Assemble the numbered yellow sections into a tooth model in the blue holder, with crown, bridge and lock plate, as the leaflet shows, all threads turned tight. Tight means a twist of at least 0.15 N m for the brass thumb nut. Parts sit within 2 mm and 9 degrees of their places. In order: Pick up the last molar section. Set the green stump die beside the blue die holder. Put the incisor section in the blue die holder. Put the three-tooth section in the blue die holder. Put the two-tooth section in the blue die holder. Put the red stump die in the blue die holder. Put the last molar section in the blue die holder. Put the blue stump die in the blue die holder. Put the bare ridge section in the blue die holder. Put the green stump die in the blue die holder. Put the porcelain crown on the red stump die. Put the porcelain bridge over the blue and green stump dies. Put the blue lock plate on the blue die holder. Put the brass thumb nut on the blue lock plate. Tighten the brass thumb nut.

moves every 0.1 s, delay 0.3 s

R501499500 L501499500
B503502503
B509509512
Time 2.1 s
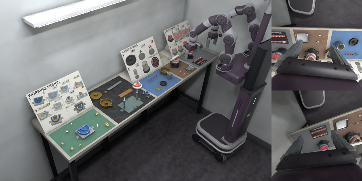C538 R683776777501600500420501440094e739682758 L628784735500600500420500440094e672681706

R500500500 B518517523
B526525533
B533533543
B539539550
B543542555
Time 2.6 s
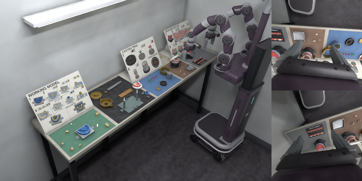C538 R671775775500600500424500435094e726682760 L618783730499600500424500435094e662681703

B544544558
B543544557
B542542555
B539539551
B534533544
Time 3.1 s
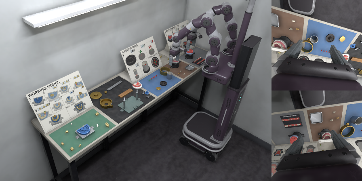C538 R624776762501600500439501421094e683682759 L582784707500600500439500421094e632681690

B527526535
B519518524
B510510513
hold
hold
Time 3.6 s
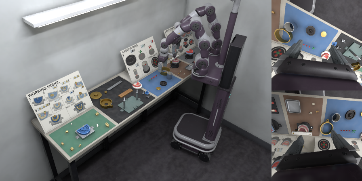C538 R595776747501600501451501413094e656681753 L561784686500600501451500413094e615681678

hold
hold
hold
hold
hold
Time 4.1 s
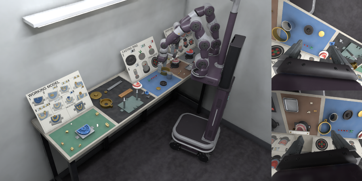C538 R594776746501600500452501412094e651681752 L561784685499600500453500412094e612681676

hold
R499503508500500500460
R495508518500500500460
R490515529500500500460
R486519539500501501466
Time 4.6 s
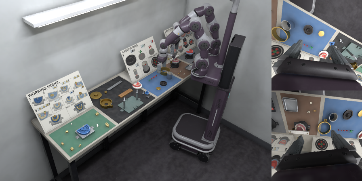C538 R593776746501600500452501412094e651682752 L560784684500600500453500412094e612681676

R484523546
R483525550
R482526553
R482525553501501501500
R482526553
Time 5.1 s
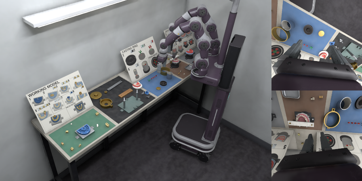C538 R585786765501600499452500413027e642686759 L560784684500600500453500412094e612681676

R482526552
R483526551
R483527550501501501500
R485529544
R489528534
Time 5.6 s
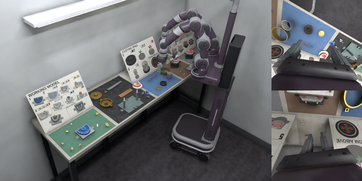C538 R575801794501600499451499413027e627700774 L560784685499600500453500412094e612681676

R494524520
R498519507
R500510500
hold
R500499500501500501500
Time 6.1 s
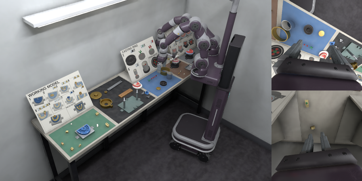C538 R568816812501600499450499413027e618717787 L560784685500600500453500412094e612681676

hold
R501499500
hold
hold
R502498499
hold
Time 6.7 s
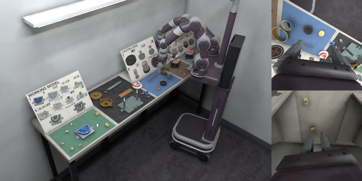C538 R568818812500600500450500413027e618718787 L560784685500600500453500412094e612681676

hold
hold
R504506502500499500500
R508514505500498500500
R508518506500498500500
R507519504500498500500
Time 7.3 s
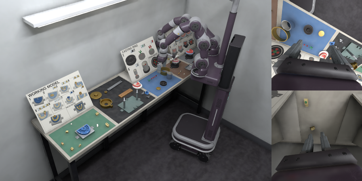C538 R569819812500600500451500413027e618718787 L560784685500600500453500412094e612681676

R505517502
R502513501
R501507500
hold
hold
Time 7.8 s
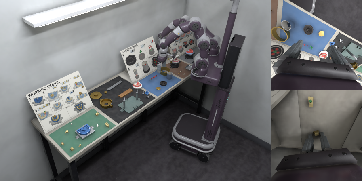C538 R571828814500600500453500412027e616724790 L560784685500600500453500412094e612681676

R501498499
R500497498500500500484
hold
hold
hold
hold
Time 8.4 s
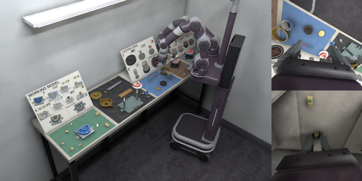C538 R571828813500600500453500412025e616724789 L560784685500600500453500412094e612681676

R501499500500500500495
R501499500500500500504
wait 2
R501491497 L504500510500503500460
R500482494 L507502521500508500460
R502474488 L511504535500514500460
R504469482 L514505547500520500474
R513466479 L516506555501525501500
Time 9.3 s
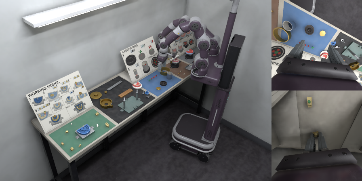C538 R571825812500600500453500412016e617721788 L561785689500600500448500415054e612681678

R523464478 L517507560503528502500
R532461476 L518507562505531502500
R539460477 L519507563505533501500
R547465489499504499500 L519507562505533501500
R552472504499509499500 L518508562506534500500
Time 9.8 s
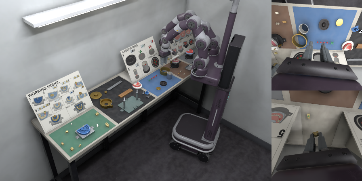C538 R578808802499600500453500412015e624707782 L568788716498600501418499443028e612683687

R554483519499511499500 L518508563506534500500
R553492530500512499500 L518507563505534500500
R552496534500513499500 L518507562505533499500
R552496534500512498500 L517507562506531498500
R548496531501511498500 L517507562506530498500
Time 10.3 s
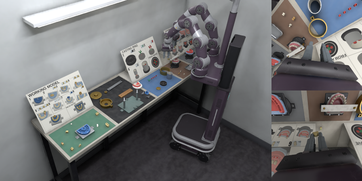C538 R604794804499600499442499419015e645688777 L577792751500600509400500504028e610689703

R541497527501509499500 L518509561505527498500
R531498520501506499500 L517513559505522497500
R520498513501504499500 L516518554505516497500
R510498506 L514527540
L511532525502502500500
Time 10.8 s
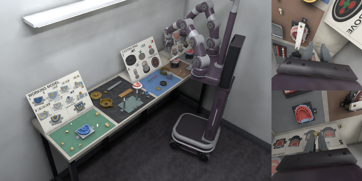C538 R629792821499600499427498432015e659685783 L586797785510599513417501556028e608702723

R501499498 L507529513
L504521505502500500500
L501511501
hold
hold
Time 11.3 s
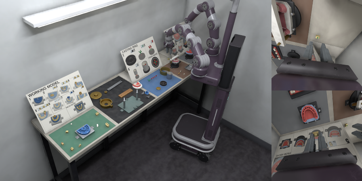C538 R632792824500600500425500433015e661685784 L592813802514598515424501565028e608722738

hold
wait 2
R500499498 L501498498
L501498497
hold
hold
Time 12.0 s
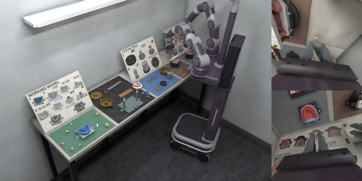C538 R632792824500600500425500434015e661685784 L592814802513598516424500565028e607722738

hold
L500509498
L499519497500499500500
L499523497
L499523498501499500500
L501520500
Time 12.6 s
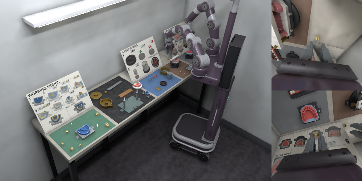C538 R632792824499600500425500434015e661685784 L592817801514598516424500564028e607724739

L502515500
L502507500
L501502499
hold
hold
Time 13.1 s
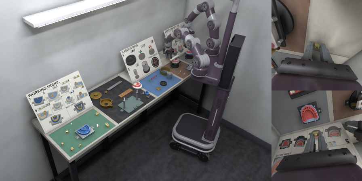C538 R632792824500600500425500434015e661685784 L592828801514598516423500564028e606730741

L500499499500500500483
hold
hold
hold
L500497498
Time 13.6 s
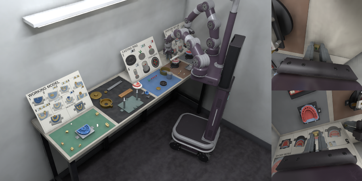C538 R632792824500600500425500434015e661685784 L592828802513598516423500563019e606731741

L499488497
L498479495
L496469492500498500500
L493463488499494500500
L489465480499484500500
L485471472500473500500
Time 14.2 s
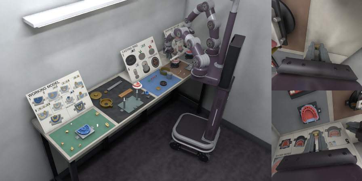C538 R632792824500600500425500434015e661685784 L591823801513598517423500563019e606727739

L481481462500465500500
L478492455499460500500
L478497454499460500500
L479499457499464500500
L484499466499473500500
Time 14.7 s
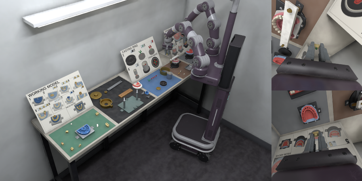C538 R632792824499600500425500434015e661685784 L584807788506598521404499529019e606709727

L489499476499484500500
L495500487499492500500
hold
hold
hold
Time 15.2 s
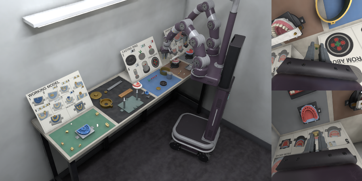C538 R632792824500600500425500434015e661685784 L575807769495598521404500473019e605701717

L500499499
B500502500
B501507500
B502512500
B503516500
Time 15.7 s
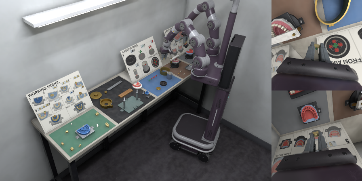C538 R632792824499600500425500433015e660685784 L574807768494598520404500471019e605701716

B504521500
B505526500
B505530499
B506534499
B507538500
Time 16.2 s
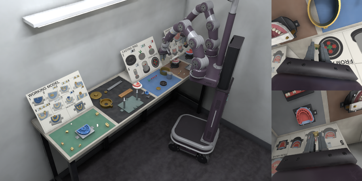C538 R628792818499600500425500433015e656685778 L570807762494598520404500471019e600701711

B508542500
B508546500
B509550500
B509553499
B510556499
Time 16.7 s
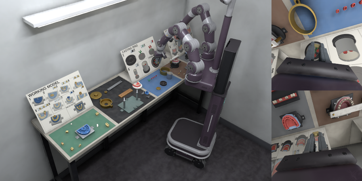C538 R614792800499600500425500434015e640685758 L556807744494598520404500471019e584701691

B510559500
B511561500
B512564499
B512566499
B512568499
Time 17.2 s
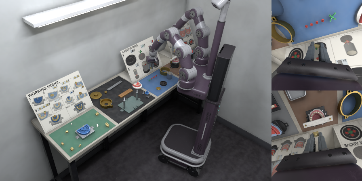C538 R594792776499600500425500434015e621685733 L536807720494598520404500471019e565701666

B512570500
B512571500
B513572499
B513572499
B513573499
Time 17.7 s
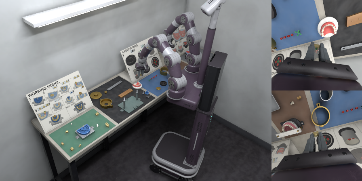C538 R573792749499600500425500434015e602685709 L515807693494598520404500472019e546701642

B513572500
B513572500
B512571499
B512571499
B512569500
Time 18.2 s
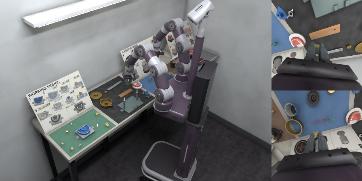C538 R546792714500600500425500434015e571685671 L487807659494598520404500472019e515701604

B512568499
B512565499
B512563500
B511560500
B510559499
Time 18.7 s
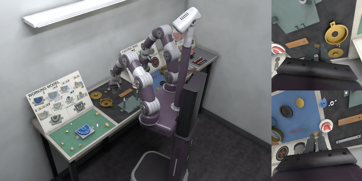C538 R522792684500600500425500434015e547685641 L463807628494598520404500472019e491701574

B510556499
B509552500
B508549500
B508545499
B508541499
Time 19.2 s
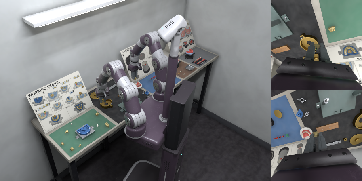C538 R503792660500600500424500434015e531685620 L444807605494598520404500472019e474701554

B506536500
B505533500
B505528500
B505524500
B504519500
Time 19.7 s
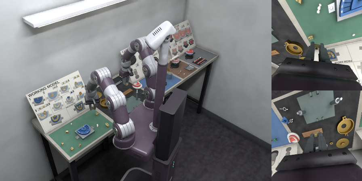C538 R486792640500600500424500435015e513685598 L427807585495598520404500472019e457701532

B503515500
B501510500
B500505500
hold
hold
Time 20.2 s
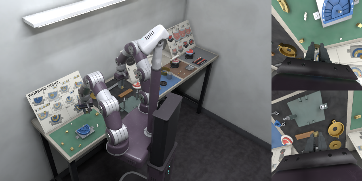C538 R479792631500600500424500435015e507685591 L420807576495598520404500472019e451701525

hold
hold
hold
hold
hold
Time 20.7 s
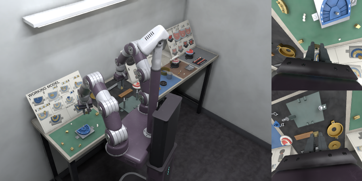C538 R479792631499600500424500435015e507685590 L420807575494598520404500472019e450701524

hold
L501509499
L503519499
L504529499
L505534498
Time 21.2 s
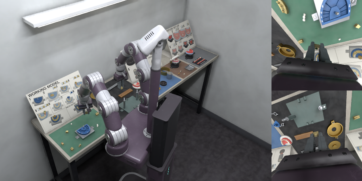C538 R479792631499600500424500435015e507685590 L420807575494598520404500472019e450701524

L504530498
L502521499
L502515498
L501511498
L500506499
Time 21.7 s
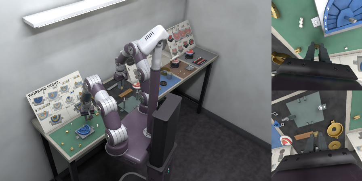C538 R479792631499600500424500435015e507685590 L422824575495598520404500472019e447710530

L500501499
hold
hold
L500499499500500500510
hold
hold
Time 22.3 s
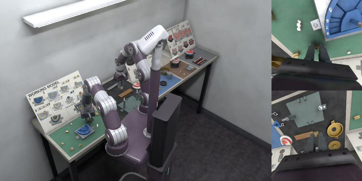C538 R479792631500600500424500435015e507685590 L422828575494598520404500472019e446713532

hold
L501497498
L501489498
L501479499500501500500
L507471498498508500500
L516469496495517499523
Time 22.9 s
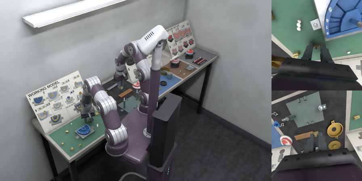C538 R479792631500600500424500435015e507685590 L422827575494598520404500472029e447712531

L529475494494528499500
L541483493494538500500
L548491492495544501500
L551496490495546501500
L551501489494544501500
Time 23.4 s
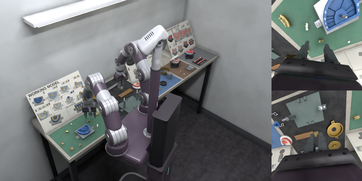C538 R479792631500600500424500435015e507685590 L429814574499599515400500497052e452703527

L546504491495538502500
L531510494496526503500
L515513496496514503500
L506509498498506502500
L502503498
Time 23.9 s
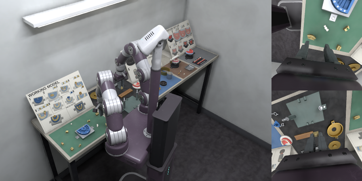C538 R479792631500600500424500435015e507685590 L457813570502600503432499573052e467700529

hold
hold
L497505494
L494512490
L494516489
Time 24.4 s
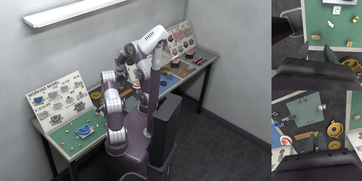C538 R479792631500600500424500435015e507685590 L459817569500600500438500579052e468702531

L496517490
L498516494500499500500
L499513497
L500507499
hold
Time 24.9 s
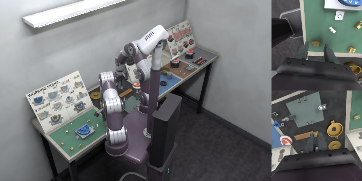C538 R479792631500600500424500435015e507685590 L457823566500600500438500579052e466705533

L501499499
hold
L500499499500500500482
L500499499
hold
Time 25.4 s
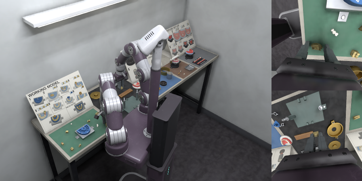C538 R479792631499600500424500435015e507685590 L457827565500600500437500578052e465708535

hold
L500497498
L500489498500500500494
L499480499500498500500
L494471495500489500500
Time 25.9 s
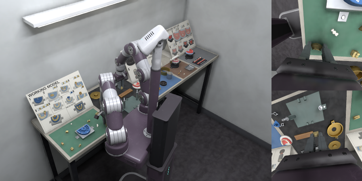C538 R479792631500600500424500435015e507685590 L457827565500600500437500578038e465708535

L487467491500477500500
L479473485500465500500
L472481481499457500500
L468487480499453500500
L468492480499452501500
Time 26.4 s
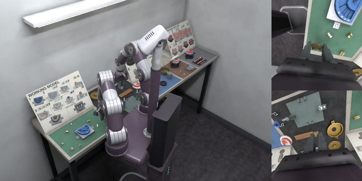C538 R479792631499600500424500435015e507685590 L451813562500600501416500553038e464698525

L468494479499452501500
L468496479499453501500
L467499478499455501500
L468503480500459501500
L479509486500471501500
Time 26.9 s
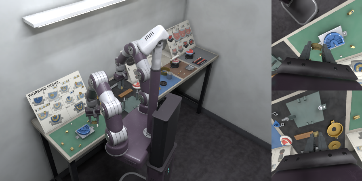C538 R479792631499600500424500435015e507685590 L435808552501600500403501475038e457695518

L491514492500484501500
L497509497500493501500
L500503499500498500500
hold
hold
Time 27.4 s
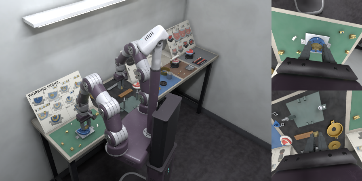C538 R479792631500600500424500435015e507685590 L424813545500600500430500428038e449698516

L500503498
L500506498
L500507499
L501506499
L501505499
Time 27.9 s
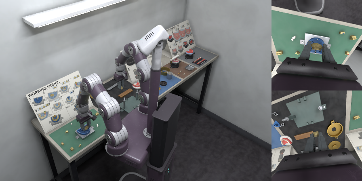C538 R479792630500600500424500435015e507685590 L424814545500600500431500428038e449698516

L501505499
L500504499
L500504499
L501504499
L501504499
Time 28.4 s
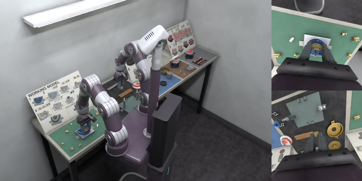C538 R479792631500600500424500435015e507685590 L424818545500600500431500428038e447701518

L501503499
L500503499
L500503499
L501502499
hold
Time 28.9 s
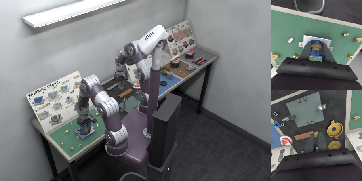C538 R479792631500600500424500435015e507685590 L424820545500600500431500428038e446702519

hold
L501501499500500500510
L501501499500500500507
hold
L500499499
hold
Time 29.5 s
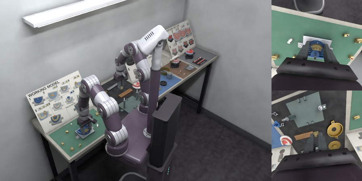C538 R479792630500600500424500435015e507685590 L424821545500600500431500428045e446703519

hold
L500489499
L501478500500498500500
L502471506500491500500
L504470515500482500500
L506478529500471500500
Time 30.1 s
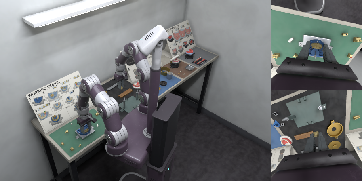C538 R479792631500600500424500435015e507685590 L423818545500600500431500428045e446702518

L509489540499462500479
L510497546500456500500
L510502547500453500500
L510505547501452500500
L511507547501452501500
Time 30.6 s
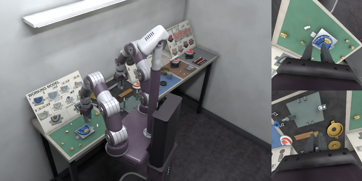C538 R479792631500600500424500435015e507685590 L427807562500600499484499401024e453699523

L511510546501455501500
L510514542501461500500
L506517527502473500500
L503518511502486500500
L501511502501494500500
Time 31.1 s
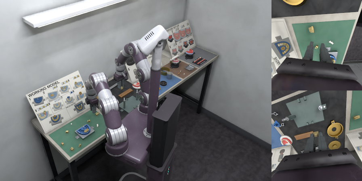C538 R479792631499600500424500435015e507685590 L432811588500600499564499423024e454712538

hold
hold
hold
L503509502501502500500
L505518503501504500500
L504519502500503500500
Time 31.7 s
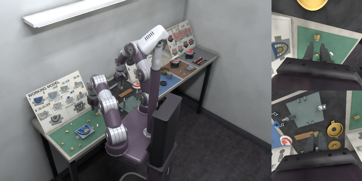C538 R479792630499600500424500435015e507685590 L433817591500600499574499433024e454717541

L501515501
L501509499
hold
hold
L500499499
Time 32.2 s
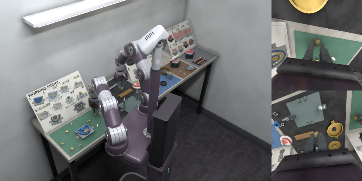C538 R479792631499600500424500435015e507685590 L434824593500600500572499430024e454722544

L500499499500500500483
hold
hold
L500501498500500500497
L500499498
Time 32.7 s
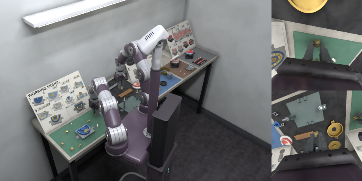C538 R479792631499600500424500435015e507685590 L434825593500600500572500430009e454722544

L501490499
L500480498500501500500
L498471492500505500500
L494467483500511500500
L489471471500518500500
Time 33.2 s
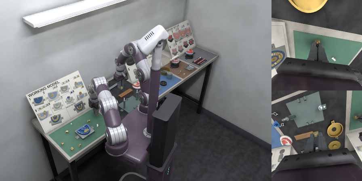C538 R479792631500600500424500435015e507685590 L434822593500600500571499430008e454720543

L485479460500525500500
L481486450500532500500
L478491443499536500500
L478493440499537500500
L478495441499536500500
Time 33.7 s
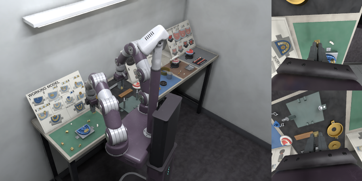C538 R479792631499600500424500435015e507685590 L430809581500600501550501414008e453707533

L481499448499531500500
L485503458499523500500
L490509474499515500500
L496514489499508500500
L499510496
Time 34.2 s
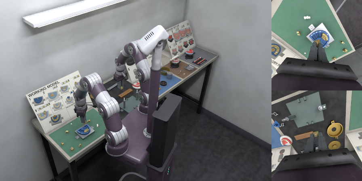C538 R479792630499600500424500435015e507685590 L418807549500600501483501401008e448697514

hold
L501499498
hold
L501500498
L500503499
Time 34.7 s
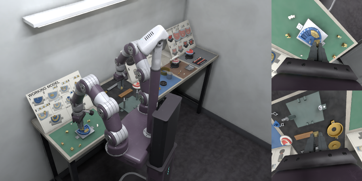C538 R479792631500600500424500435015e507685590 L415811544500600500473500404008e445699514

L500506499
L500507499
L500506499
L500505499
L500505499
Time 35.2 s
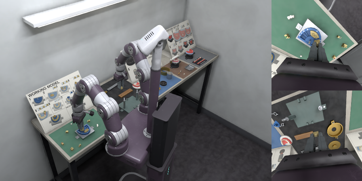C538 R479792631500600500424500435015e507685590 L416813544500600500473500404008e445700515

L501504499
L501503499
L501503499
L501504499
L501504499
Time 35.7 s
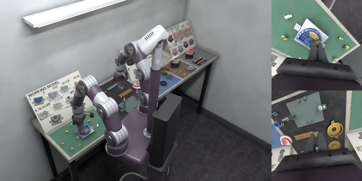C538 R479792630500600500424500435015e507685590 L415816544500600500473500404008e443702516

L501505499
L501506498
L500504497
hold
hold
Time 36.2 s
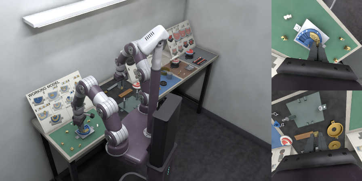C538 R479792631499600500424500435015e507685590 L416818544500600500473500404008e443703517

hold
L501502498499500500504
hold
L500501498
hold
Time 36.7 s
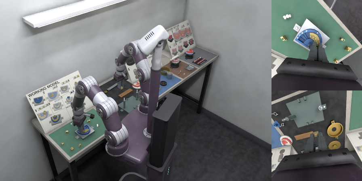C538 R479792631500600500424500435015e507685590 L416819544500600501473501404008e442703517

hold
hold
L501491498
L500481497500503500500
L498474491500514500500
L495472483500527500500
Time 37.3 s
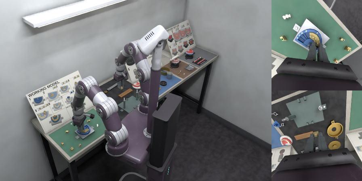C538 R479792631500600500424500435015e507685590 L416819544500600500473500404012e442703517

L493481476500538500500
L492493472500545500512
L491500472500547500500
L491502472499547499500
L491504472499547500500
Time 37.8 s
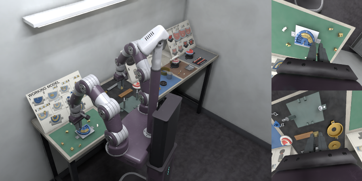C538 R479792630499600500424500435015e507685590 L413807534500600501426500433024e446695507

L492506472500547500500
L492509471500546500500
L492513472500544500500
L495516482500532501500
L498516492500519501500
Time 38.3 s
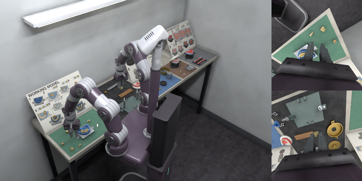C538 R479792630499600500424500435015e507685590 L408810521501600501400500507024e443695502

L500510497499509500500
hold
L501499500500500501500
L501499499
hold
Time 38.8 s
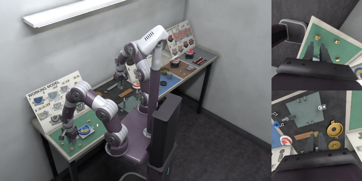C538 R479792630500600500424500435015e507685590 L406817514501600500412501548024e437699500

L500501499
L499509497
L498517495
L499519495
L500516497
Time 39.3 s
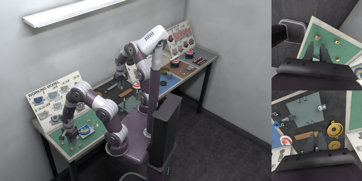C538 R479792630500600500424500435015e507685590 L406817514500600500412500548024e437699500

L501509498
L501502499
hold
hold
hold
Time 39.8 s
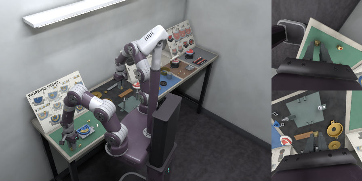C538 R479792630500600500424500435015e507685590 L405825513500600500412500548024e432705501

hold
L501500500
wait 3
L501499499500501500483
hold
L501499499500500500500
hold
L500494500
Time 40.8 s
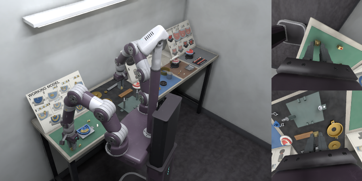C538 R479792630500600500424500435015e507685590 L406825513500600500413500549024e432705501

L500483500500500500497
L503473504500497500504
L507467512500493500500
L513469524500487500500
L519476538500481499500
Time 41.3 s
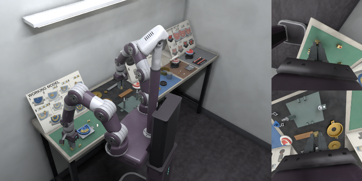C538 R479792630500600500424500435015e507685590 L406820513500600500412500548007e436700500

L524484549500476499500
L528489557501473500500
L529494556501474500500
L526499549501477499500
L519506535502484499500
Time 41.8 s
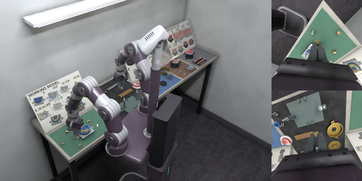C538 R479792630500600500424500435015e507685590 L415807533499600499401499516007e448694508

L510513519502491499500
L504513507501495499500
L502507502
hold
hold
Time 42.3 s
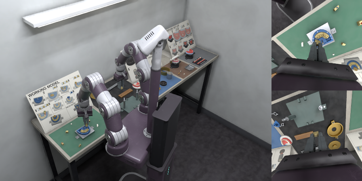C538 R479792631499600500424500435015e507685590 L424809552500600500401500486007e451698518

hold
L500503499
L500506499
L500506499
L501505499
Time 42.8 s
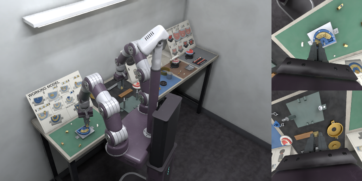C538 R479792631499600500424500435015e507685590 L425811553500600500401500484007e450699519

L501505499
L501505499
L500505499
L500504498
L500503498
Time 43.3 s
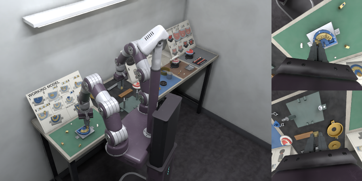C538 R479792631500600500424500435015e507685590 L425815553501600500401500484007e449701521

L501503498
L501504499
L500504499
L501503499
L501502499
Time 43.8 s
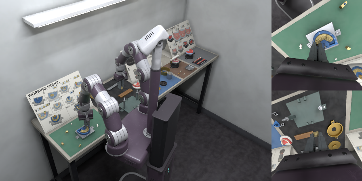C538 R479792631500600500424500435015e507685590 L425817553500600500401500484007e448703521

hold
hold
hold
L501502499500500500510
L501502499500500500504
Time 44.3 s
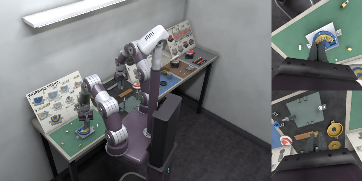C538 R479792630499600500424500435015e507685590 L425819553500600500401500484007e448704522

hold
hold
L500499498501500500494
hold
L500501499500500501500
hold
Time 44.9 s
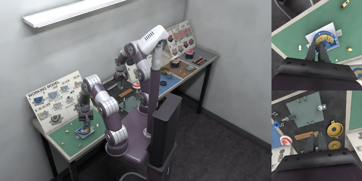C538 R479792631500600500424500435015e507685590 L425819553500600500401500484015e448704522

hold
L501490499
L499478498500498500500
L491472491500486500505
L482474483500472500500
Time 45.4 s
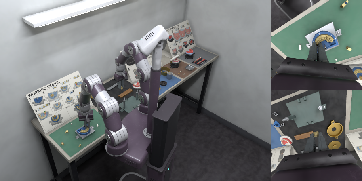C538 R479792631500600500424500435015e507685590 L425819553500600500401500484009e448703521

L473483477500460500497
L468492474500452500513
L468499474500449500500
L469502474499448500500
L471502474499448501500
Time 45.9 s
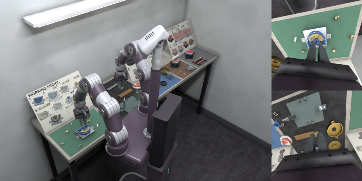C538 R479792630499600500424500435015e507685590 L416807545500600500420500440011e446697512

L471503474499448501500
L470504474500448501500
L469505475500449501500
L468508473499450501500
L469511474499453501500
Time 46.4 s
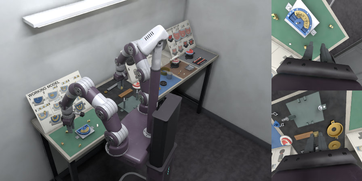C538 R479792630499600500424500435015e507685590 L399808531501600500506500400027e436700505

L479516482500466501500
L490517491500480501500
L497511496499491501500
hold
hold
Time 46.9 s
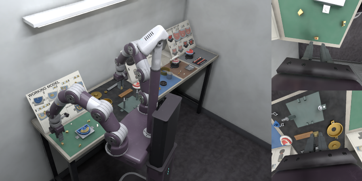C538 R479792630499600500424500435015e507685590 L385814520501600500573500432027e428705501

hold
L501506500500499500500
L502513501
L502517501501499500500
L502517501
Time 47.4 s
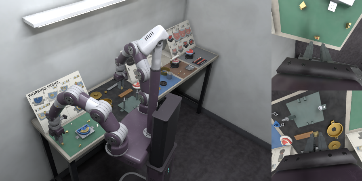C538 R479792630500600500424500435015e507685590 L384817519500600500578500438027e426707501

L502515500
L502511500
hold
L501501500
hold
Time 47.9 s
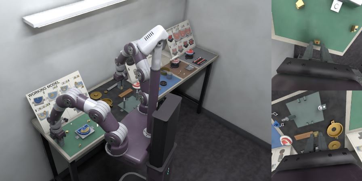C538 R479792630500600500424500435015e507685590 L385825520500600500579500439027e423713503

L500499499
hold
hold
L501499499500500500484
hold
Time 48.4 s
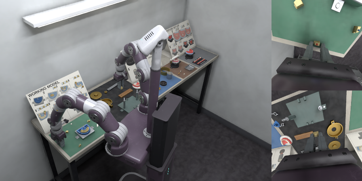C538 R479792630500600500424500435015e507685590 L385827520500600500579500439027e423714503

hold
hold
L501495500
L500486500500500501494
L503476502500504500500
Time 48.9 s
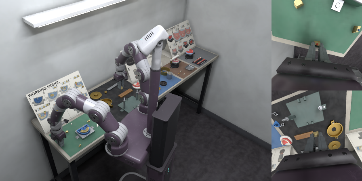C538 R479792630500600500424500435015e507685590 L385827519500600500579500439015e423714503

L507469505500513500500
L513469512500524500500
L521475520499534499500
L526483525499540499500
L528488527500544499500
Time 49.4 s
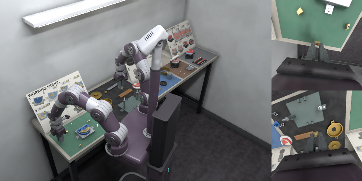C538 R479792630500600500424500435015e507685590 L387816521499600500570501428015e427707502

L529492527501545499500
L529494527501546499500
L529497527500544499500
Re500501500 L529502527500539499500e510498518
L522507521501530499500
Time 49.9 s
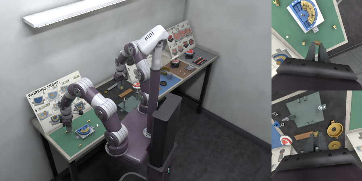C538 R479792631500600500424500435015e507685590 L401809536499600500498500400015e438700508

L512513511501518499500
L505512503501509500500
L501505499
L501501498500501500500
L501499499
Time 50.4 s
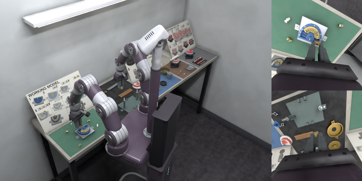C538 R479792631500600500424500435015e507685590 L411812547500600500446500416015e442700516

hold
L500501500
L499505499
L499506499
L500506499
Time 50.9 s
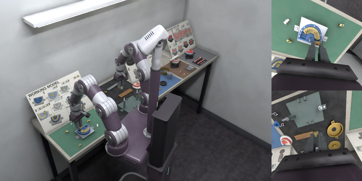C538 R479792631500600500424500435015e507685590 L411813547500600500445500417015e442701517

L501506499
L501505499
L501504499
L501504499
L501504499
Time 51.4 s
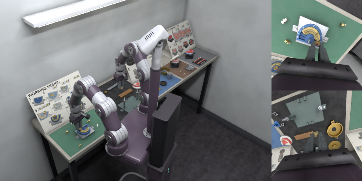C538 R479792631500600500424500435015e507685590 L411817547500600500445500417015e440704518

L501503499
L501503498
L501504498
L501504499
L501503499
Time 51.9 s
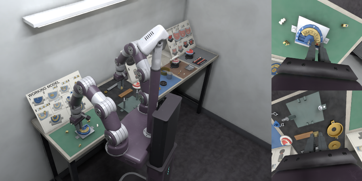C538 R479792631500600500424500435015e507685590 L411819547500600500445500417015e440705519

hold
hold
hold
L501501499500500500510
L501501499500500500504
L501493499
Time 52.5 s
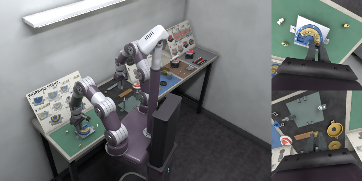C538 R479792630500600500424500435015e507685590 L411821547500600500445500417015e439706519

L502482499
L501474499
L501473499
L500480499
hold
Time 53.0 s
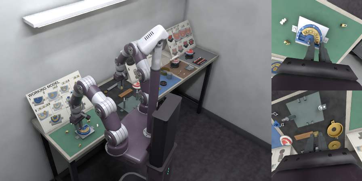C538 R479792631500600500424500435015e507685590 L411816547500600500445500417019e441704518

L500498500
hold
hold
R495500491 L500499487500497500500
R487502482 L500498474500494500500
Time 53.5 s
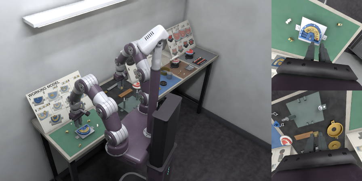C538 R479792631500600500424500435015e507685590 L411809547500600500445500417019e444699515

R477504472500499500500 L499498459500490500500
R470505463 L498498446500487500500
R464506456500499501500 L498497437500483500500
R461507453499498501500 L499497433500480499500
R460508452 L499497432499479500500
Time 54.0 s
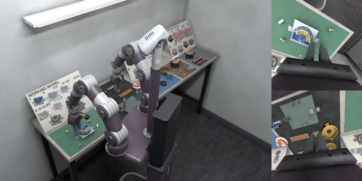C538 R471794622500600501425501434015e504685587 L411809533500600500455500411019e444696509

R460509451499498501500 L498498432498478500500
R461509452499498501500 L498497432499477500500
R460508452498498501500 L499497432499478500500
R460508451 L499497432498479500500
R460508452499498502500 L499498433498479500500
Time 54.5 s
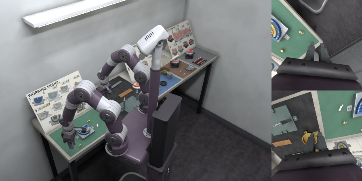C538 R450799596501600501427502432015e492688578 L410808497500600501492501400019e444691490

R460508452 L499498436498481500500
R461508453499498501500 L500498444498485499500
R461509453 L499498458498490500500
R462510455499499501500 L500498472498494500500
R468511462499498501500 L501498486
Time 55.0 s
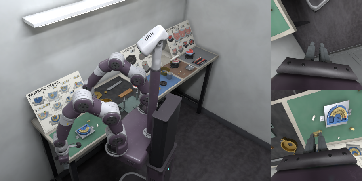C538 R428803570500600501429501430015e478695567 L409807461500600502530502404019e445690471

R475513470 L501498496499499500500
R485515481
R494515492
R498510498499500501500
hold
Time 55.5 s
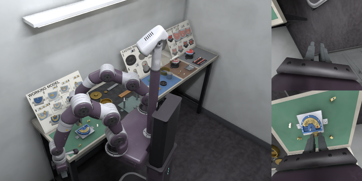C538 R411810549501600501431501428015e465707555 L409806450500600501537501407019e445691464

hold
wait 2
R502499501
R502499502 L501499501
R502499502
hold
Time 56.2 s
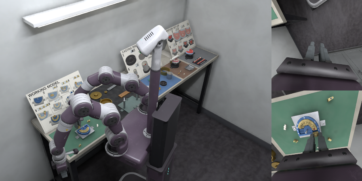C538 R410814548500600500431500428015e462711554 L409806450500600500537500407019e444691464

hold
hold
R501502501
R501505502
R501506502
R501506501
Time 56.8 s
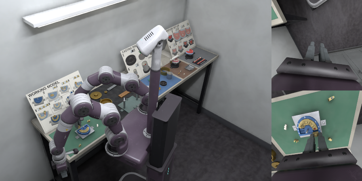C538 R410814548500600500431500428015e462711554 L409806450500600500537500407019e444691464

R501506500 L502499501
R502505500
R502504500
R502504500
R502503500
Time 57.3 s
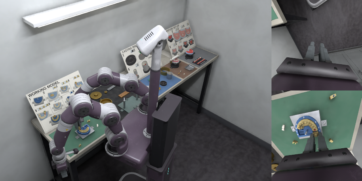C538 R410818549500600500431500428015e461713554 L409806451500600500537500407019e444691465

R501503500
R501504500
R501503500
R501502500
R502502501
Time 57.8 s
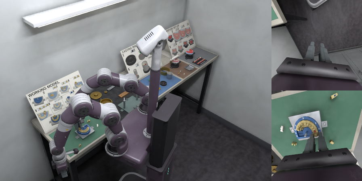C538 R410820548500600500431500428015e460714554 L409806451500600500537500407019e444691465

hold
R502500500
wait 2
R501500500500500500510
R501500500500500500504
hold
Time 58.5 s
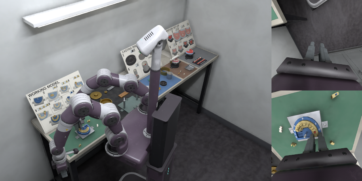C538 R410821549500600500431500428015e460715554 L409806451500600500537500407019e444691465

hold
hold
hold
R502489500
R502477499
R502469493500497500500
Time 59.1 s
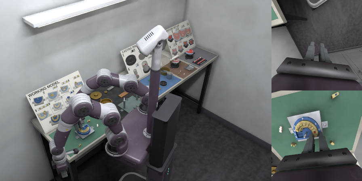C538 R410821548500600500431500428019e460716554 L409806451500600500537500407019e444691465

R503467484500494500500
R504478467500490500500
R505494452500487500508
R506508448500487500500
R505516453499488500500
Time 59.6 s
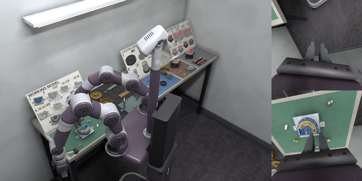C538 R411808543499600500436500424019e465708550 L409806451500600500537500407019e444691465

R504520471499491500500
R503519489499495500500 L501498501
R502512498
hold
hold
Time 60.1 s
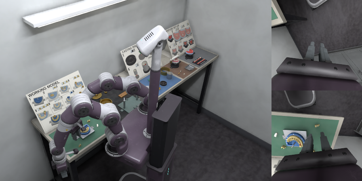C538 R413814521500600501452501412027e464713539 L409806450500600500537500407019e444691465

hold
R502506500
R502513499
R502517499
R502517500
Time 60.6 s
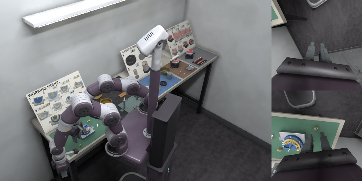C538 R413818521500600500453500411027e463716539 L409806451500600500537500407019e445691465

R502515500
R502512500
hold
R502501501500501500500
hold
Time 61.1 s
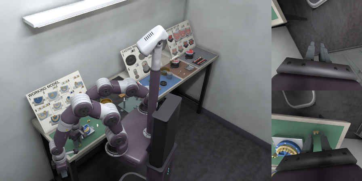C538 R414827520500600500453500411027e461720538 L409806451500600500537500407019e445691465

hold
R501499500500500501484
hold
R501499500500500500500
hold
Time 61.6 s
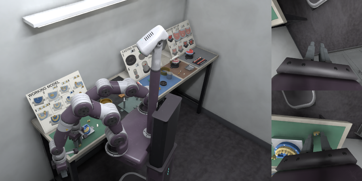C538 R414828520500600500453500412016e461721537 L409806451500600500537500407019e445691465

R501497501500500500495
R501489501500500500504
R501480501
R503471506500504500500
R506467514500509500500
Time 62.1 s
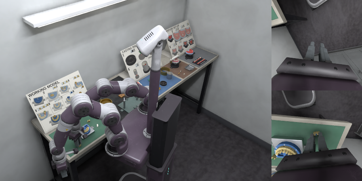C538 R414826520500600500453500412015e461720538 L409806451500600500537500407019e445691465

R509471527500515500500
R512478539500520499500
R515485549500525499500
R517490555501528499500
R516496551501525499500
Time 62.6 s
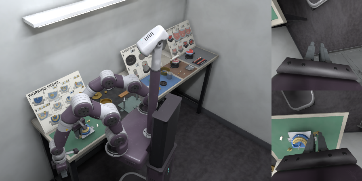C538 R416812529499600500438499421015e466710543 L409806451500600500537500407019e445691465

R513502542501519500500
R509509526501512500500
R504513512501506500500
R502510504
R502503501500501500500
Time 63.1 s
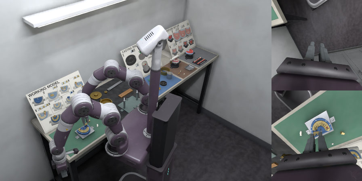C538 R423810554500600500411499454015e471702557 L409806451500600500537500407019e444691465

hold
R502499500
R501500500
R501503500
R501506501
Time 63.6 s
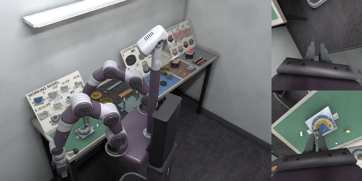C538 R423813556500600500409500458015e469704558 L409806451500600500537500407019e445691465

R501506501
R502506501
R502506500
R501505500
R501504500
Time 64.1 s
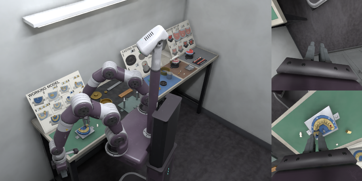C538 R423816556500600500409500458015e468705558 L409806451500600500537500407019e444691465

R501503500
R501503500
R502504500
R502504500
R501503500
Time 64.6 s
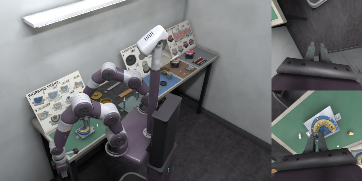C538 R423819556500600500409500458015e467707558 L409806451500600500537500407019e444691465

R501503500
R501502500
hold
hold
R502500500500500500510
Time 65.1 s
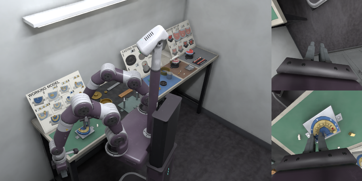C538 R423821556500600500409500457015e466708558 L409806451500600500537500407019e444691465

R502500500500500500504
hold
R500500500
R500496501
R501489501
R501481500
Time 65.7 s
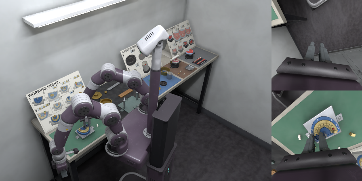C538 R424821556500600500409500457019e466709558 L409806451500600500537500407019e444691465

R501476500
R502476500
R502481500
R501488501
hold
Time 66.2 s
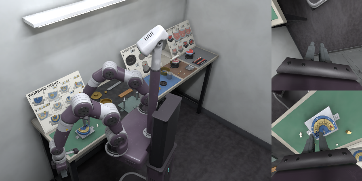C538 R423813556500600500409500457019e470703558 L409806451500600500537500407019e444691465

hold
hold
R508498506 L500500511500504500508
R517496515 L497500523500510500500
R527494525500501500500e513484513 L494500538500517500500e499500507
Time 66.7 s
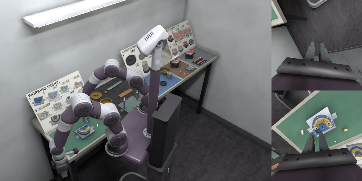C538 R423809556500600500409500458019e471701558 L409806451500600500537500407019e444691465

R534492534500502500500 L492500551500523501500
R540492540500502500500 L491501560500530501500
R545491543500502500500 L490501564501535500500
R546490543501502499500 L489501565501537500500
R546490543501502499500 L489502564501538500500
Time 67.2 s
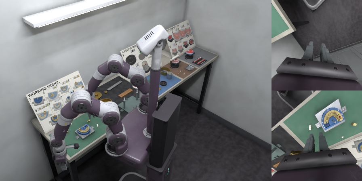C538 R436806568499600500409499459019e480693567 L405807470500600499508499400027e442691476

R546490544501503499500 L488502565502540500500
R546491544501503499500 L488502566502540500500
R546491544501503499500 L489502566502540500500
R546490544 L489501565502539500500
R546490544502502498500 L488502565502537500500
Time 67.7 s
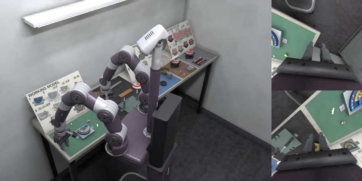C538 R460801592499600499407499463019e497685577 L398808505501600499440499420027e436696495

R547491543502503498500 L488503564502535501500
R546490544501503498500 L489506560502531501500
R545490543501502498500 L491510551501525500500
R542492539501502498500 L494514531501516500500
R537492534 L497516513501508501500
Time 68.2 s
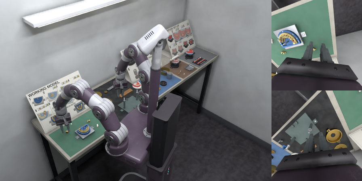C538 R484796616499600499405499468019e511683585 L391810541500600499403500478027e432707514

R527493524502501499500 L499510503502503501500
R518495515
R510497508
L500500499500500500500
R500499500500500499500
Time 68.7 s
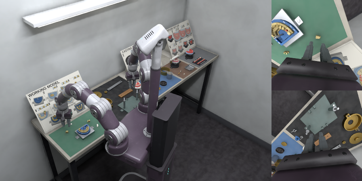C538 R502793634499600499404499470019e517683590 L389816553500600499400500499027e430714520

R500499499
hold
hold
hold
R500499498 L501499498
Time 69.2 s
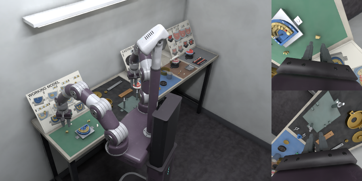C538 R504792636500600500404500471019e518684591 L388817553500600500400500499027e429714520

L500499497
R500499498
hold
hold
hold
L501505498
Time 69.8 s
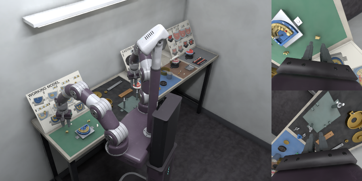C538 R504792636500600500404500471019e518683591 L388816552500600500400500499027e429714520

L501512497
L501517496
L501519496500499500500
L500515497
L501511498
L501506498
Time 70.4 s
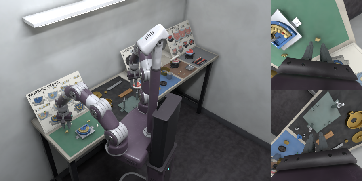C538 R504792636500600500404500471019e518683591 L389821552500600500400500499027e428717520

hold
hold
hold
L500499499500500500483
hold
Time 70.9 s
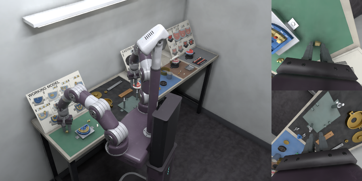C538 R504792636500600500404500471019e518683591 L389827551500600500400500498027e427720521

hold
hold
L501497499500500500494
L501490499
L501481500
L505472501501496500500
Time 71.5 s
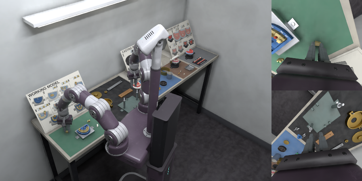C538 R504792636500600500404500471019e518683591 L389827551500600500400500498015e427720521

L512468501500492500500
L524471502500487500500
L536477505500481500500
L547484507500476499500
L553489508500474499500
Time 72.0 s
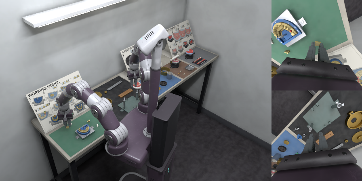C538 R504792636500600500404500471019e518683591 L394813552499600500401499486015e434709519

L549496507500477499500
L541502505500482499500
L525509502500488499500
L510513500500494499500
L503510500
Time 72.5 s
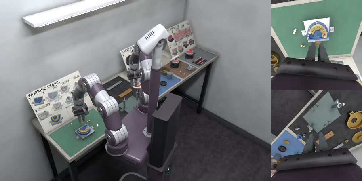C538 R504792636500600500404500471019e518683591 L417808556499600500414499449015e446700519

hold
hold
hold
L500502498
L499506499
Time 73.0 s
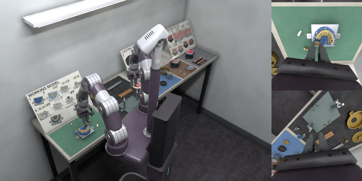C538 R504793636500600500404500471019e518683591 L422813557500600500418500442015e448702522

L500507499
L500506499
L501505499
L501505499
L501504498
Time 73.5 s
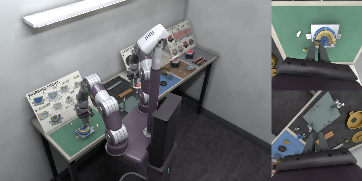C538 R504793636500600500404500471019e518683591 L422815557500600500418500442015e447703523

L500504498
L500504498
L501503498
L501503499
L501503499
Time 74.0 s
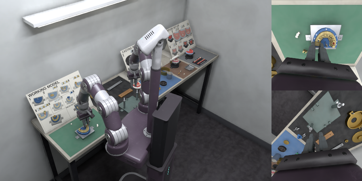C538 R504792636500600500404500471019e518683591 L422819557500600500418500442015e446705524

L500503499
L500503499
hold
L501500498
hold
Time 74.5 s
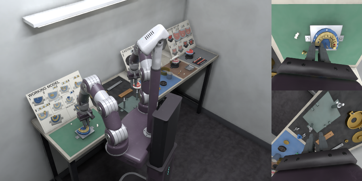C538 R504792636500600500404500471019e518683591 L422820557500600500418500442015e446706525

hold
L501500498500500500510
L501500498500500500504
hold
hold
hold
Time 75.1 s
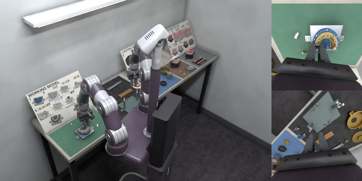C538 R504793636500600500404500471019e518683591 L422821557500600500419500442024e446707525

hold
hold
hold
hold
L500490499
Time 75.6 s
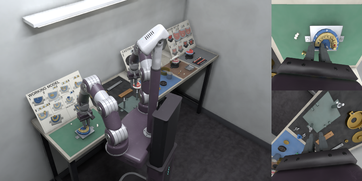C538 R504792636500600500404500471019e518683591 L422821557500600500418500442019e446707525

L500480500
L500472503500503500500
L501469510500506500500
L501479526500511500500
L500494540499515499508
L500508544500515499500
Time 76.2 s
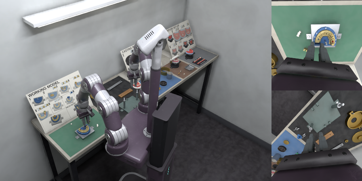C538 R504792636500600500404500471019e518683591 L422813558500600500417500444019e448702522

L500516539501514500500
L500518523501510500500
L501517507501505500500
L501510500
hold
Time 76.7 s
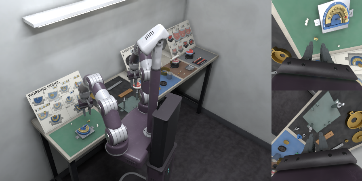C538 R504793636500600500404500471019e518683591 L422811577500600499406500466027e449709532

hold
L500500500
hold
L501500499
L501506497
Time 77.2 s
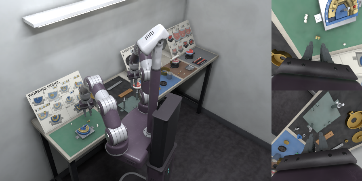C538 R504792636500600500404500471019e518683591 L422816579500600500405500470027e448713535

L501512496500501500500
L501517496
L501518496
L501515496
L501512498
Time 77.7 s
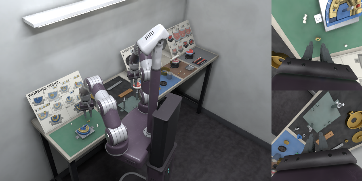C538 R504792636500600500404500471019e518683591 L422820579500600500404500471027e447715535

L501506499
hold
L500499498
hold
L500499499500501500484
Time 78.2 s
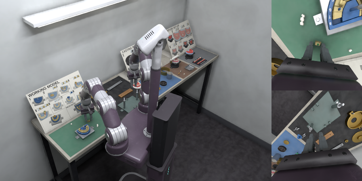C538 R504792636500600500404500471019e518683591 L422827578500600500404500471027e446719537

hold
hold
hold
L501498499500499500495
L500490499500499500504
L500481498
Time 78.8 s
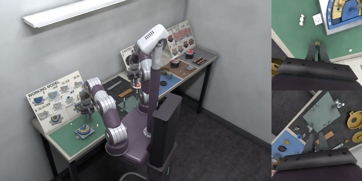C538 R504792636500600500404500471019e518683591 L422827578500600500404500472015e446719537

L500472495500496500500
L499466490500490500500
L498468478500482500500
L496474467500476500500
L495485461499475500500
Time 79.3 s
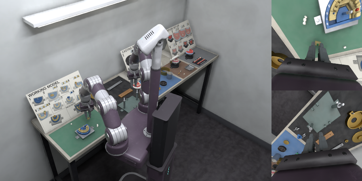C538 R504793636500600500404500471019e518683591 L422818577500600500406500466015e447714535

L495497461499477500500
L497507475499484500500
L499512489499492500500
L500509497
hold
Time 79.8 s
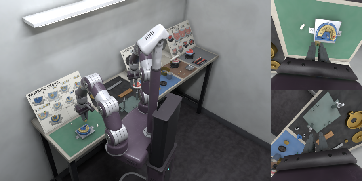C538 R504792636500600500404500471019e518683591 L420810560500600501427500431015e448702523

hold
hold
L500502498
L500506499
L500507499
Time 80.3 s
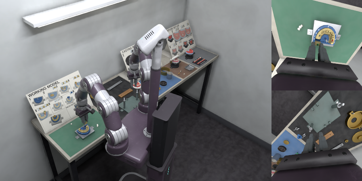C538 R504792636500600500404500471019e518683591 L420813559500600500430500429015e447703523

L500506499
L500505499
L501505499
L501504498
L501503498
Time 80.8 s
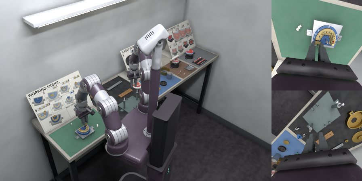C538 R504793636500600500404500471019e518683591 L419816559500600500430500429015e446705524

L501504498
L500504499
L500503499
L500503499
L501503499
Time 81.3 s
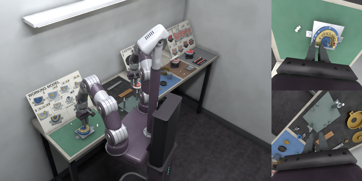C538 R504792636500600500404500471019e518683591 L420819559500600500430500429015e446707525

L501502498
L501501498
hold
hold
L501500498500500499510
L501500498500500499504
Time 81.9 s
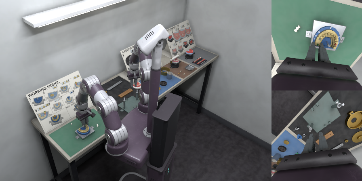C538 R504793636500600500404500471019e518683591 L420821559499600500430500429015e445708526

hold
hold
L500493499
L500481499
L500474499
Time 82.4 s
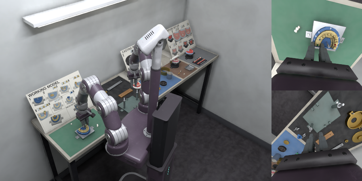C538 R504792636500600500404500471019e518683591 L420821559500600500430500429019e445708526

L500473499
L500480499
L500491499
hold
hold
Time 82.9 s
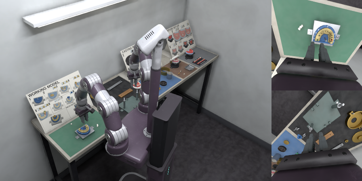C538 R504792636500600500404500471019e518683591 L420809559500600500430500429019e448701521

L501499499
R495500496500499500500 L500499493500499501500
R485500493500497500500 L497498482500496501500
R470501489500494500500 L493498467500492500500
R455503485500491500500 L490498452500488500500
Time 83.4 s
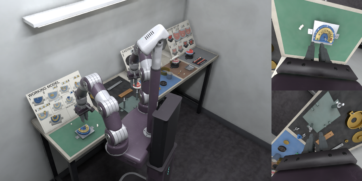C538 R503793635500600500405500470019e517684591 L420809558500600500430500428019e448701521

R445504481500489501500 L488497441500485500500
R439505479500486501500 L487497435500482500500
R436505478500484501500 L487497432499479500500
R437505477500483501500 L487497432499478500500
R438506474501483503500 L486497433499479500500
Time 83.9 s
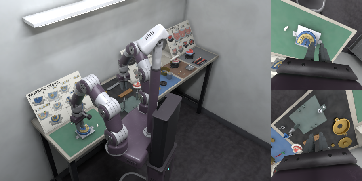C538 R478795627501600500412501453019e505686590 L414808531500600501450501413019e446694506

R439508470504482505500 L487497432499479500500
R441508467505482507500 L488497434499481500500
R444509463505482508500 L489497439498483500500
R446510461505482508500 L490497451498487500500
R447510460504482509500 L493498465498492500500
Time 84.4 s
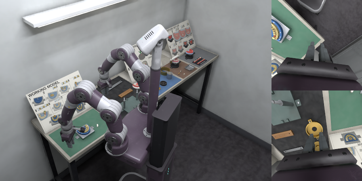C538 R447799614498600504429502429019e491691587 L407807498500600502484502401019e444691490

R448510460504482509500 L496499479498495500500
R448510460503483509500
R447511459503484509500
R447511460502484509500 L501499500
R450512463502486509500
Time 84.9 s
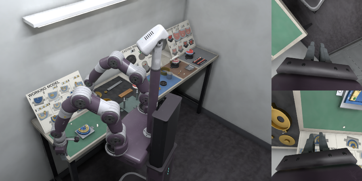C538 R418805592482598510456501410019e476697576 L403806478500600501502501400019e442691478

R456514468502490510500
R465515476501493509500
R477514485501497507500
R487510493500499505500
R495504498
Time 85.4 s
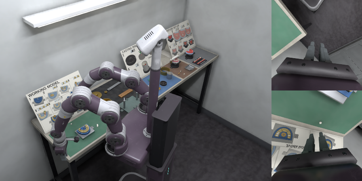C538 R391813572466594508479501402019e463710566 L403806478500600500502500400019e442691478

R500499501500500502500
R501498501
hold
hold
hold
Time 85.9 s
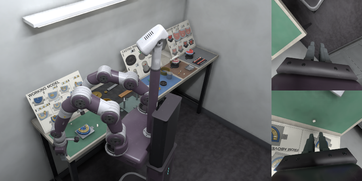C538 R386816569460591508481500402019e460716563 L403806478500600500502500400019e442691479

hold
R502499502 L502499502
R502499503
hold
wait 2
R507507498500501500500
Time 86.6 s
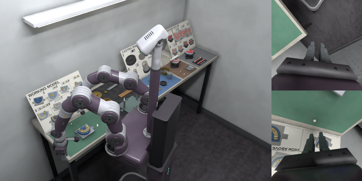C538 R386816570460591508480500402019e460716564 L403806478500600500502500400019e442691479

R512515497
R513519497500501500500
R511520498500502500500
R505519499
R500514500
R499507501
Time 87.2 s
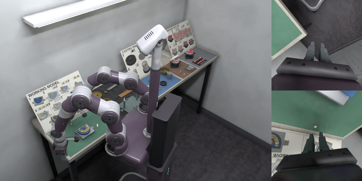C538 R389822569460591509479500402019e459718563 L403806478500600500502500400019e442691479

hold
hold
R501499500500500500491
hold
hold
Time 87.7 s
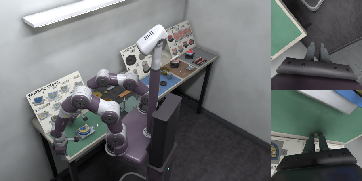C538 R390829569461591509478500402019e458723563 L403806478500600500502500400019e442691479

hold
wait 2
R501499501500500501503
R501499501500500501503
R502499500500500500495
hold
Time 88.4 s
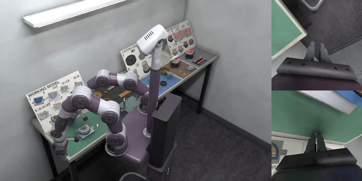C538 R390829569460591509478500402010e458723563 L403806478500600500502500400019e442691479

hold
hold
R502488500500500500497
R505475499500501500506
R510466494500505500500
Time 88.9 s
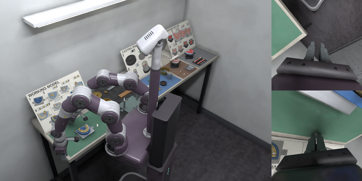C538 R390829569460591509478500402009e458723563 L403806478500600500502500400019e442691479

R515463487500511500500
R525470475500516499500
R534482465499519499500
R538493461499519499500
R537500463500517499500
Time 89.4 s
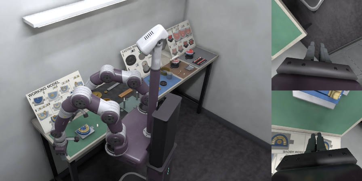C538 R395814565461591514467500406009e464712560 L403806478500600500502500400019e442691479

R526507474500511499500
R515511485
R507508494
hold
R502499500
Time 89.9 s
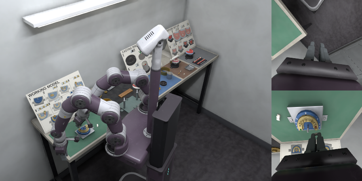C538 R412813547467591524442501418009e475709546 L403806478500600500502500400019e442691479

hold
hold
hold
R501503500
R501505500
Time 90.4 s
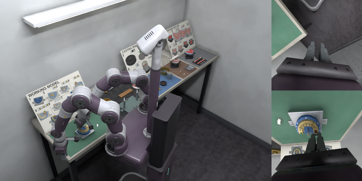C538 R412814547467591524442500418009e475709546 L403806478500600500502500400019e442691479

R501504500500500501500
R502503500
R502503500
R501503500
R501504500
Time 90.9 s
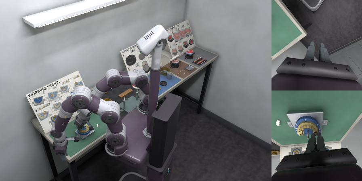C538 R412816547467591524442500418009e475710546 L403806478500600500502500400019e442691479

R501503500
hold
hold
hold
R502500501
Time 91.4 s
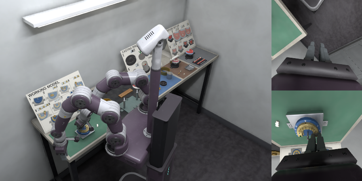C538 R412817546466591524442500418009e474712545 L404806478500600500502500400019e442691479

R502497501
R501497501
R501497500
hold
hold
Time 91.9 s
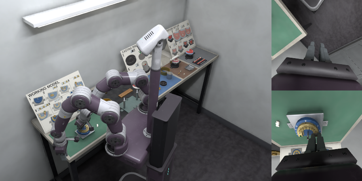C538 R412817546467591524442500418009e474711545 L403806478500600500502500400019e442691479

R501500500
R501502500
R502503500
R502503500
hold
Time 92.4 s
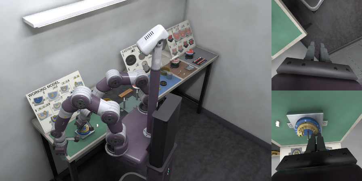C538 R412817546467591524442500418009e474711545 L403806478500600500502500400019e442691479

hold
hold
R502502501500500499510
R502502501500500499504
R502500501
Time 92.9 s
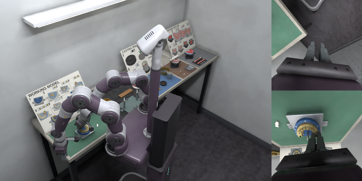C538 R412817546466591524442500418009e474712545 L403806478500600500502500400019e442691479

R502492501
R502482501499500499500
R501478501495500494500
R502482501491500488500
R501490501489500485500
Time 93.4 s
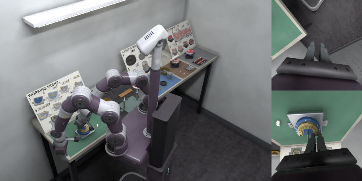C538 R412815546467591524442501418013e475711545 L403806478500600500502500400019e442691479

R500497501489500485500
R500499500489500485500
R502499499490500486500
R502499499494500492500
hold
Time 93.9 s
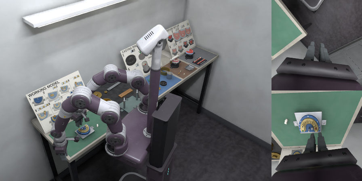C538 R412809546493600506442501418013e469707552 L403806478500600500502500400019e442691479

hold
hold
R501500501500503500521
R500503502499519500500
R499506502499534500500
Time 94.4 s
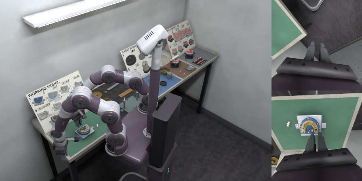C538 R412809546500600501442501418013e467708553 L403806478500600500502500400019e442691479

R499508502500535500500
R499510502500528500500
R500514501500515501500
R501516501
R501510500
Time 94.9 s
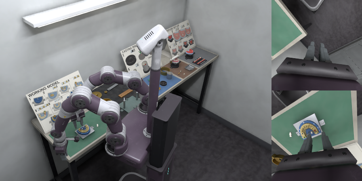C538 R411813547501600500410501456034e464711554 L403806478500600500502500400019e442691479

R501502500500500500500
hold
hold
R502501501
R503504501
R502504501
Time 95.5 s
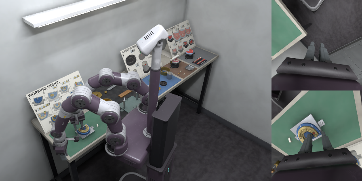C538 R411817547500600500409500460034e463714553 L403806478500600500502500400019e442691479

R502502500
R502501500
hold
R501500501
R500500502
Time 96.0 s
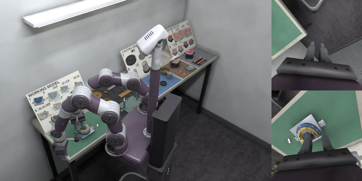C538 R412819547500600500409500459034e462715553 L403806478500600500502500400019e442691479

R500500504
R500500504
R500500504
R499500504
R499500504
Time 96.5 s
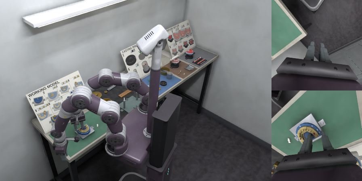C538 R411819548500600500409500460034e462715554 L403806478500600500502500400019e442691479

R499500503
R500500502
hold
hold
hold
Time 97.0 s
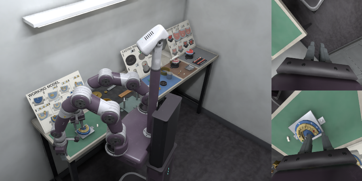C538 R410819550501600500409501460034e462716555 L403806478500600500502500400019e442691479

R501500501500506501500
R501500502500512501500
R501500502500514500500
R501500502500513500500
R501499502500508500500
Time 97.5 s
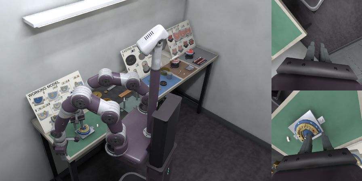C538 R410819550500600500407500463034e462715555 L403806478500600500502500400019e442691479

R502498501
R501495500
R502492500500500501477
R505492503
R509495507
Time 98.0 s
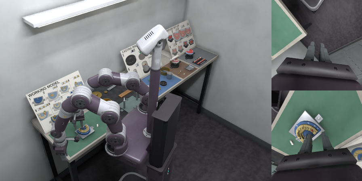C538 R410819551501600500402501480034e462715555 L403806478500600500502500400019e442691479

R512498508
R511499507
R506499505
R503500502
hold
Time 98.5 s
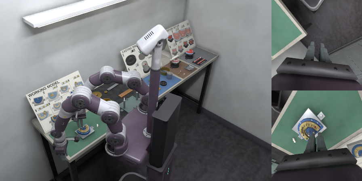C538 R414817553500600500402500480011e465711557 L403806478500600500502500400019e442691479

hold
R502501499500498500500
R502504499500496500500
R502507499
R501508500
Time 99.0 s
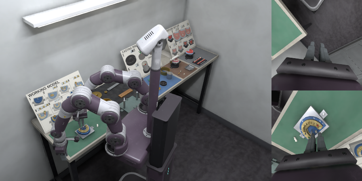C538 R415817554500600500402500480011e465711557 L403806478500600500502500400019e442691479

R501507500
R501504500
R501502500
hold
hold
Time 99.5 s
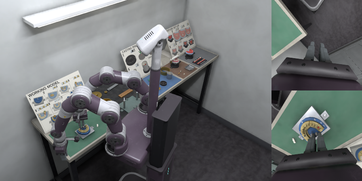C538 R415821553500600500403500476011e463714557 L403806478500600500502500400019e442691479

R502499501500500500497
hold
hold
R501499500
R501499500500500500497
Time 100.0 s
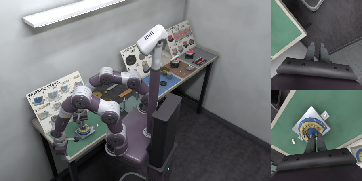C538 R415821554500600501403500476007e463714557 L403806478500600500502500400019e442691479

hold
hold
hold
R501490502
R501483505500499500500
R503486515500494500505
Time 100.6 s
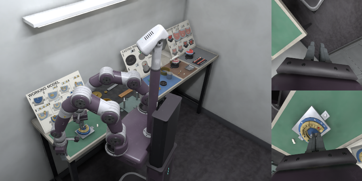C538 R415821553500600501403500476006e463714557 L403806478500600500502500400019e442691479

R505493526500486500500
R506499534500474500500
R507505537500464500500
R507513533501462500500
R506518527501466500500
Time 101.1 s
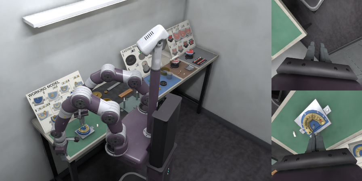C538 R416816562500600500408500460006e466710563 L403806478500600500502500400019e442691479

R503521516501479500500
R502523505
R501518501500499501500
R501510500
R502504500
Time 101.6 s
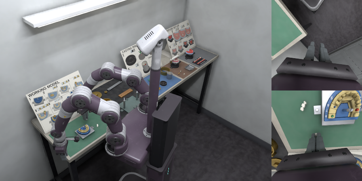C538 R418824575501600500441500419006e464715569 L403806478500600500502500400019e442691479

hold
R501499500
hold
hold
hold
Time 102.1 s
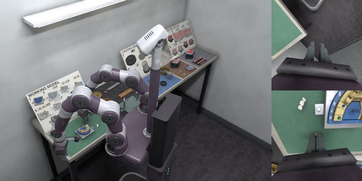C538 R418830575500600500442500418006e462718570 L403806478500600500502500400019e442691479

R501499500500500500522
hold
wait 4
R504498502
R506497503
R505497504
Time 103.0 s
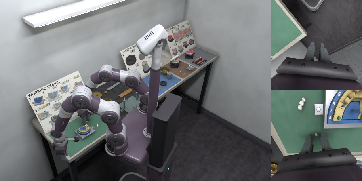C538 R418830575500600500442500418028e462718570 L403806478500600500502500400019e442691479

R504498504
R504498503
R503498503
R502498502
R502498502
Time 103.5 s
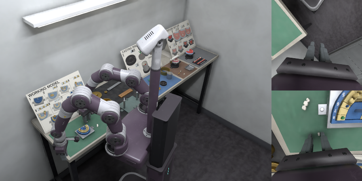C538 R420829577500600500442500418028e463717571 L403806478500600500502500400019e442691479

R503498502
R503499502
R502499502
R502499502
R502499502
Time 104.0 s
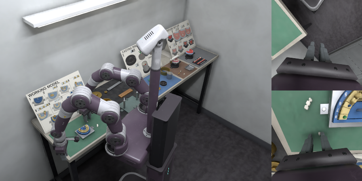C538 R420828578500600500442500418028e463716571 L403806478500600500502500400019e442691479

R503499501
R502499501
hold
hold
hold
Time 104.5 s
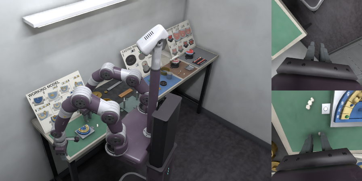C538 R421828579500600500442500418028e464716572 L403806478500600500502500400019e442691479

hold
hold
R501499499
hold
hold
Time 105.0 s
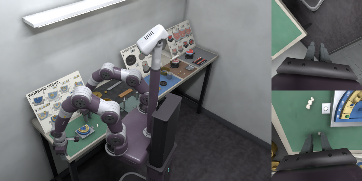C538 R421828579500600500442500418028e464716572 L403806478500600500502500400019e442691479

hold
hold
R501496499
R500493498500503500494
R499494497500516500500
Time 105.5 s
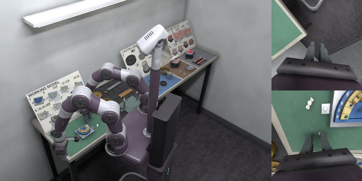C538 R421828579500600500442500418028e464716572 L403806478500600500502500400019e442691479

R500497496500531500500
R500498496500542500500
R500498496500547500500
R500498496500549500500
R500499495500550501500
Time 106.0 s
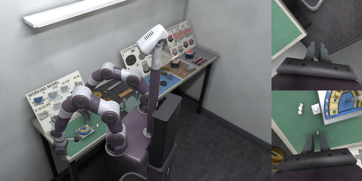C538 R420826577500600500419500442022e464715571 L403806478500600500502500400019e442691479

R500500495499548501500
R500500496499545500500
R500501497500537500500
R501502498500527500500
R501505499500515500500
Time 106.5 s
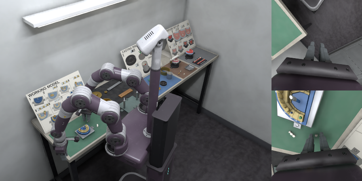C538 R420826574500600500408500538022e464715569 L403806478500600500502500400019e442691479

R501507500
R502505500
hold
hold
hold
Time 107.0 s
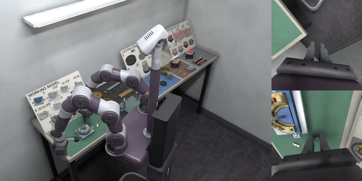C538 R419829574501600500420500561022e462717569 L403806478500600500502500400019e442691479

R500501500500500500494
R499503499500500500488
R499502499
hold
hold
hold
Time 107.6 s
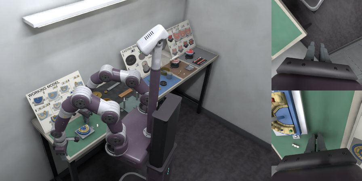C538 R419830573501600500420500560010e462718568 L403806478500600500502500400019e442691479

hold
R501499501500500501503
hold
R501499500500500500495
hold
hold
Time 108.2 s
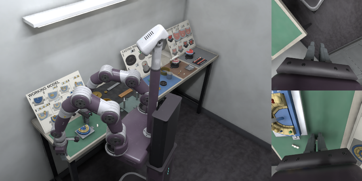C538 R419830573500600500420500560013e462718568 L403806478500600500502500400019e442691479

hold
R502500500500500500497
R502500500500500500506
hold
hold
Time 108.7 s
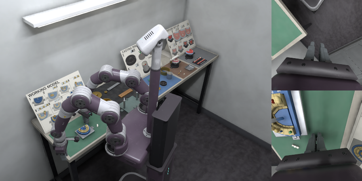C538 R419830573500600500420500560009e462718568 L403806478500600500502500400019e442691479

R501499501
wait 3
R501497500497501502500
R501495500494503504500
R501495500491505508500
R501495501488506511500
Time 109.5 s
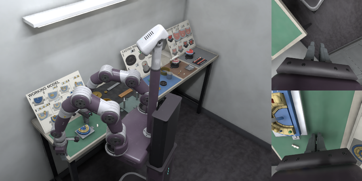C538 R419830573500600500420500560009e462718568 L403806478500600500502500400019e442691479

R501494501486508513500
R501495501485508514500
R500496502486508515500
R500496502486509515500
R500496501486509516500
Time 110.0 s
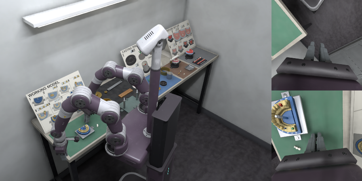C538 R419828573481596480428500569009e467715575 L403806478500600500502500400019e442691479

R500497500487508517500
R500497500488508517500
R500497501488508517500
R501498501489508517500
R501500500490508516500e507519506
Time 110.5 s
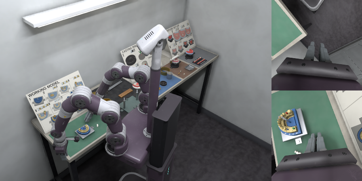C538 R418826573451579463440500580009e480721581 L403806478500600500502500400019e442691479

R500500500492507514500e499516509
R501500500494505511500
R501500500497503507500 L501499500
hold
hold
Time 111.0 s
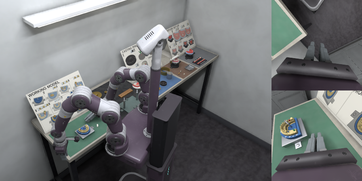C538 R418826574426554459452500588009e485731584 L403806478500600500502500400019e442691479

hold
R501500500
R501502500
hold
R501500500
R501500500
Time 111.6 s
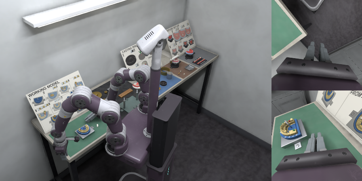C538 R418826574424550460453500588009e485733585 L403806478500600500502500400019e442691479

R501500500500500500510
hold
R501500500500500500507
hold
hold
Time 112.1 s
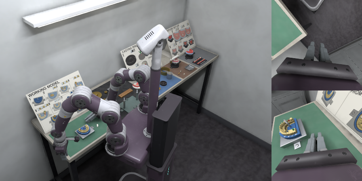C538 R418827574424550459453500588019e485734585 L403806478500600500502500400019e442691479

hold
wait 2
R501496500501498498500
R501492500502495496500
R500489501505488492500
R500489501509480487500
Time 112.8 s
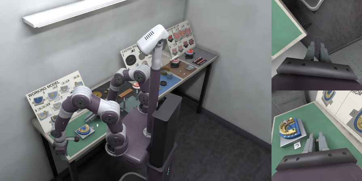C538 R418826574425551459452500588018e485733585 L403806478500600500502500400019e442691479

R500492502514475483500
R500494503517472483500
R500495504520471484500
R500495504522470486500
R500496503523470488500
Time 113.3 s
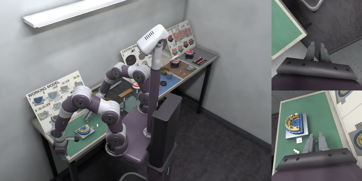C538 R418822574453572449427500568018e480724586 L403806478500600500502500400019e442691479

R500497503524471491500
R500498503525471494500
R501498503525471497500
R501497503526471500500
R500497503526471502500
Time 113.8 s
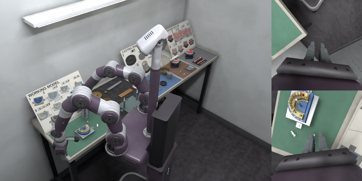C538 R417821577497597476401500512018e468717577 L403806478500600500502500400019e442691479

R500497503525471505500
R500497503524471508500
R501498503522473509500
R501498502517478509500
R501498500510487506500
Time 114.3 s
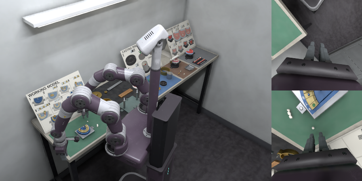C538 R417820579492598517407499463018e469714566 L403806478500600500502500400019e442691479

R501499500
hold
R501500500500500500500
R502500500
R505504497
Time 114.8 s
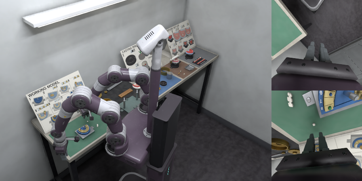C538 R417819579475591533420500440018e475713561 L403806478500600500502500400019e442691479

R508509494
R508513494500501500500
R507515496
R504514500
R501510502
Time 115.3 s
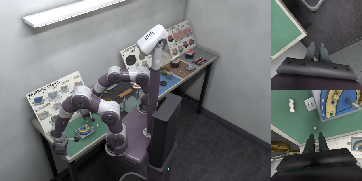C538 R419823577476591533420500440018e475716559 L403806478500600500502500400019e442691479

R500505502
hold
hold
hold
R501499501500500500492
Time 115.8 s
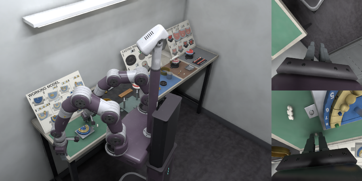C538 R419828577476591533420501440018e474719559 L403806478500600500502500400019e442691479

hold
hold
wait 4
R501499500500500500503
R501499500500500500503
R501499500500500501496
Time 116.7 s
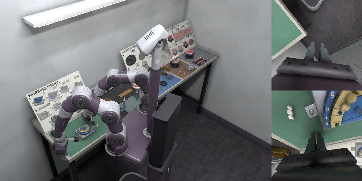C538 R419828577476591533420501440009e474719559 L403806478500600500502500400019e442691479

hold
hold
R502500500500500500497
hold
R501499501
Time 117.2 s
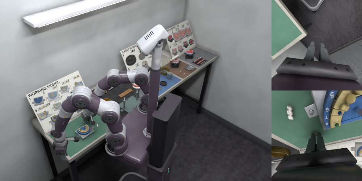C538 R419828577475591533420500440009e474719559 L403806478500600500502500400019e442691479

R501499501499500500507
hold
R501499500500500500500
R501494500
R502486499
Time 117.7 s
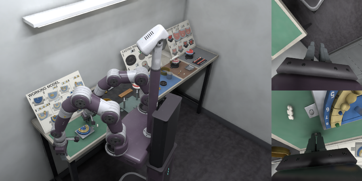C538 R419828577476591532420500440009e474719560 L403806478500600500502500400019e442691479

R504477498500499500500
R504468495500497500500
R502468486500493500500
R497473475500490500500
R492482464500488499500
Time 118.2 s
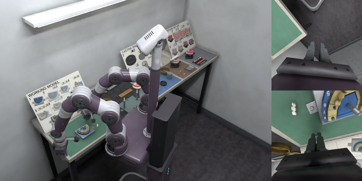C538 R420821576475591532421500439009e476715559 L403806478500600500502500400019e442691479

R488491456500486499500
R487498454500486500500
R489501457499489500500
R491504467499492500500
R495509481
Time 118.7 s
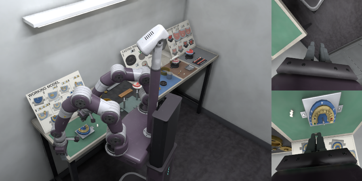C538 R416811559469591527435501424009e480707553 L403806478500600500502500400019e442691479

R499509491
hold
hold
hold
R501502500
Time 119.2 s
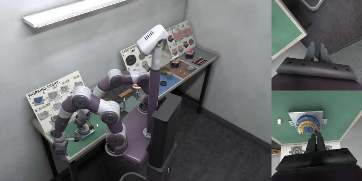C538 R412814546467591524443500418009e477711546 L403806478500600500502500400019e442691479

R500504500
R501504500
R501503501
R501502500
R501500500
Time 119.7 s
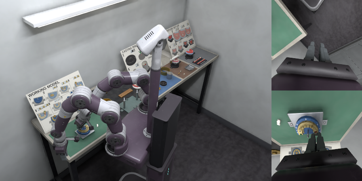C538 R412816546467591524443500418009e477712546 L403806478500600500502500400019e442691479

hold
hold
R501500501
R501501501
hold
R501500500
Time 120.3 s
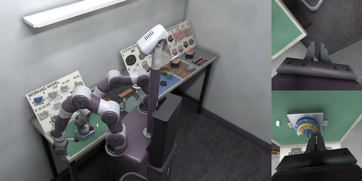C538 R412817546467591523443500418009e476712546 L403806478500600500502500400019e442691479

hold
R502500500
R502500501
hold
hold
R501499500
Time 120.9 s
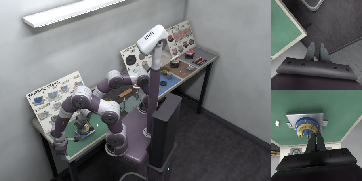C538 R412817546467591523443500418009e476713546 L403806478500600500502500400019e442691479

hold
R501500500
R501501500
R501502501
hold
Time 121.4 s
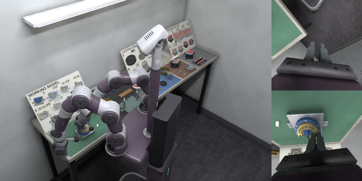C538 R412817546467591523443500418009e476713546 L403806478500600500502500400019e442691479

hold
hold
R502501500500500500510
R502501500500500500504
hold
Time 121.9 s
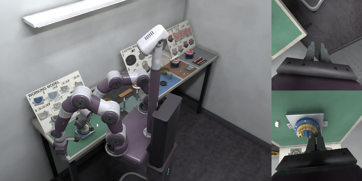C538 R412818546467591523443500418009e476713546 L403806478500600500502500400019e442691479

R501500501
R501498501
R501490501
R501481501499500499500
R501478501496500494500
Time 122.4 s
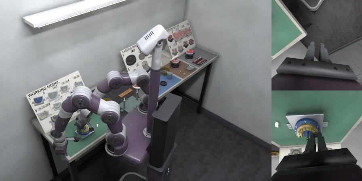C538 R412818546467591523443500418013e476714546 L403806478500600500502500400019e442691479

R501481501492500488500
R501489501490500485500
R500496500489500485500
R500499500489500485500
R501499500489500486500
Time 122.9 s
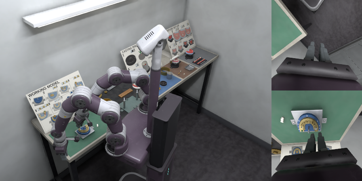C538 R412810547475595518443501418013e475707548 L404806478500600500502500400019e442691479

R502499500493500492500
hold
R502499500
hold
R501500500500500501503
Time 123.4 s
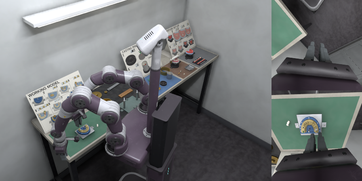C538 R412809547500600500443500418013e467710554 L403806478500600500502500400019e442691479

R501502501503500505500
R501504501507500509500
R501506500509500512500
R502507500510500514500
R502508500510500515500
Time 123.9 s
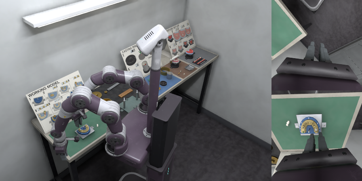C538 R412810547495600504443500418016e469709552 L403806478500600500502500400019e442691479

R501508500509500514500
R501508500507500510500
R501507499505500507500
R501505499
R502504500
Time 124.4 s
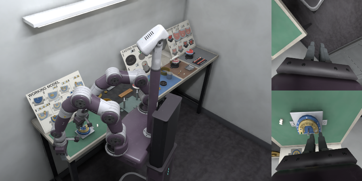C538 R412815547471593520443500418016e475710547 L403806478500600500502500400019e442691479

R502503501
R501502501
hold
hold
R502499500500500500494
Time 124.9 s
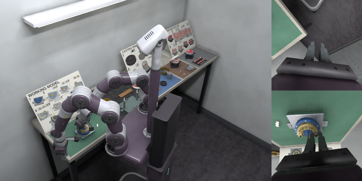C538 R412818546467591523443500418016e475712546 L403806478500600500502500400019e442691479

hold
hold
hold
hold
hold
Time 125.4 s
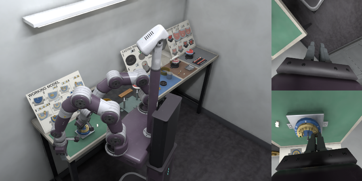C538 R412818546467591523443500418010e475713546 L403806478500600500502500400019e442691479

R501499501500504500503
R501499501500507500503
R502500500500508500497
R502500500500508501500
R502499501500505501500
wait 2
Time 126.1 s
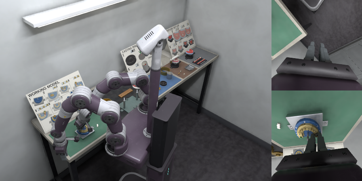C538 R412818546469591527435500424009e475714545 L403806478500600500502500400019e442691479

R501500500
hold
hold
R501499500500500500505
R501499500500500500504
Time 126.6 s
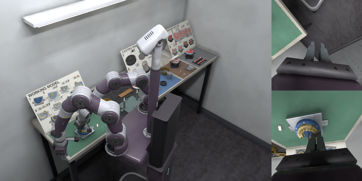C538 R412818547470591528433500426009e475714545 L403806478500600500502500400019e442691479

hold
R501493501
R502484501
R502479501497500496500
R501480501492500491500
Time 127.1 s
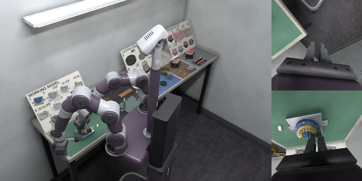C538 R412818546470591528433500426013e475713545 L403806478500600500502500400019e442691479

R500487501488500487500
R500494500487500486500
R500498500487500487500
R501499500487500487500
R501499500490500490500
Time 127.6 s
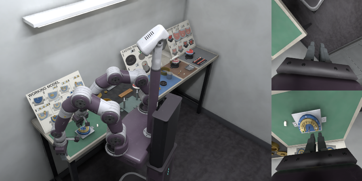C538 R413809547481596518433501426013e474707549 L404806478500600500502500400019e442691479

hold
hold
R503499501500501500507
R508500506500503500500
R515500512500507500500
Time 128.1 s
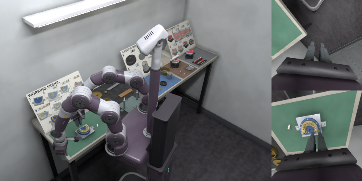C538 R412809547500600500433500426013e468710554 L403806478500600500502500400019e442691479

R524500520500513500500
R532500526500519500500
R539501532500525500500
R542503534500528500500
R538507531500525500500
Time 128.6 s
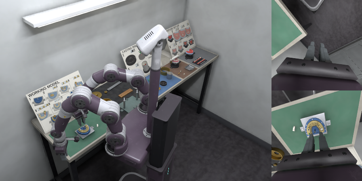C538 R418809552500600500425500434020e471707556 L403806478500600500502500400019e442691479

R532512526500520499500
R518515515501512499500
R507514505501506499500
R502508501
hold
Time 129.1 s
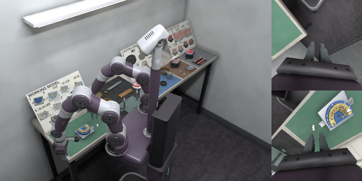C538 R438813568500600499403499474020e481701565 L404806478500600500502500400019e442691479

hold
hold
R502508496
R503517492
R503520492
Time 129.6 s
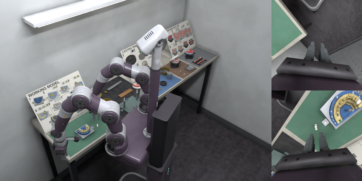C538 R439817570501600500402501479020e479703566 L403806478500600500502500400019e442691479

R503520494
R502518497500501501500
R501514499
R502508500
hold
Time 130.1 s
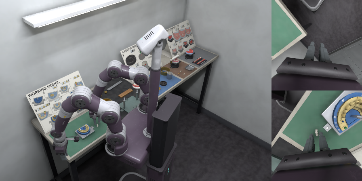C538 R440825566501600500402501479020e475708564 L403806478500600500502500400019e442691479

hold
hold
R501499500500500500490
hold
hold
hold
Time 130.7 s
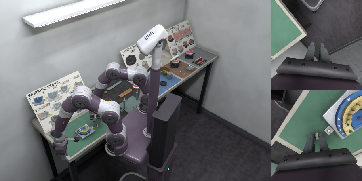C538 R440830566500600500402500480020e473711564 L403806478500600500502500400019e442691479

R501499500500500500497
hold
R501500501500500500497
hold
R501499500
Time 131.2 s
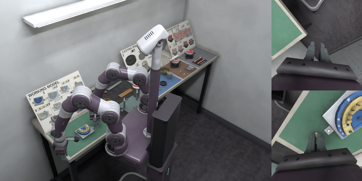C538 R440830566501600500402501480009e473711564 L403806478500600500502500400019e442691479

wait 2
R501490500
R501480500500499501500
R498471499500495501500
R494466496500489500500
R483469489500482499500
R472476482500477499500
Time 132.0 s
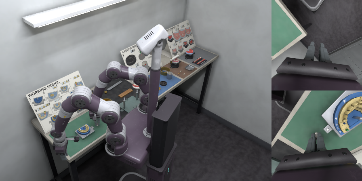C538 R440824566500600500402500478009e477705564 L403806478500600500502500400019e442691479

R466486479500475500500
R467497480500478500500
R480507488499486500500
R494513496499493500500
R500509500500497501500
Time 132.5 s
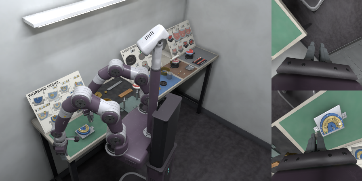C538 R428812559500600501415500447009e476703560 L403806478500600500502500400019e442691479

hold
hold
hold
R501502500
R502505500
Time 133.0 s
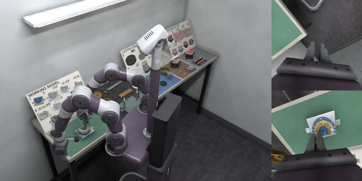C538 R423816556500600500424501435009e471708558 L403806478500600500502500400019e442691479

R502505501
R501504501
R501503500
hold
R502501500
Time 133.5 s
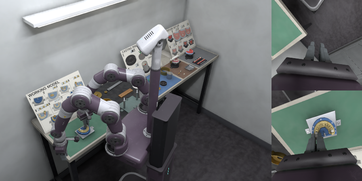C538 R423818556500600500424500435009e470709558 L403806478500600500502500400019e442691479

R502501501
hold
R501500500
hold
hold
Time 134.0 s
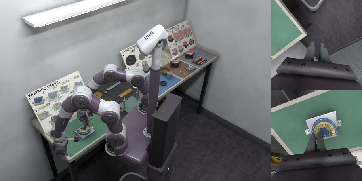C538 R423819555500600500424500435009e470710558 L403806478500600500502500400019e442691479

R501500501
R501501501
R501501500
hold
hold
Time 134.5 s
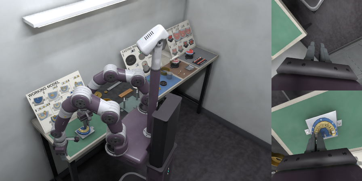C538 R423819556500600500424500435009e469710558 L403806478500600500502500400019e442691479

R501500500500500500504
hold
hold
R502492501
R502481501
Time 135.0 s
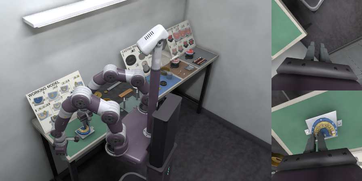C538 R423819555500600500424501435013e469710558 L403806478500600500502500400019e442691479

R502476500
R501476500
R501484500
R501494500
hold
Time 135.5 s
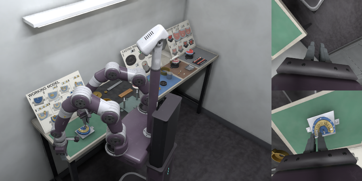C538 R423812555500600500424500435013e472706558 L403806478500600500502500400019e442691479

R501499501
hold
hold
R507499508500500500507
R514500518
R523500529
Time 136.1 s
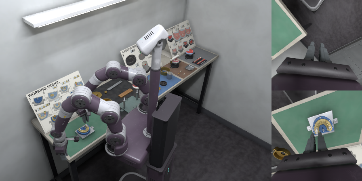C538 R423809556500600500424501435013e474704558 L403806478500600500502500400019e442691479

R531499539500501500500
R536499546500502500500
R539499550
R540500551501501500500
R540500551
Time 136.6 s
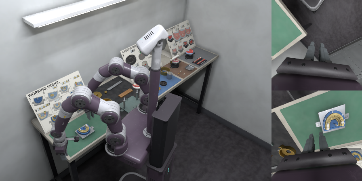C538 R432809568500600500423500436020e479701565 L403806478500600500502500400019e442691479

R541500551501502499500
R542500550
R543500549501502499500
R545499547
R546499546502501499500
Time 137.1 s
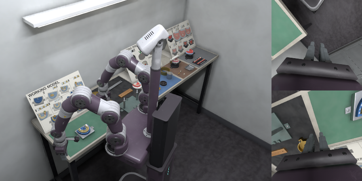C538 R452809595499600499422499438020e490696578 L403806478500600500502500400019e442691479

R547500545502502499500
R548500545
R549500544501502499500
R550500542
R550500542502501498500
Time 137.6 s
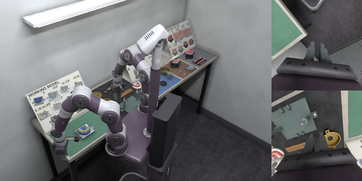C538 R476810621499600499420498440020e502695591 L404806478500600500502500400019e442691479

R551500541502501498500
R551499539501502498500
R552500539
R551501539501501499500
R547505536501501499500
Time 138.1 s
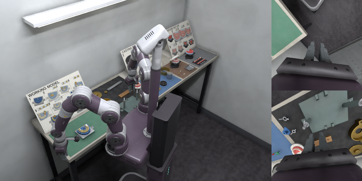C538 R502810645499600499418499442020e515698604 L404806479500600500502500400019e442691479

R539510530
R524514518501501499500
R510516507
R503510502
R500502499501500499500
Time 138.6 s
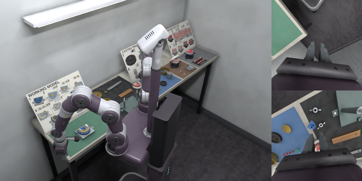C538 R529813665499600499417499444020e528707618 L404806479500600500502500400019e442691479

hold
hold
hold
hold
hold
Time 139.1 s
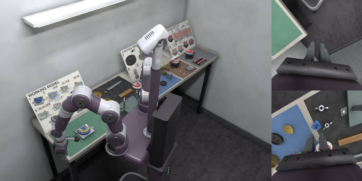C538 R530817666500600500417500445020e528709619 L404806479500600500502500400019e442691479

R500499499
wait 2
R502504495500502500500
R504510492500504500500
R505513490500504500500
R505515489500503500500
R503514492
R501510496
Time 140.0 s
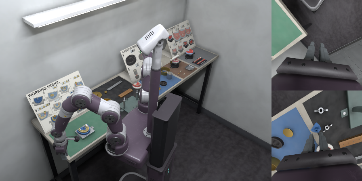C538 R531820664500600500415500448020e529710619 L404806479500600500502500400019e442691479

R500505499
hold
hold
R501499499
hold
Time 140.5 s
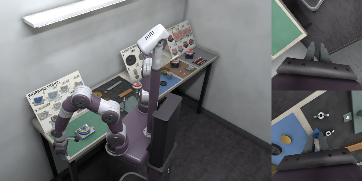C538 R532826662500600500414500449020e529713621 L404806479500600500502500400019e442691479

hold
R500499499501500500489
hold
R500499499500500500500
hold
R500493499
R501483499500500500495
R496474497500498500504
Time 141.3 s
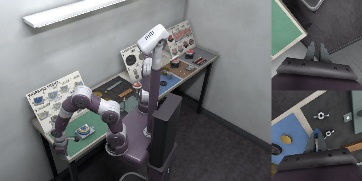C538 R532826662500600500414500449013e529713620 L404806479500600500502500400019e442691479

R487468494500494500500
R473470490500488500500
R457478485499483500500
R446487480499478500500
R440494476499474501500
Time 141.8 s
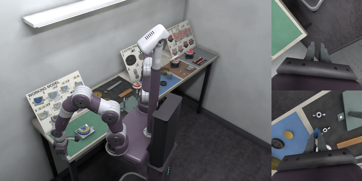C538 R528814660500600501417501444013e526703613 L404806479500600500502500400019e442691479

R440497471499471501500
R443497467499469501500
R446497463499468501500
R448498459499468501500
R450498456499466502500
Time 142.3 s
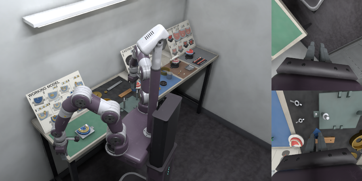C538 R498809648501600501452501412013e510698604 L404806479500600500502500400019e442691479

R452497454499465502500
R454497451499465501500
R455497450499465501500
R456498449499465501500
R458498448499465501500
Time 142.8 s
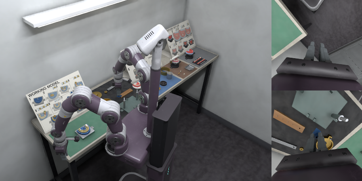C538 R470808624501600501513501401013e497696591 L403806479500600500502500400019e442691479

R460497446499466501500
R462497445498466501500
R463497444498467501500
R465498443499469501500
R466498442499470500500
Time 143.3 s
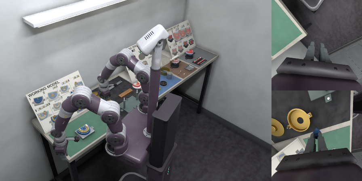C538 R449807599501600502566501425013e489696579 L403806479500600500502500400019e442691479

R466498442499471500500
R468499445498473501500
R470499450498477501500
R477502460499483501500
R486506474499490501500
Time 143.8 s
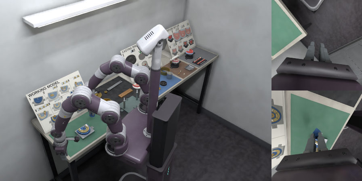C538 R428806565501600501598499479013e476701562 L403806478500600500502500400019e442691479

R493505487499496501500
R498502495
hold
hold
R501499500500499500500
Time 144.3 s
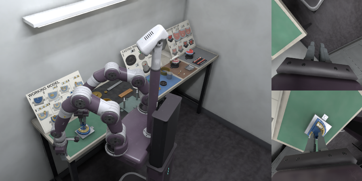C538 R419808549500600500600500501013e471705555 L403806478500600500502500400019e442691479

hold
hold
hold
hold
R502499502
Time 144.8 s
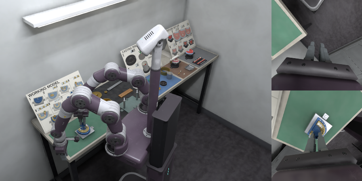C538 R419808549500600500600500502013e471705555 L403806478500600500502500400019e442691479

hold
R502500501
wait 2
R501501500500499500500
R501502501500497500500
R501503501
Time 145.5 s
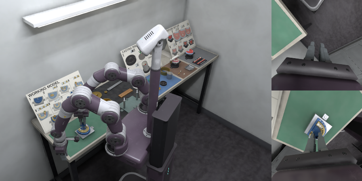C538 R419808550500600500600500502013e471705555 L403806478500600500502500400019e442691479

R501504500
R501505500
R501506500
R501508501
R502510501
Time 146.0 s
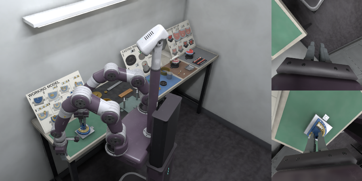C538 R419810550500600500600500504013e470707555 L403806478500600500502500400019e442691479

R502509500
R501508500
R501507500
R502505501
R502503501
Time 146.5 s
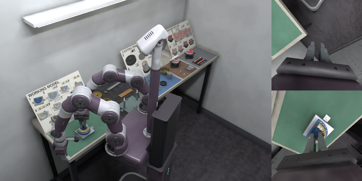C538 R419815550500600500600500504013e469709555 L403806478500600500502500400019e442691479

R501502500
hold
hold
R501500500500500500510
R501500500500500500504
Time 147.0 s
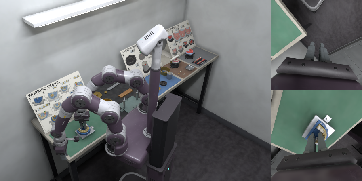C538 R419818550500600500600500504013e467711555 L403806478500600500502500400019e442691479

hold
hold
hold
hold
R502489501
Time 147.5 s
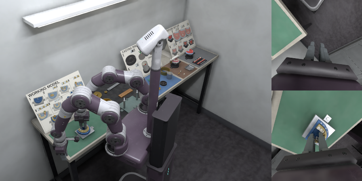C538 R419818550500600500600500504017e467711555 L403806478500600500502500400019e442691479

R502477503
R505473514500501501500
R508475528500503500500
R511484543500506500500
R514493556500508500521
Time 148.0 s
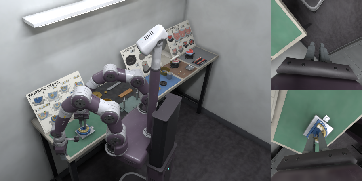C538 R419812551500600500600500504017e469708555 L403806478500600500502500400019e442691479

R517499563500509499500
R518502567500510499500
R518503567501511500500
R518503567501511500500
R518503568501512500500
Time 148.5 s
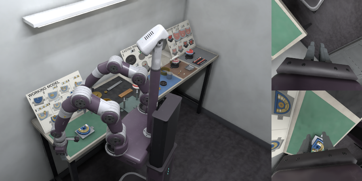C538 R426807582500600499599500489038e476702572 L403806478500600500502500400019e442691479

R517502567502512500500
R518503567502512499500
R518503568501511499500
R517503568501511500500
R517504567501510500500
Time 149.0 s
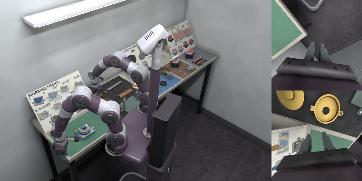C538 R435808619500600499594500467038e479705591 L403806478500600500502500400019e442691479

R517508562502509500500
R515512553502508500500
R510516533501505500500
R504518514501502500500
R501511504
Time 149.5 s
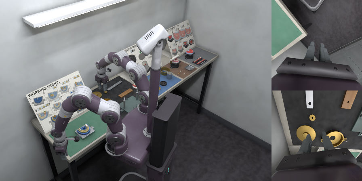C538 R442811650500600499588499452038e482714607 L404806479500600500502500400019e442691479

hold
hold
hold
R501500500
hold
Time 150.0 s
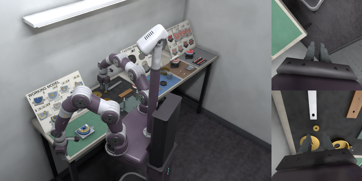C538 R444817657500600499586500449038e482721613 L404806479500600500502500400019e442691479

hold
R500500499
hold
hold
hold
R505504505500499500500
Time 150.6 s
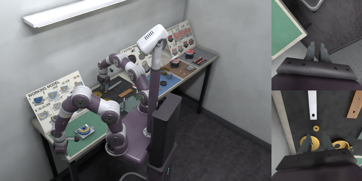C538 R444818657500600500586500449038e481721613 L404806479500600500502500400019e442691479

R508510509500497500500
R506515507500496500500
R503518503
R501518500501499501500
R501515499
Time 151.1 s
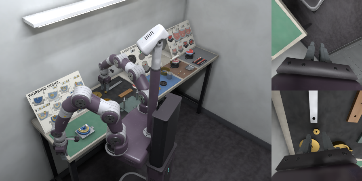C538 R446822659500600499588499453038e482724616 L404806479500600500502500400019e442691479

R501508499
hold
hold
hold
hold
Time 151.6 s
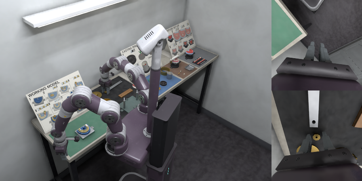C538 R446829659500600500588500453038e481728617 L404806479500600500502500400019e442691479

hold
R500498500
hold
hold
R501499499
hold
R501499499500500500479
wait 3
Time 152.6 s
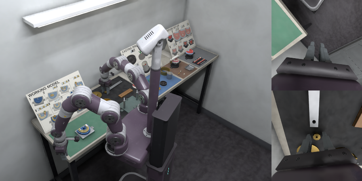C538 R446828659499600500588500453038e481728617 L404806479500600500502500400019e442691479

R501497500500500500492
R501489499
R500479498
R498471492500496500500
R497467482500492499500
R493473469500488499500
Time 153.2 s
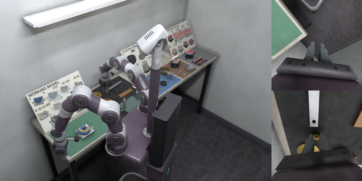C538 R446827659500600500588500453023e481727616 L403806479500600500502500400019e442691479

R489482456499483500500
R486489446499479500500
R485493440499476500500
R485496437499473500500
R485496437499471500500
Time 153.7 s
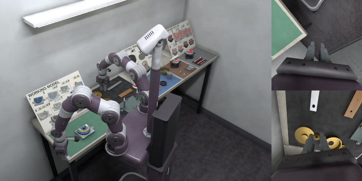C538 R443813647500600501596500471023e482714607 L404806479500600500502500400019e442691479

R485496437499470500500
R485497437499470500500
R485497437499470500500
R485497437499470500500
R485496438499471500500
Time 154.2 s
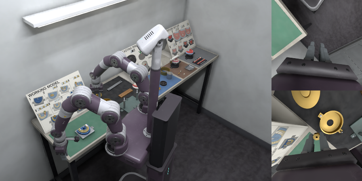C538 R433810610500600501596500527023e478704585 L403806478500600500502500400019e442691479

R485497438499472500500
R485497437499473500500
R485497438498475500500
R487498443498478500500
R489499451499482501500
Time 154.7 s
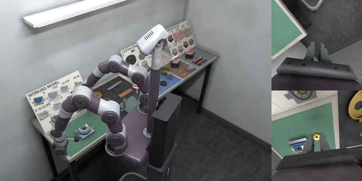C538 R426809579500600501571499570023e475703570 L403806478500600500502500400019e442691479

R492503465499488501500
R496505480499494500500
R499504491
hold
hold
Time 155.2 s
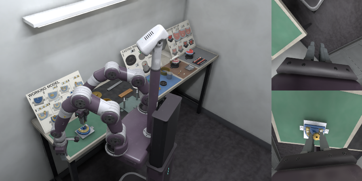C538 R419809551500600501541499591023e471705556 L403806478500600500502500400019e442691479

hold
hold
hold
R502500501
hold
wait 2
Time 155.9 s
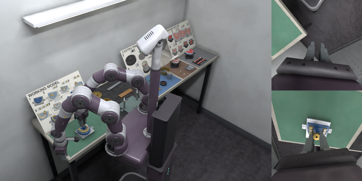C538 R419810549500600500540500592023e470706555 L403806478500600500502500400019e442691479

R502501501
R502502501
R502503501
R501503501
R501504501
R501504500
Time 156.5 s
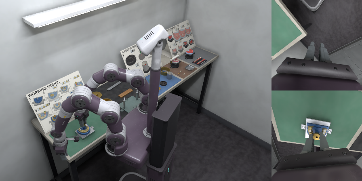C538 R419811549500600500540500592023e470707555 L403806478500600500502500400019e442691479

R501503500
R501502500
R501501500
R501500500
hold
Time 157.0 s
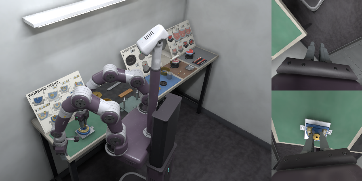C538 R419814550501600500540499592023e469708555 L403806478500600500502500400019e442691479

hold
R501500500500514501500
R501500500500529501500
R501500500499541500500
R501500500499550500500e502504501 Le499500500
R501500500500554500500
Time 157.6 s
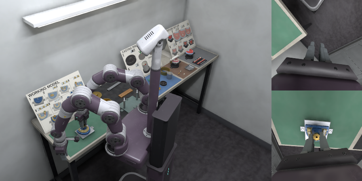C538 R419814550500600500559500581023e469708555 L403806478500600500502500400019e442691479

R501500500500554500500
R501500501499553500500
R502500501499554500500
R502500501500554500500
R502500501500553500500
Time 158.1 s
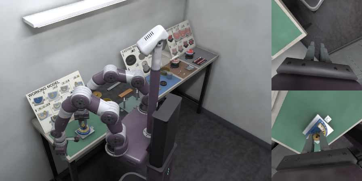C538 R419814549500600500600500495023e469709555 L403806478500600500502500400019e442691479

R503500501499554500500
R503500500499554500500
R503500500500554499500
R503500500499553499500
R503500500499553500500
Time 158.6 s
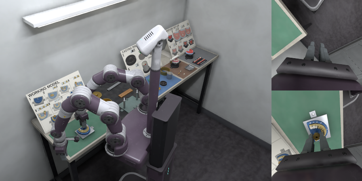C538 R419814550499600500555500416023e470709555 L403806478500600500502500400019e442691479

R503500499499554499500
R503500499499554499500
R503500499499553500500
R503500499499554500500
R503500498499554500500
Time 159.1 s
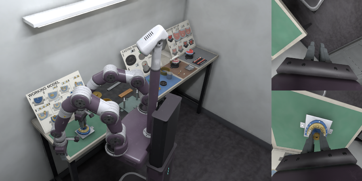C538 R419814550500600501456501410023e469709555 L403806478500600500502500400019e442691479

R503500498499554500500
R503500498498553500500
R502500498498553500500
R502500498499554500500
R502500498499554500500
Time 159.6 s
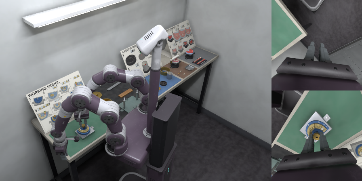C538 R419814550500600501400500492023e469709555 L403806479500600500502500400019e442691479

R501500498499552500500
R501500498499544500500
R501500498499534500500
R501500499499519500500
hold
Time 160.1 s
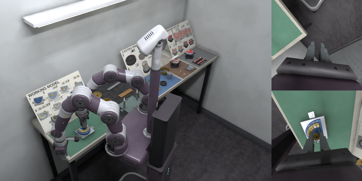C538 R419814550500600500439500580023e469709555 L404806478500600500502500400019e442691479

hold
R501500499500500500510
R501500499500500500508
hold
hold
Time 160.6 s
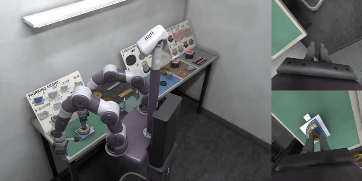C538 R419814550501600501461500592028e469709555 L403806478500600500502500400019e442691479

R501499500499497501500
R501499500499486501500
R501499500500472500500
R501499501501459500500
R501499501500450500500
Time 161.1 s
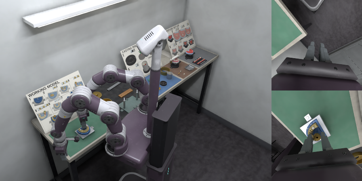C538 R419814549500600500452500588031e469709555 L403806478500600500502500400019e442691479

R502499500500446500500
R502499500500445500500
R501499500500445500500
R501500500500446500500
R501500501500446501500
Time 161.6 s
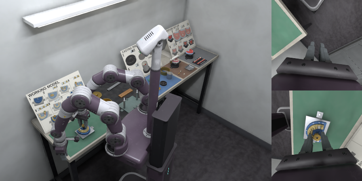C538 R419814550500600500403500524031e469709555 L403806478500600500502500400019e442691479

R501499501500445501500
R501499500500445500500
R502499500501446500500
R502499500501446500500
R501499500500445500500
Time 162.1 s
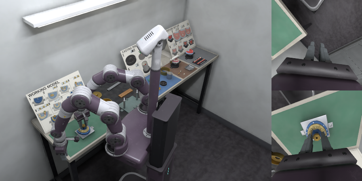C538 R419814550500600500431500427031e469709555 L403806478500600500502500400019e442691479

R501499501500445500500
R501499501500446500500
R501499500500446500500
R501499500501445501500
R501499500501445501500
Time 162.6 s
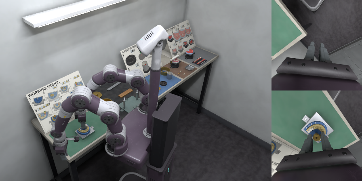C538 R419814550500600500539500408031e469709555 L403806478500600500502500400019e442691479

R502499500500445500500
R502499501500446500500
R501499501500448501500
R501499500500455501500
R501500500501465500486
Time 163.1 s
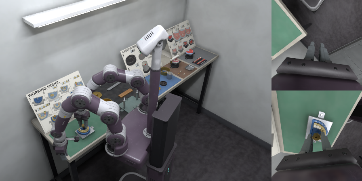C538 R419814549500600500597500478031e469709555 L403806478500600500502500400019e442691479

R501500501501480500500
hold
hold
R501499500500503500500
R501499500500514500492
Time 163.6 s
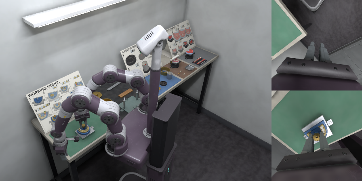C538 R419814549500600500592500540023e469709555 L403806478500600500502500400019e442691479

R501499500500528500500
R502499500500541500500
R502499501499551500500
R502499501499554500500
R502499501500554500500
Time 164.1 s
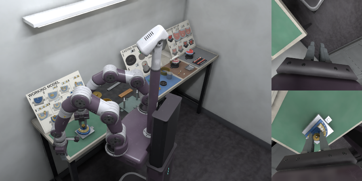C538 R419814549500600500599500511023e469709555 L403806478500600500502500400019e442691479

R502499500500555500500
R503499500500555500500
R503499500500555500500
R503499500499555500500
R503499500499554500500
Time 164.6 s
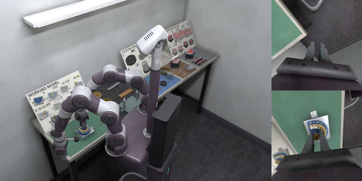C538 R419814550500600500560500420023e469709555 L403806478500600500502500400019e442691479

R503499500499554499500
R503499499499555499500
R503499499499555500500
R503499499499555500500
R503499499499555500500
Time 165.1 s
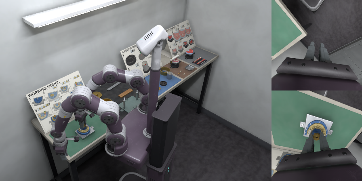C538 R419815550500600501451501413023e469709555 L403806478500600500502500400019e442691479

R503499498499555500500
R503499498499554500500
R502499498499554500500
R502499498499555501500
R502499498499555501500
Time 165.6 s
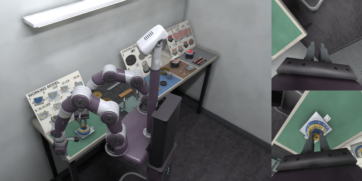C538 R419815550501600501401501490023e469709555 L403806479500600500502500400019e442691479

R502499498499553500500
R501499498499545500500
R501499498499534500500
R501499499499519500500
R501499499499507501500
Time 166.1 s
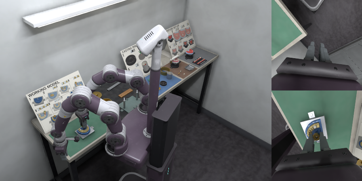C538 R419815550501600501445500584023e469709555 L403806478500600500502500400019e442691479

hold
hold
R501499499499499500510
R501499499499499500508
hold
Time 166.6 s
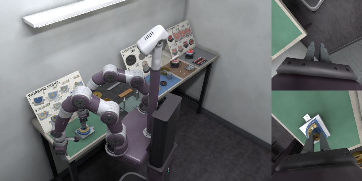C538 R419815550500600500461500592023e469709555 L403806478500600500502500400019e442691479

hold
R501499500500498500500
R501499500500486500500
R501499500500472500500
R502499501500459500500
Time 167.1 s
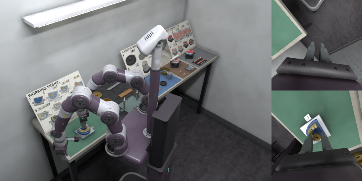C538 R419815550500600500460500592031e469709555 L403806478500600500502500400019e442691479

R502499501500449501500
R501500500500446501500
R501499500500446500500
R501499500500446500500
R501499501500445500500
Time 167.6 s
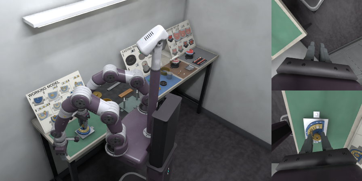C538 R419815550500600500410500544031e469709555 L403806478500600500502500400019e442691479

R502499501501445500500
R502499500500445501500
R501500500500446500500
R501499501501446500500
R501499500500445500500
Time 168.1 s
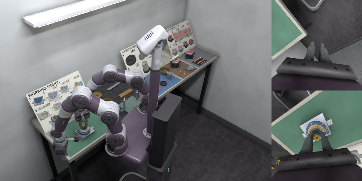C538 R419815549500600500424500435031e469709555 L403806478500600500502500400019e442691479

R501499500500445500500
R501499501500446500500
R502499500500446500500
R502499500500445501500
R501499500501445501500
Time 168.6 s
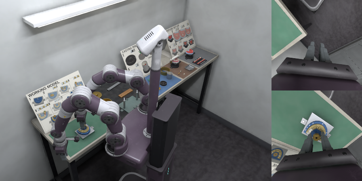C538 R419814550500600500508500400031e469709555 L403806478500600500502500400019e442691479

R501499501501446500500
R501499500500446500500
R501500500500446500500
R502500501500447501500
R502499501500454501500
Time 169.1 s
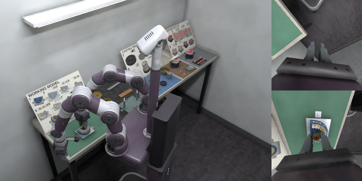C538 R419814550500600500590500457031e469709555 L403806478500600500502500400019e442691479

R501499500501465500486
R501499500500481500500
R502499500500494500500
hold
R501499500500503501492
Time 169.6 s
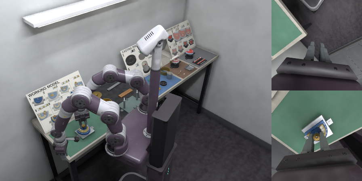C538 R419815549500600500592500538023e469709555 L403806478500600500502500400019e442691479

R501499500500514500500
R501499500500528500500
R502499501500542500500
R502499501499551500500
R502499501499554500500
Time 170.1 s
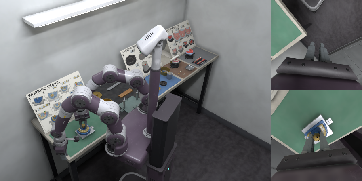C538 R419815549500600500597500526023e469709555 L403806478500600500502500400019e442691479

R502499501500554500500
R502499500500554500500
R503499500500555500500
R503499500499554500500
R503499500499554500500
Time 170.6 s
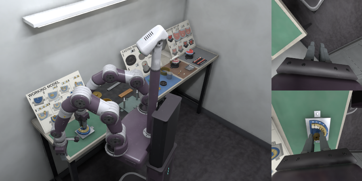C538 R419815550500600500568500426023e469709555 L403806478500600500502500400019e442691479

R503499500499555500500
R503499500499555499500
R503499499499555499500
R503499499499554500500
R503499499499555500500
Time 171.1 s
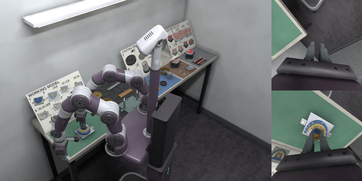C538 R419815550500600501470501405023e469709555 L403806478500600500502500400019e442691479

R503499499499555500500e502503501 Le498501500
R503499498499554500500
R503499498499554500500
R502499498499555500500
R502499498499555501500
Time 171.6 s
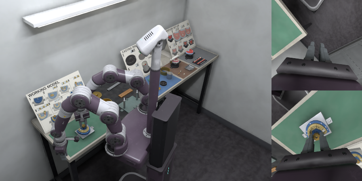C538 R419815550500600501405501469023e469709555 L403806478500600500502500400019e442691479

R502500498499554501500
R502500498499553501500
R501499498499546500500
R501499498499535500500
R501499499499519500500
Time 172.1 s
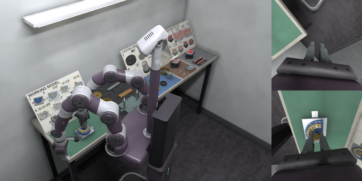C538 R419815550500600501432500574023e469709555 L403806478500600500502500400019e442691479

hold
hold
R501499499499500501510
R501499499499500501508
R501499499499498500500
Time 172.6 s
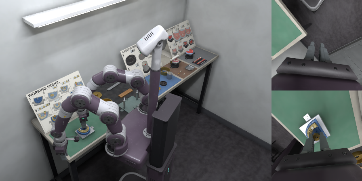C538 R419815550501600501460500592023e469709555 L403806478500600500502500400019e442691479

R501499500500486500500
R501499501500472500500
R501499501500459500500
R501499500500450500500
R501500500500446500500
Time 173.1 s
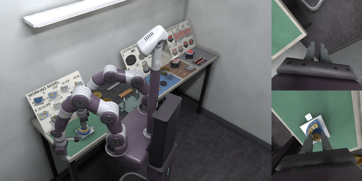C538 R419815549500600500447500585031e469709555 L403806478500600500502500400019e442691479

R501500500500446500500
R501499501500447501500
R502499501500446501500
R502499500500446500500
R501499500500446500500
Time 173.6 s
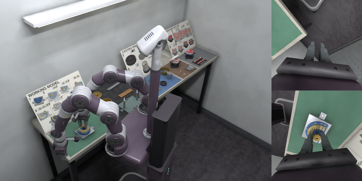C538 R419815549500600500400500504031e469710555 L403806478500600500502500400019e442691479

R501499500500446500500
R501499500501446500500
R501499501501446500500
R501499501500446500500
R502499500500446500500
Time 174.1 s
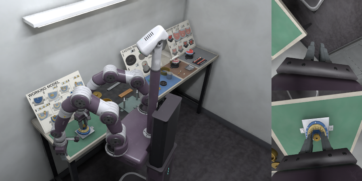C538 R419815549500600500446500416031e469709555 L403806478500600500502500400019e442691479

R502499500500446501500
R501499500500446501500
R501499501501446500500
R501499501501446500500
R501499500500446500500
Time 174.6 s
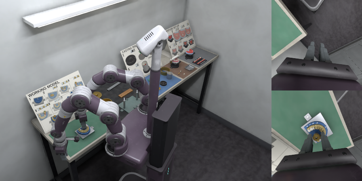C538 R419815549500600500545500411031e469709555 L403806478500600500502500400019e442691479

R501499500500447500500
R501499500500447501500
R502499500500446501500
R502499501501446500500
R501499501501446500500
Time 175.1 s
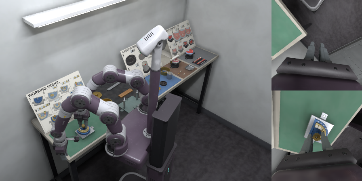C538 R419815549500600500600500494031e469709555 L403806478500600500502500400019e442691479

R501500500500447501500
R501500500500455501500
R501499500500466500486
R501499500500481500500
hold
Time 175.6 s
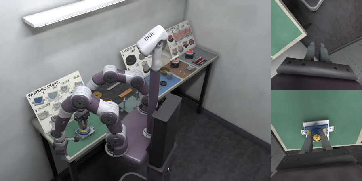C538 R419815550500600500558500582031e469709555 L403806478500600500502500400019e442691479

hold
R501499500499503501500
R501499500499514501492
R501499500500528500500
R501499500500541500500
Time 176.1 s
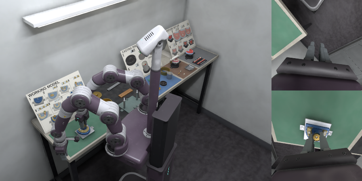C538 R419815550500600500538500593023e469709555 L403806478500600500502500400019e442691479

R501499500500549500500
R501499500499553500500
R501499501499554500500
R501499501500553500500
R502499501500553500500
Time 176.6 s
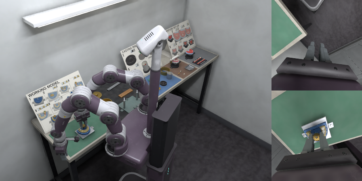C538 R419815549500600500588500548023e469709555 L403806478500600500502500400019e442691479

R502499501500554500500
R502499501499554500500
R503499501499554500500
R503499500500553500500
R503499500500553499500
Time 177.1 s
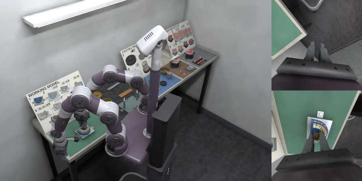C538 R419815549500600500586500449023e469709555 L403806478500600500502500400019e442691479

R503499500499554499500
R503499500499554500500
R504499500499554500500
R504499499499553499500
R504499499499553499500
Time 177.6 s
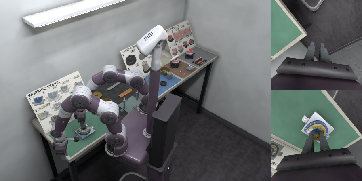C538 R418815550500600501500501400023e469709555 L403806478500600500502500400019e442691479

R503499499499553500500
R503499498499554500500
R503499498499554500500
R503499498499552500500
R502499498499545500500
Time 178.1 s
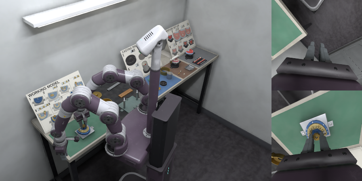C538 R419815550500600501414501448023e469709555 L403806478500600500502500400019e442691479

R502499498499535501500
R502499498499520501500
R502499499499507500500
hold
hold
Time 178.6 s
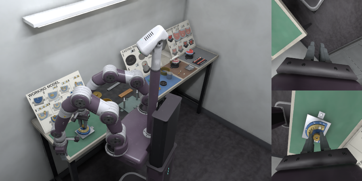C538 R419815550500600501403500526024e469709555 L403806478500600500502500400019e442691479

R502499500499501500510
R502499500499500500506
R502499500500500500500
hold
R501498500
R501491500
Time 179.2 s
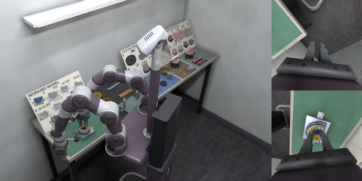C538 R419815550500600500404500528030e469709555 L403806478500600500502500400019e442691479

R502482500
R505473501
R509468501
R513466502
R516466502
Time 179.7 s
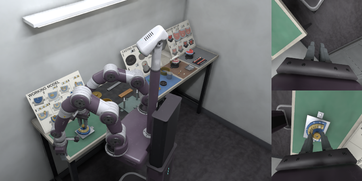C538 R419810550500600500404500529030e472705555 L403806478500600500502500400019e442691479

R515473502
R511481501
R506490501
hold
hold
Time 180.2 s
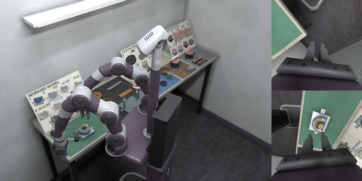C538 R426793550499600500404499529030e483695557 L404806478500600500502500400019e442691479

hold
R502499500
hold
hold
hold
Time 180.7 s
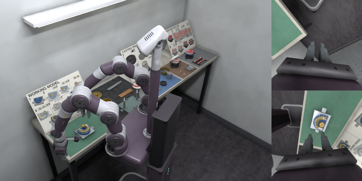C538 R426792550500600500404500529030e483695557 L403806478500600500502500400019e442691479

hold
hold
hold
hold
hold
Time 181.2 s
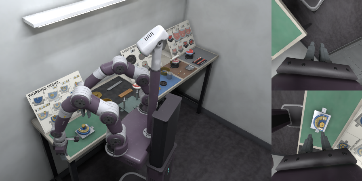C538 R426792550500600500404500529030e483695557 L403806478500600500502500400019e442691479

hold
hold
hold
hold
hold
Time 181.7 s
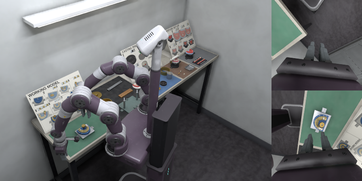C538 R426792550500600500404500529030e483695557 L403806478500600500502500400019e442691479

done
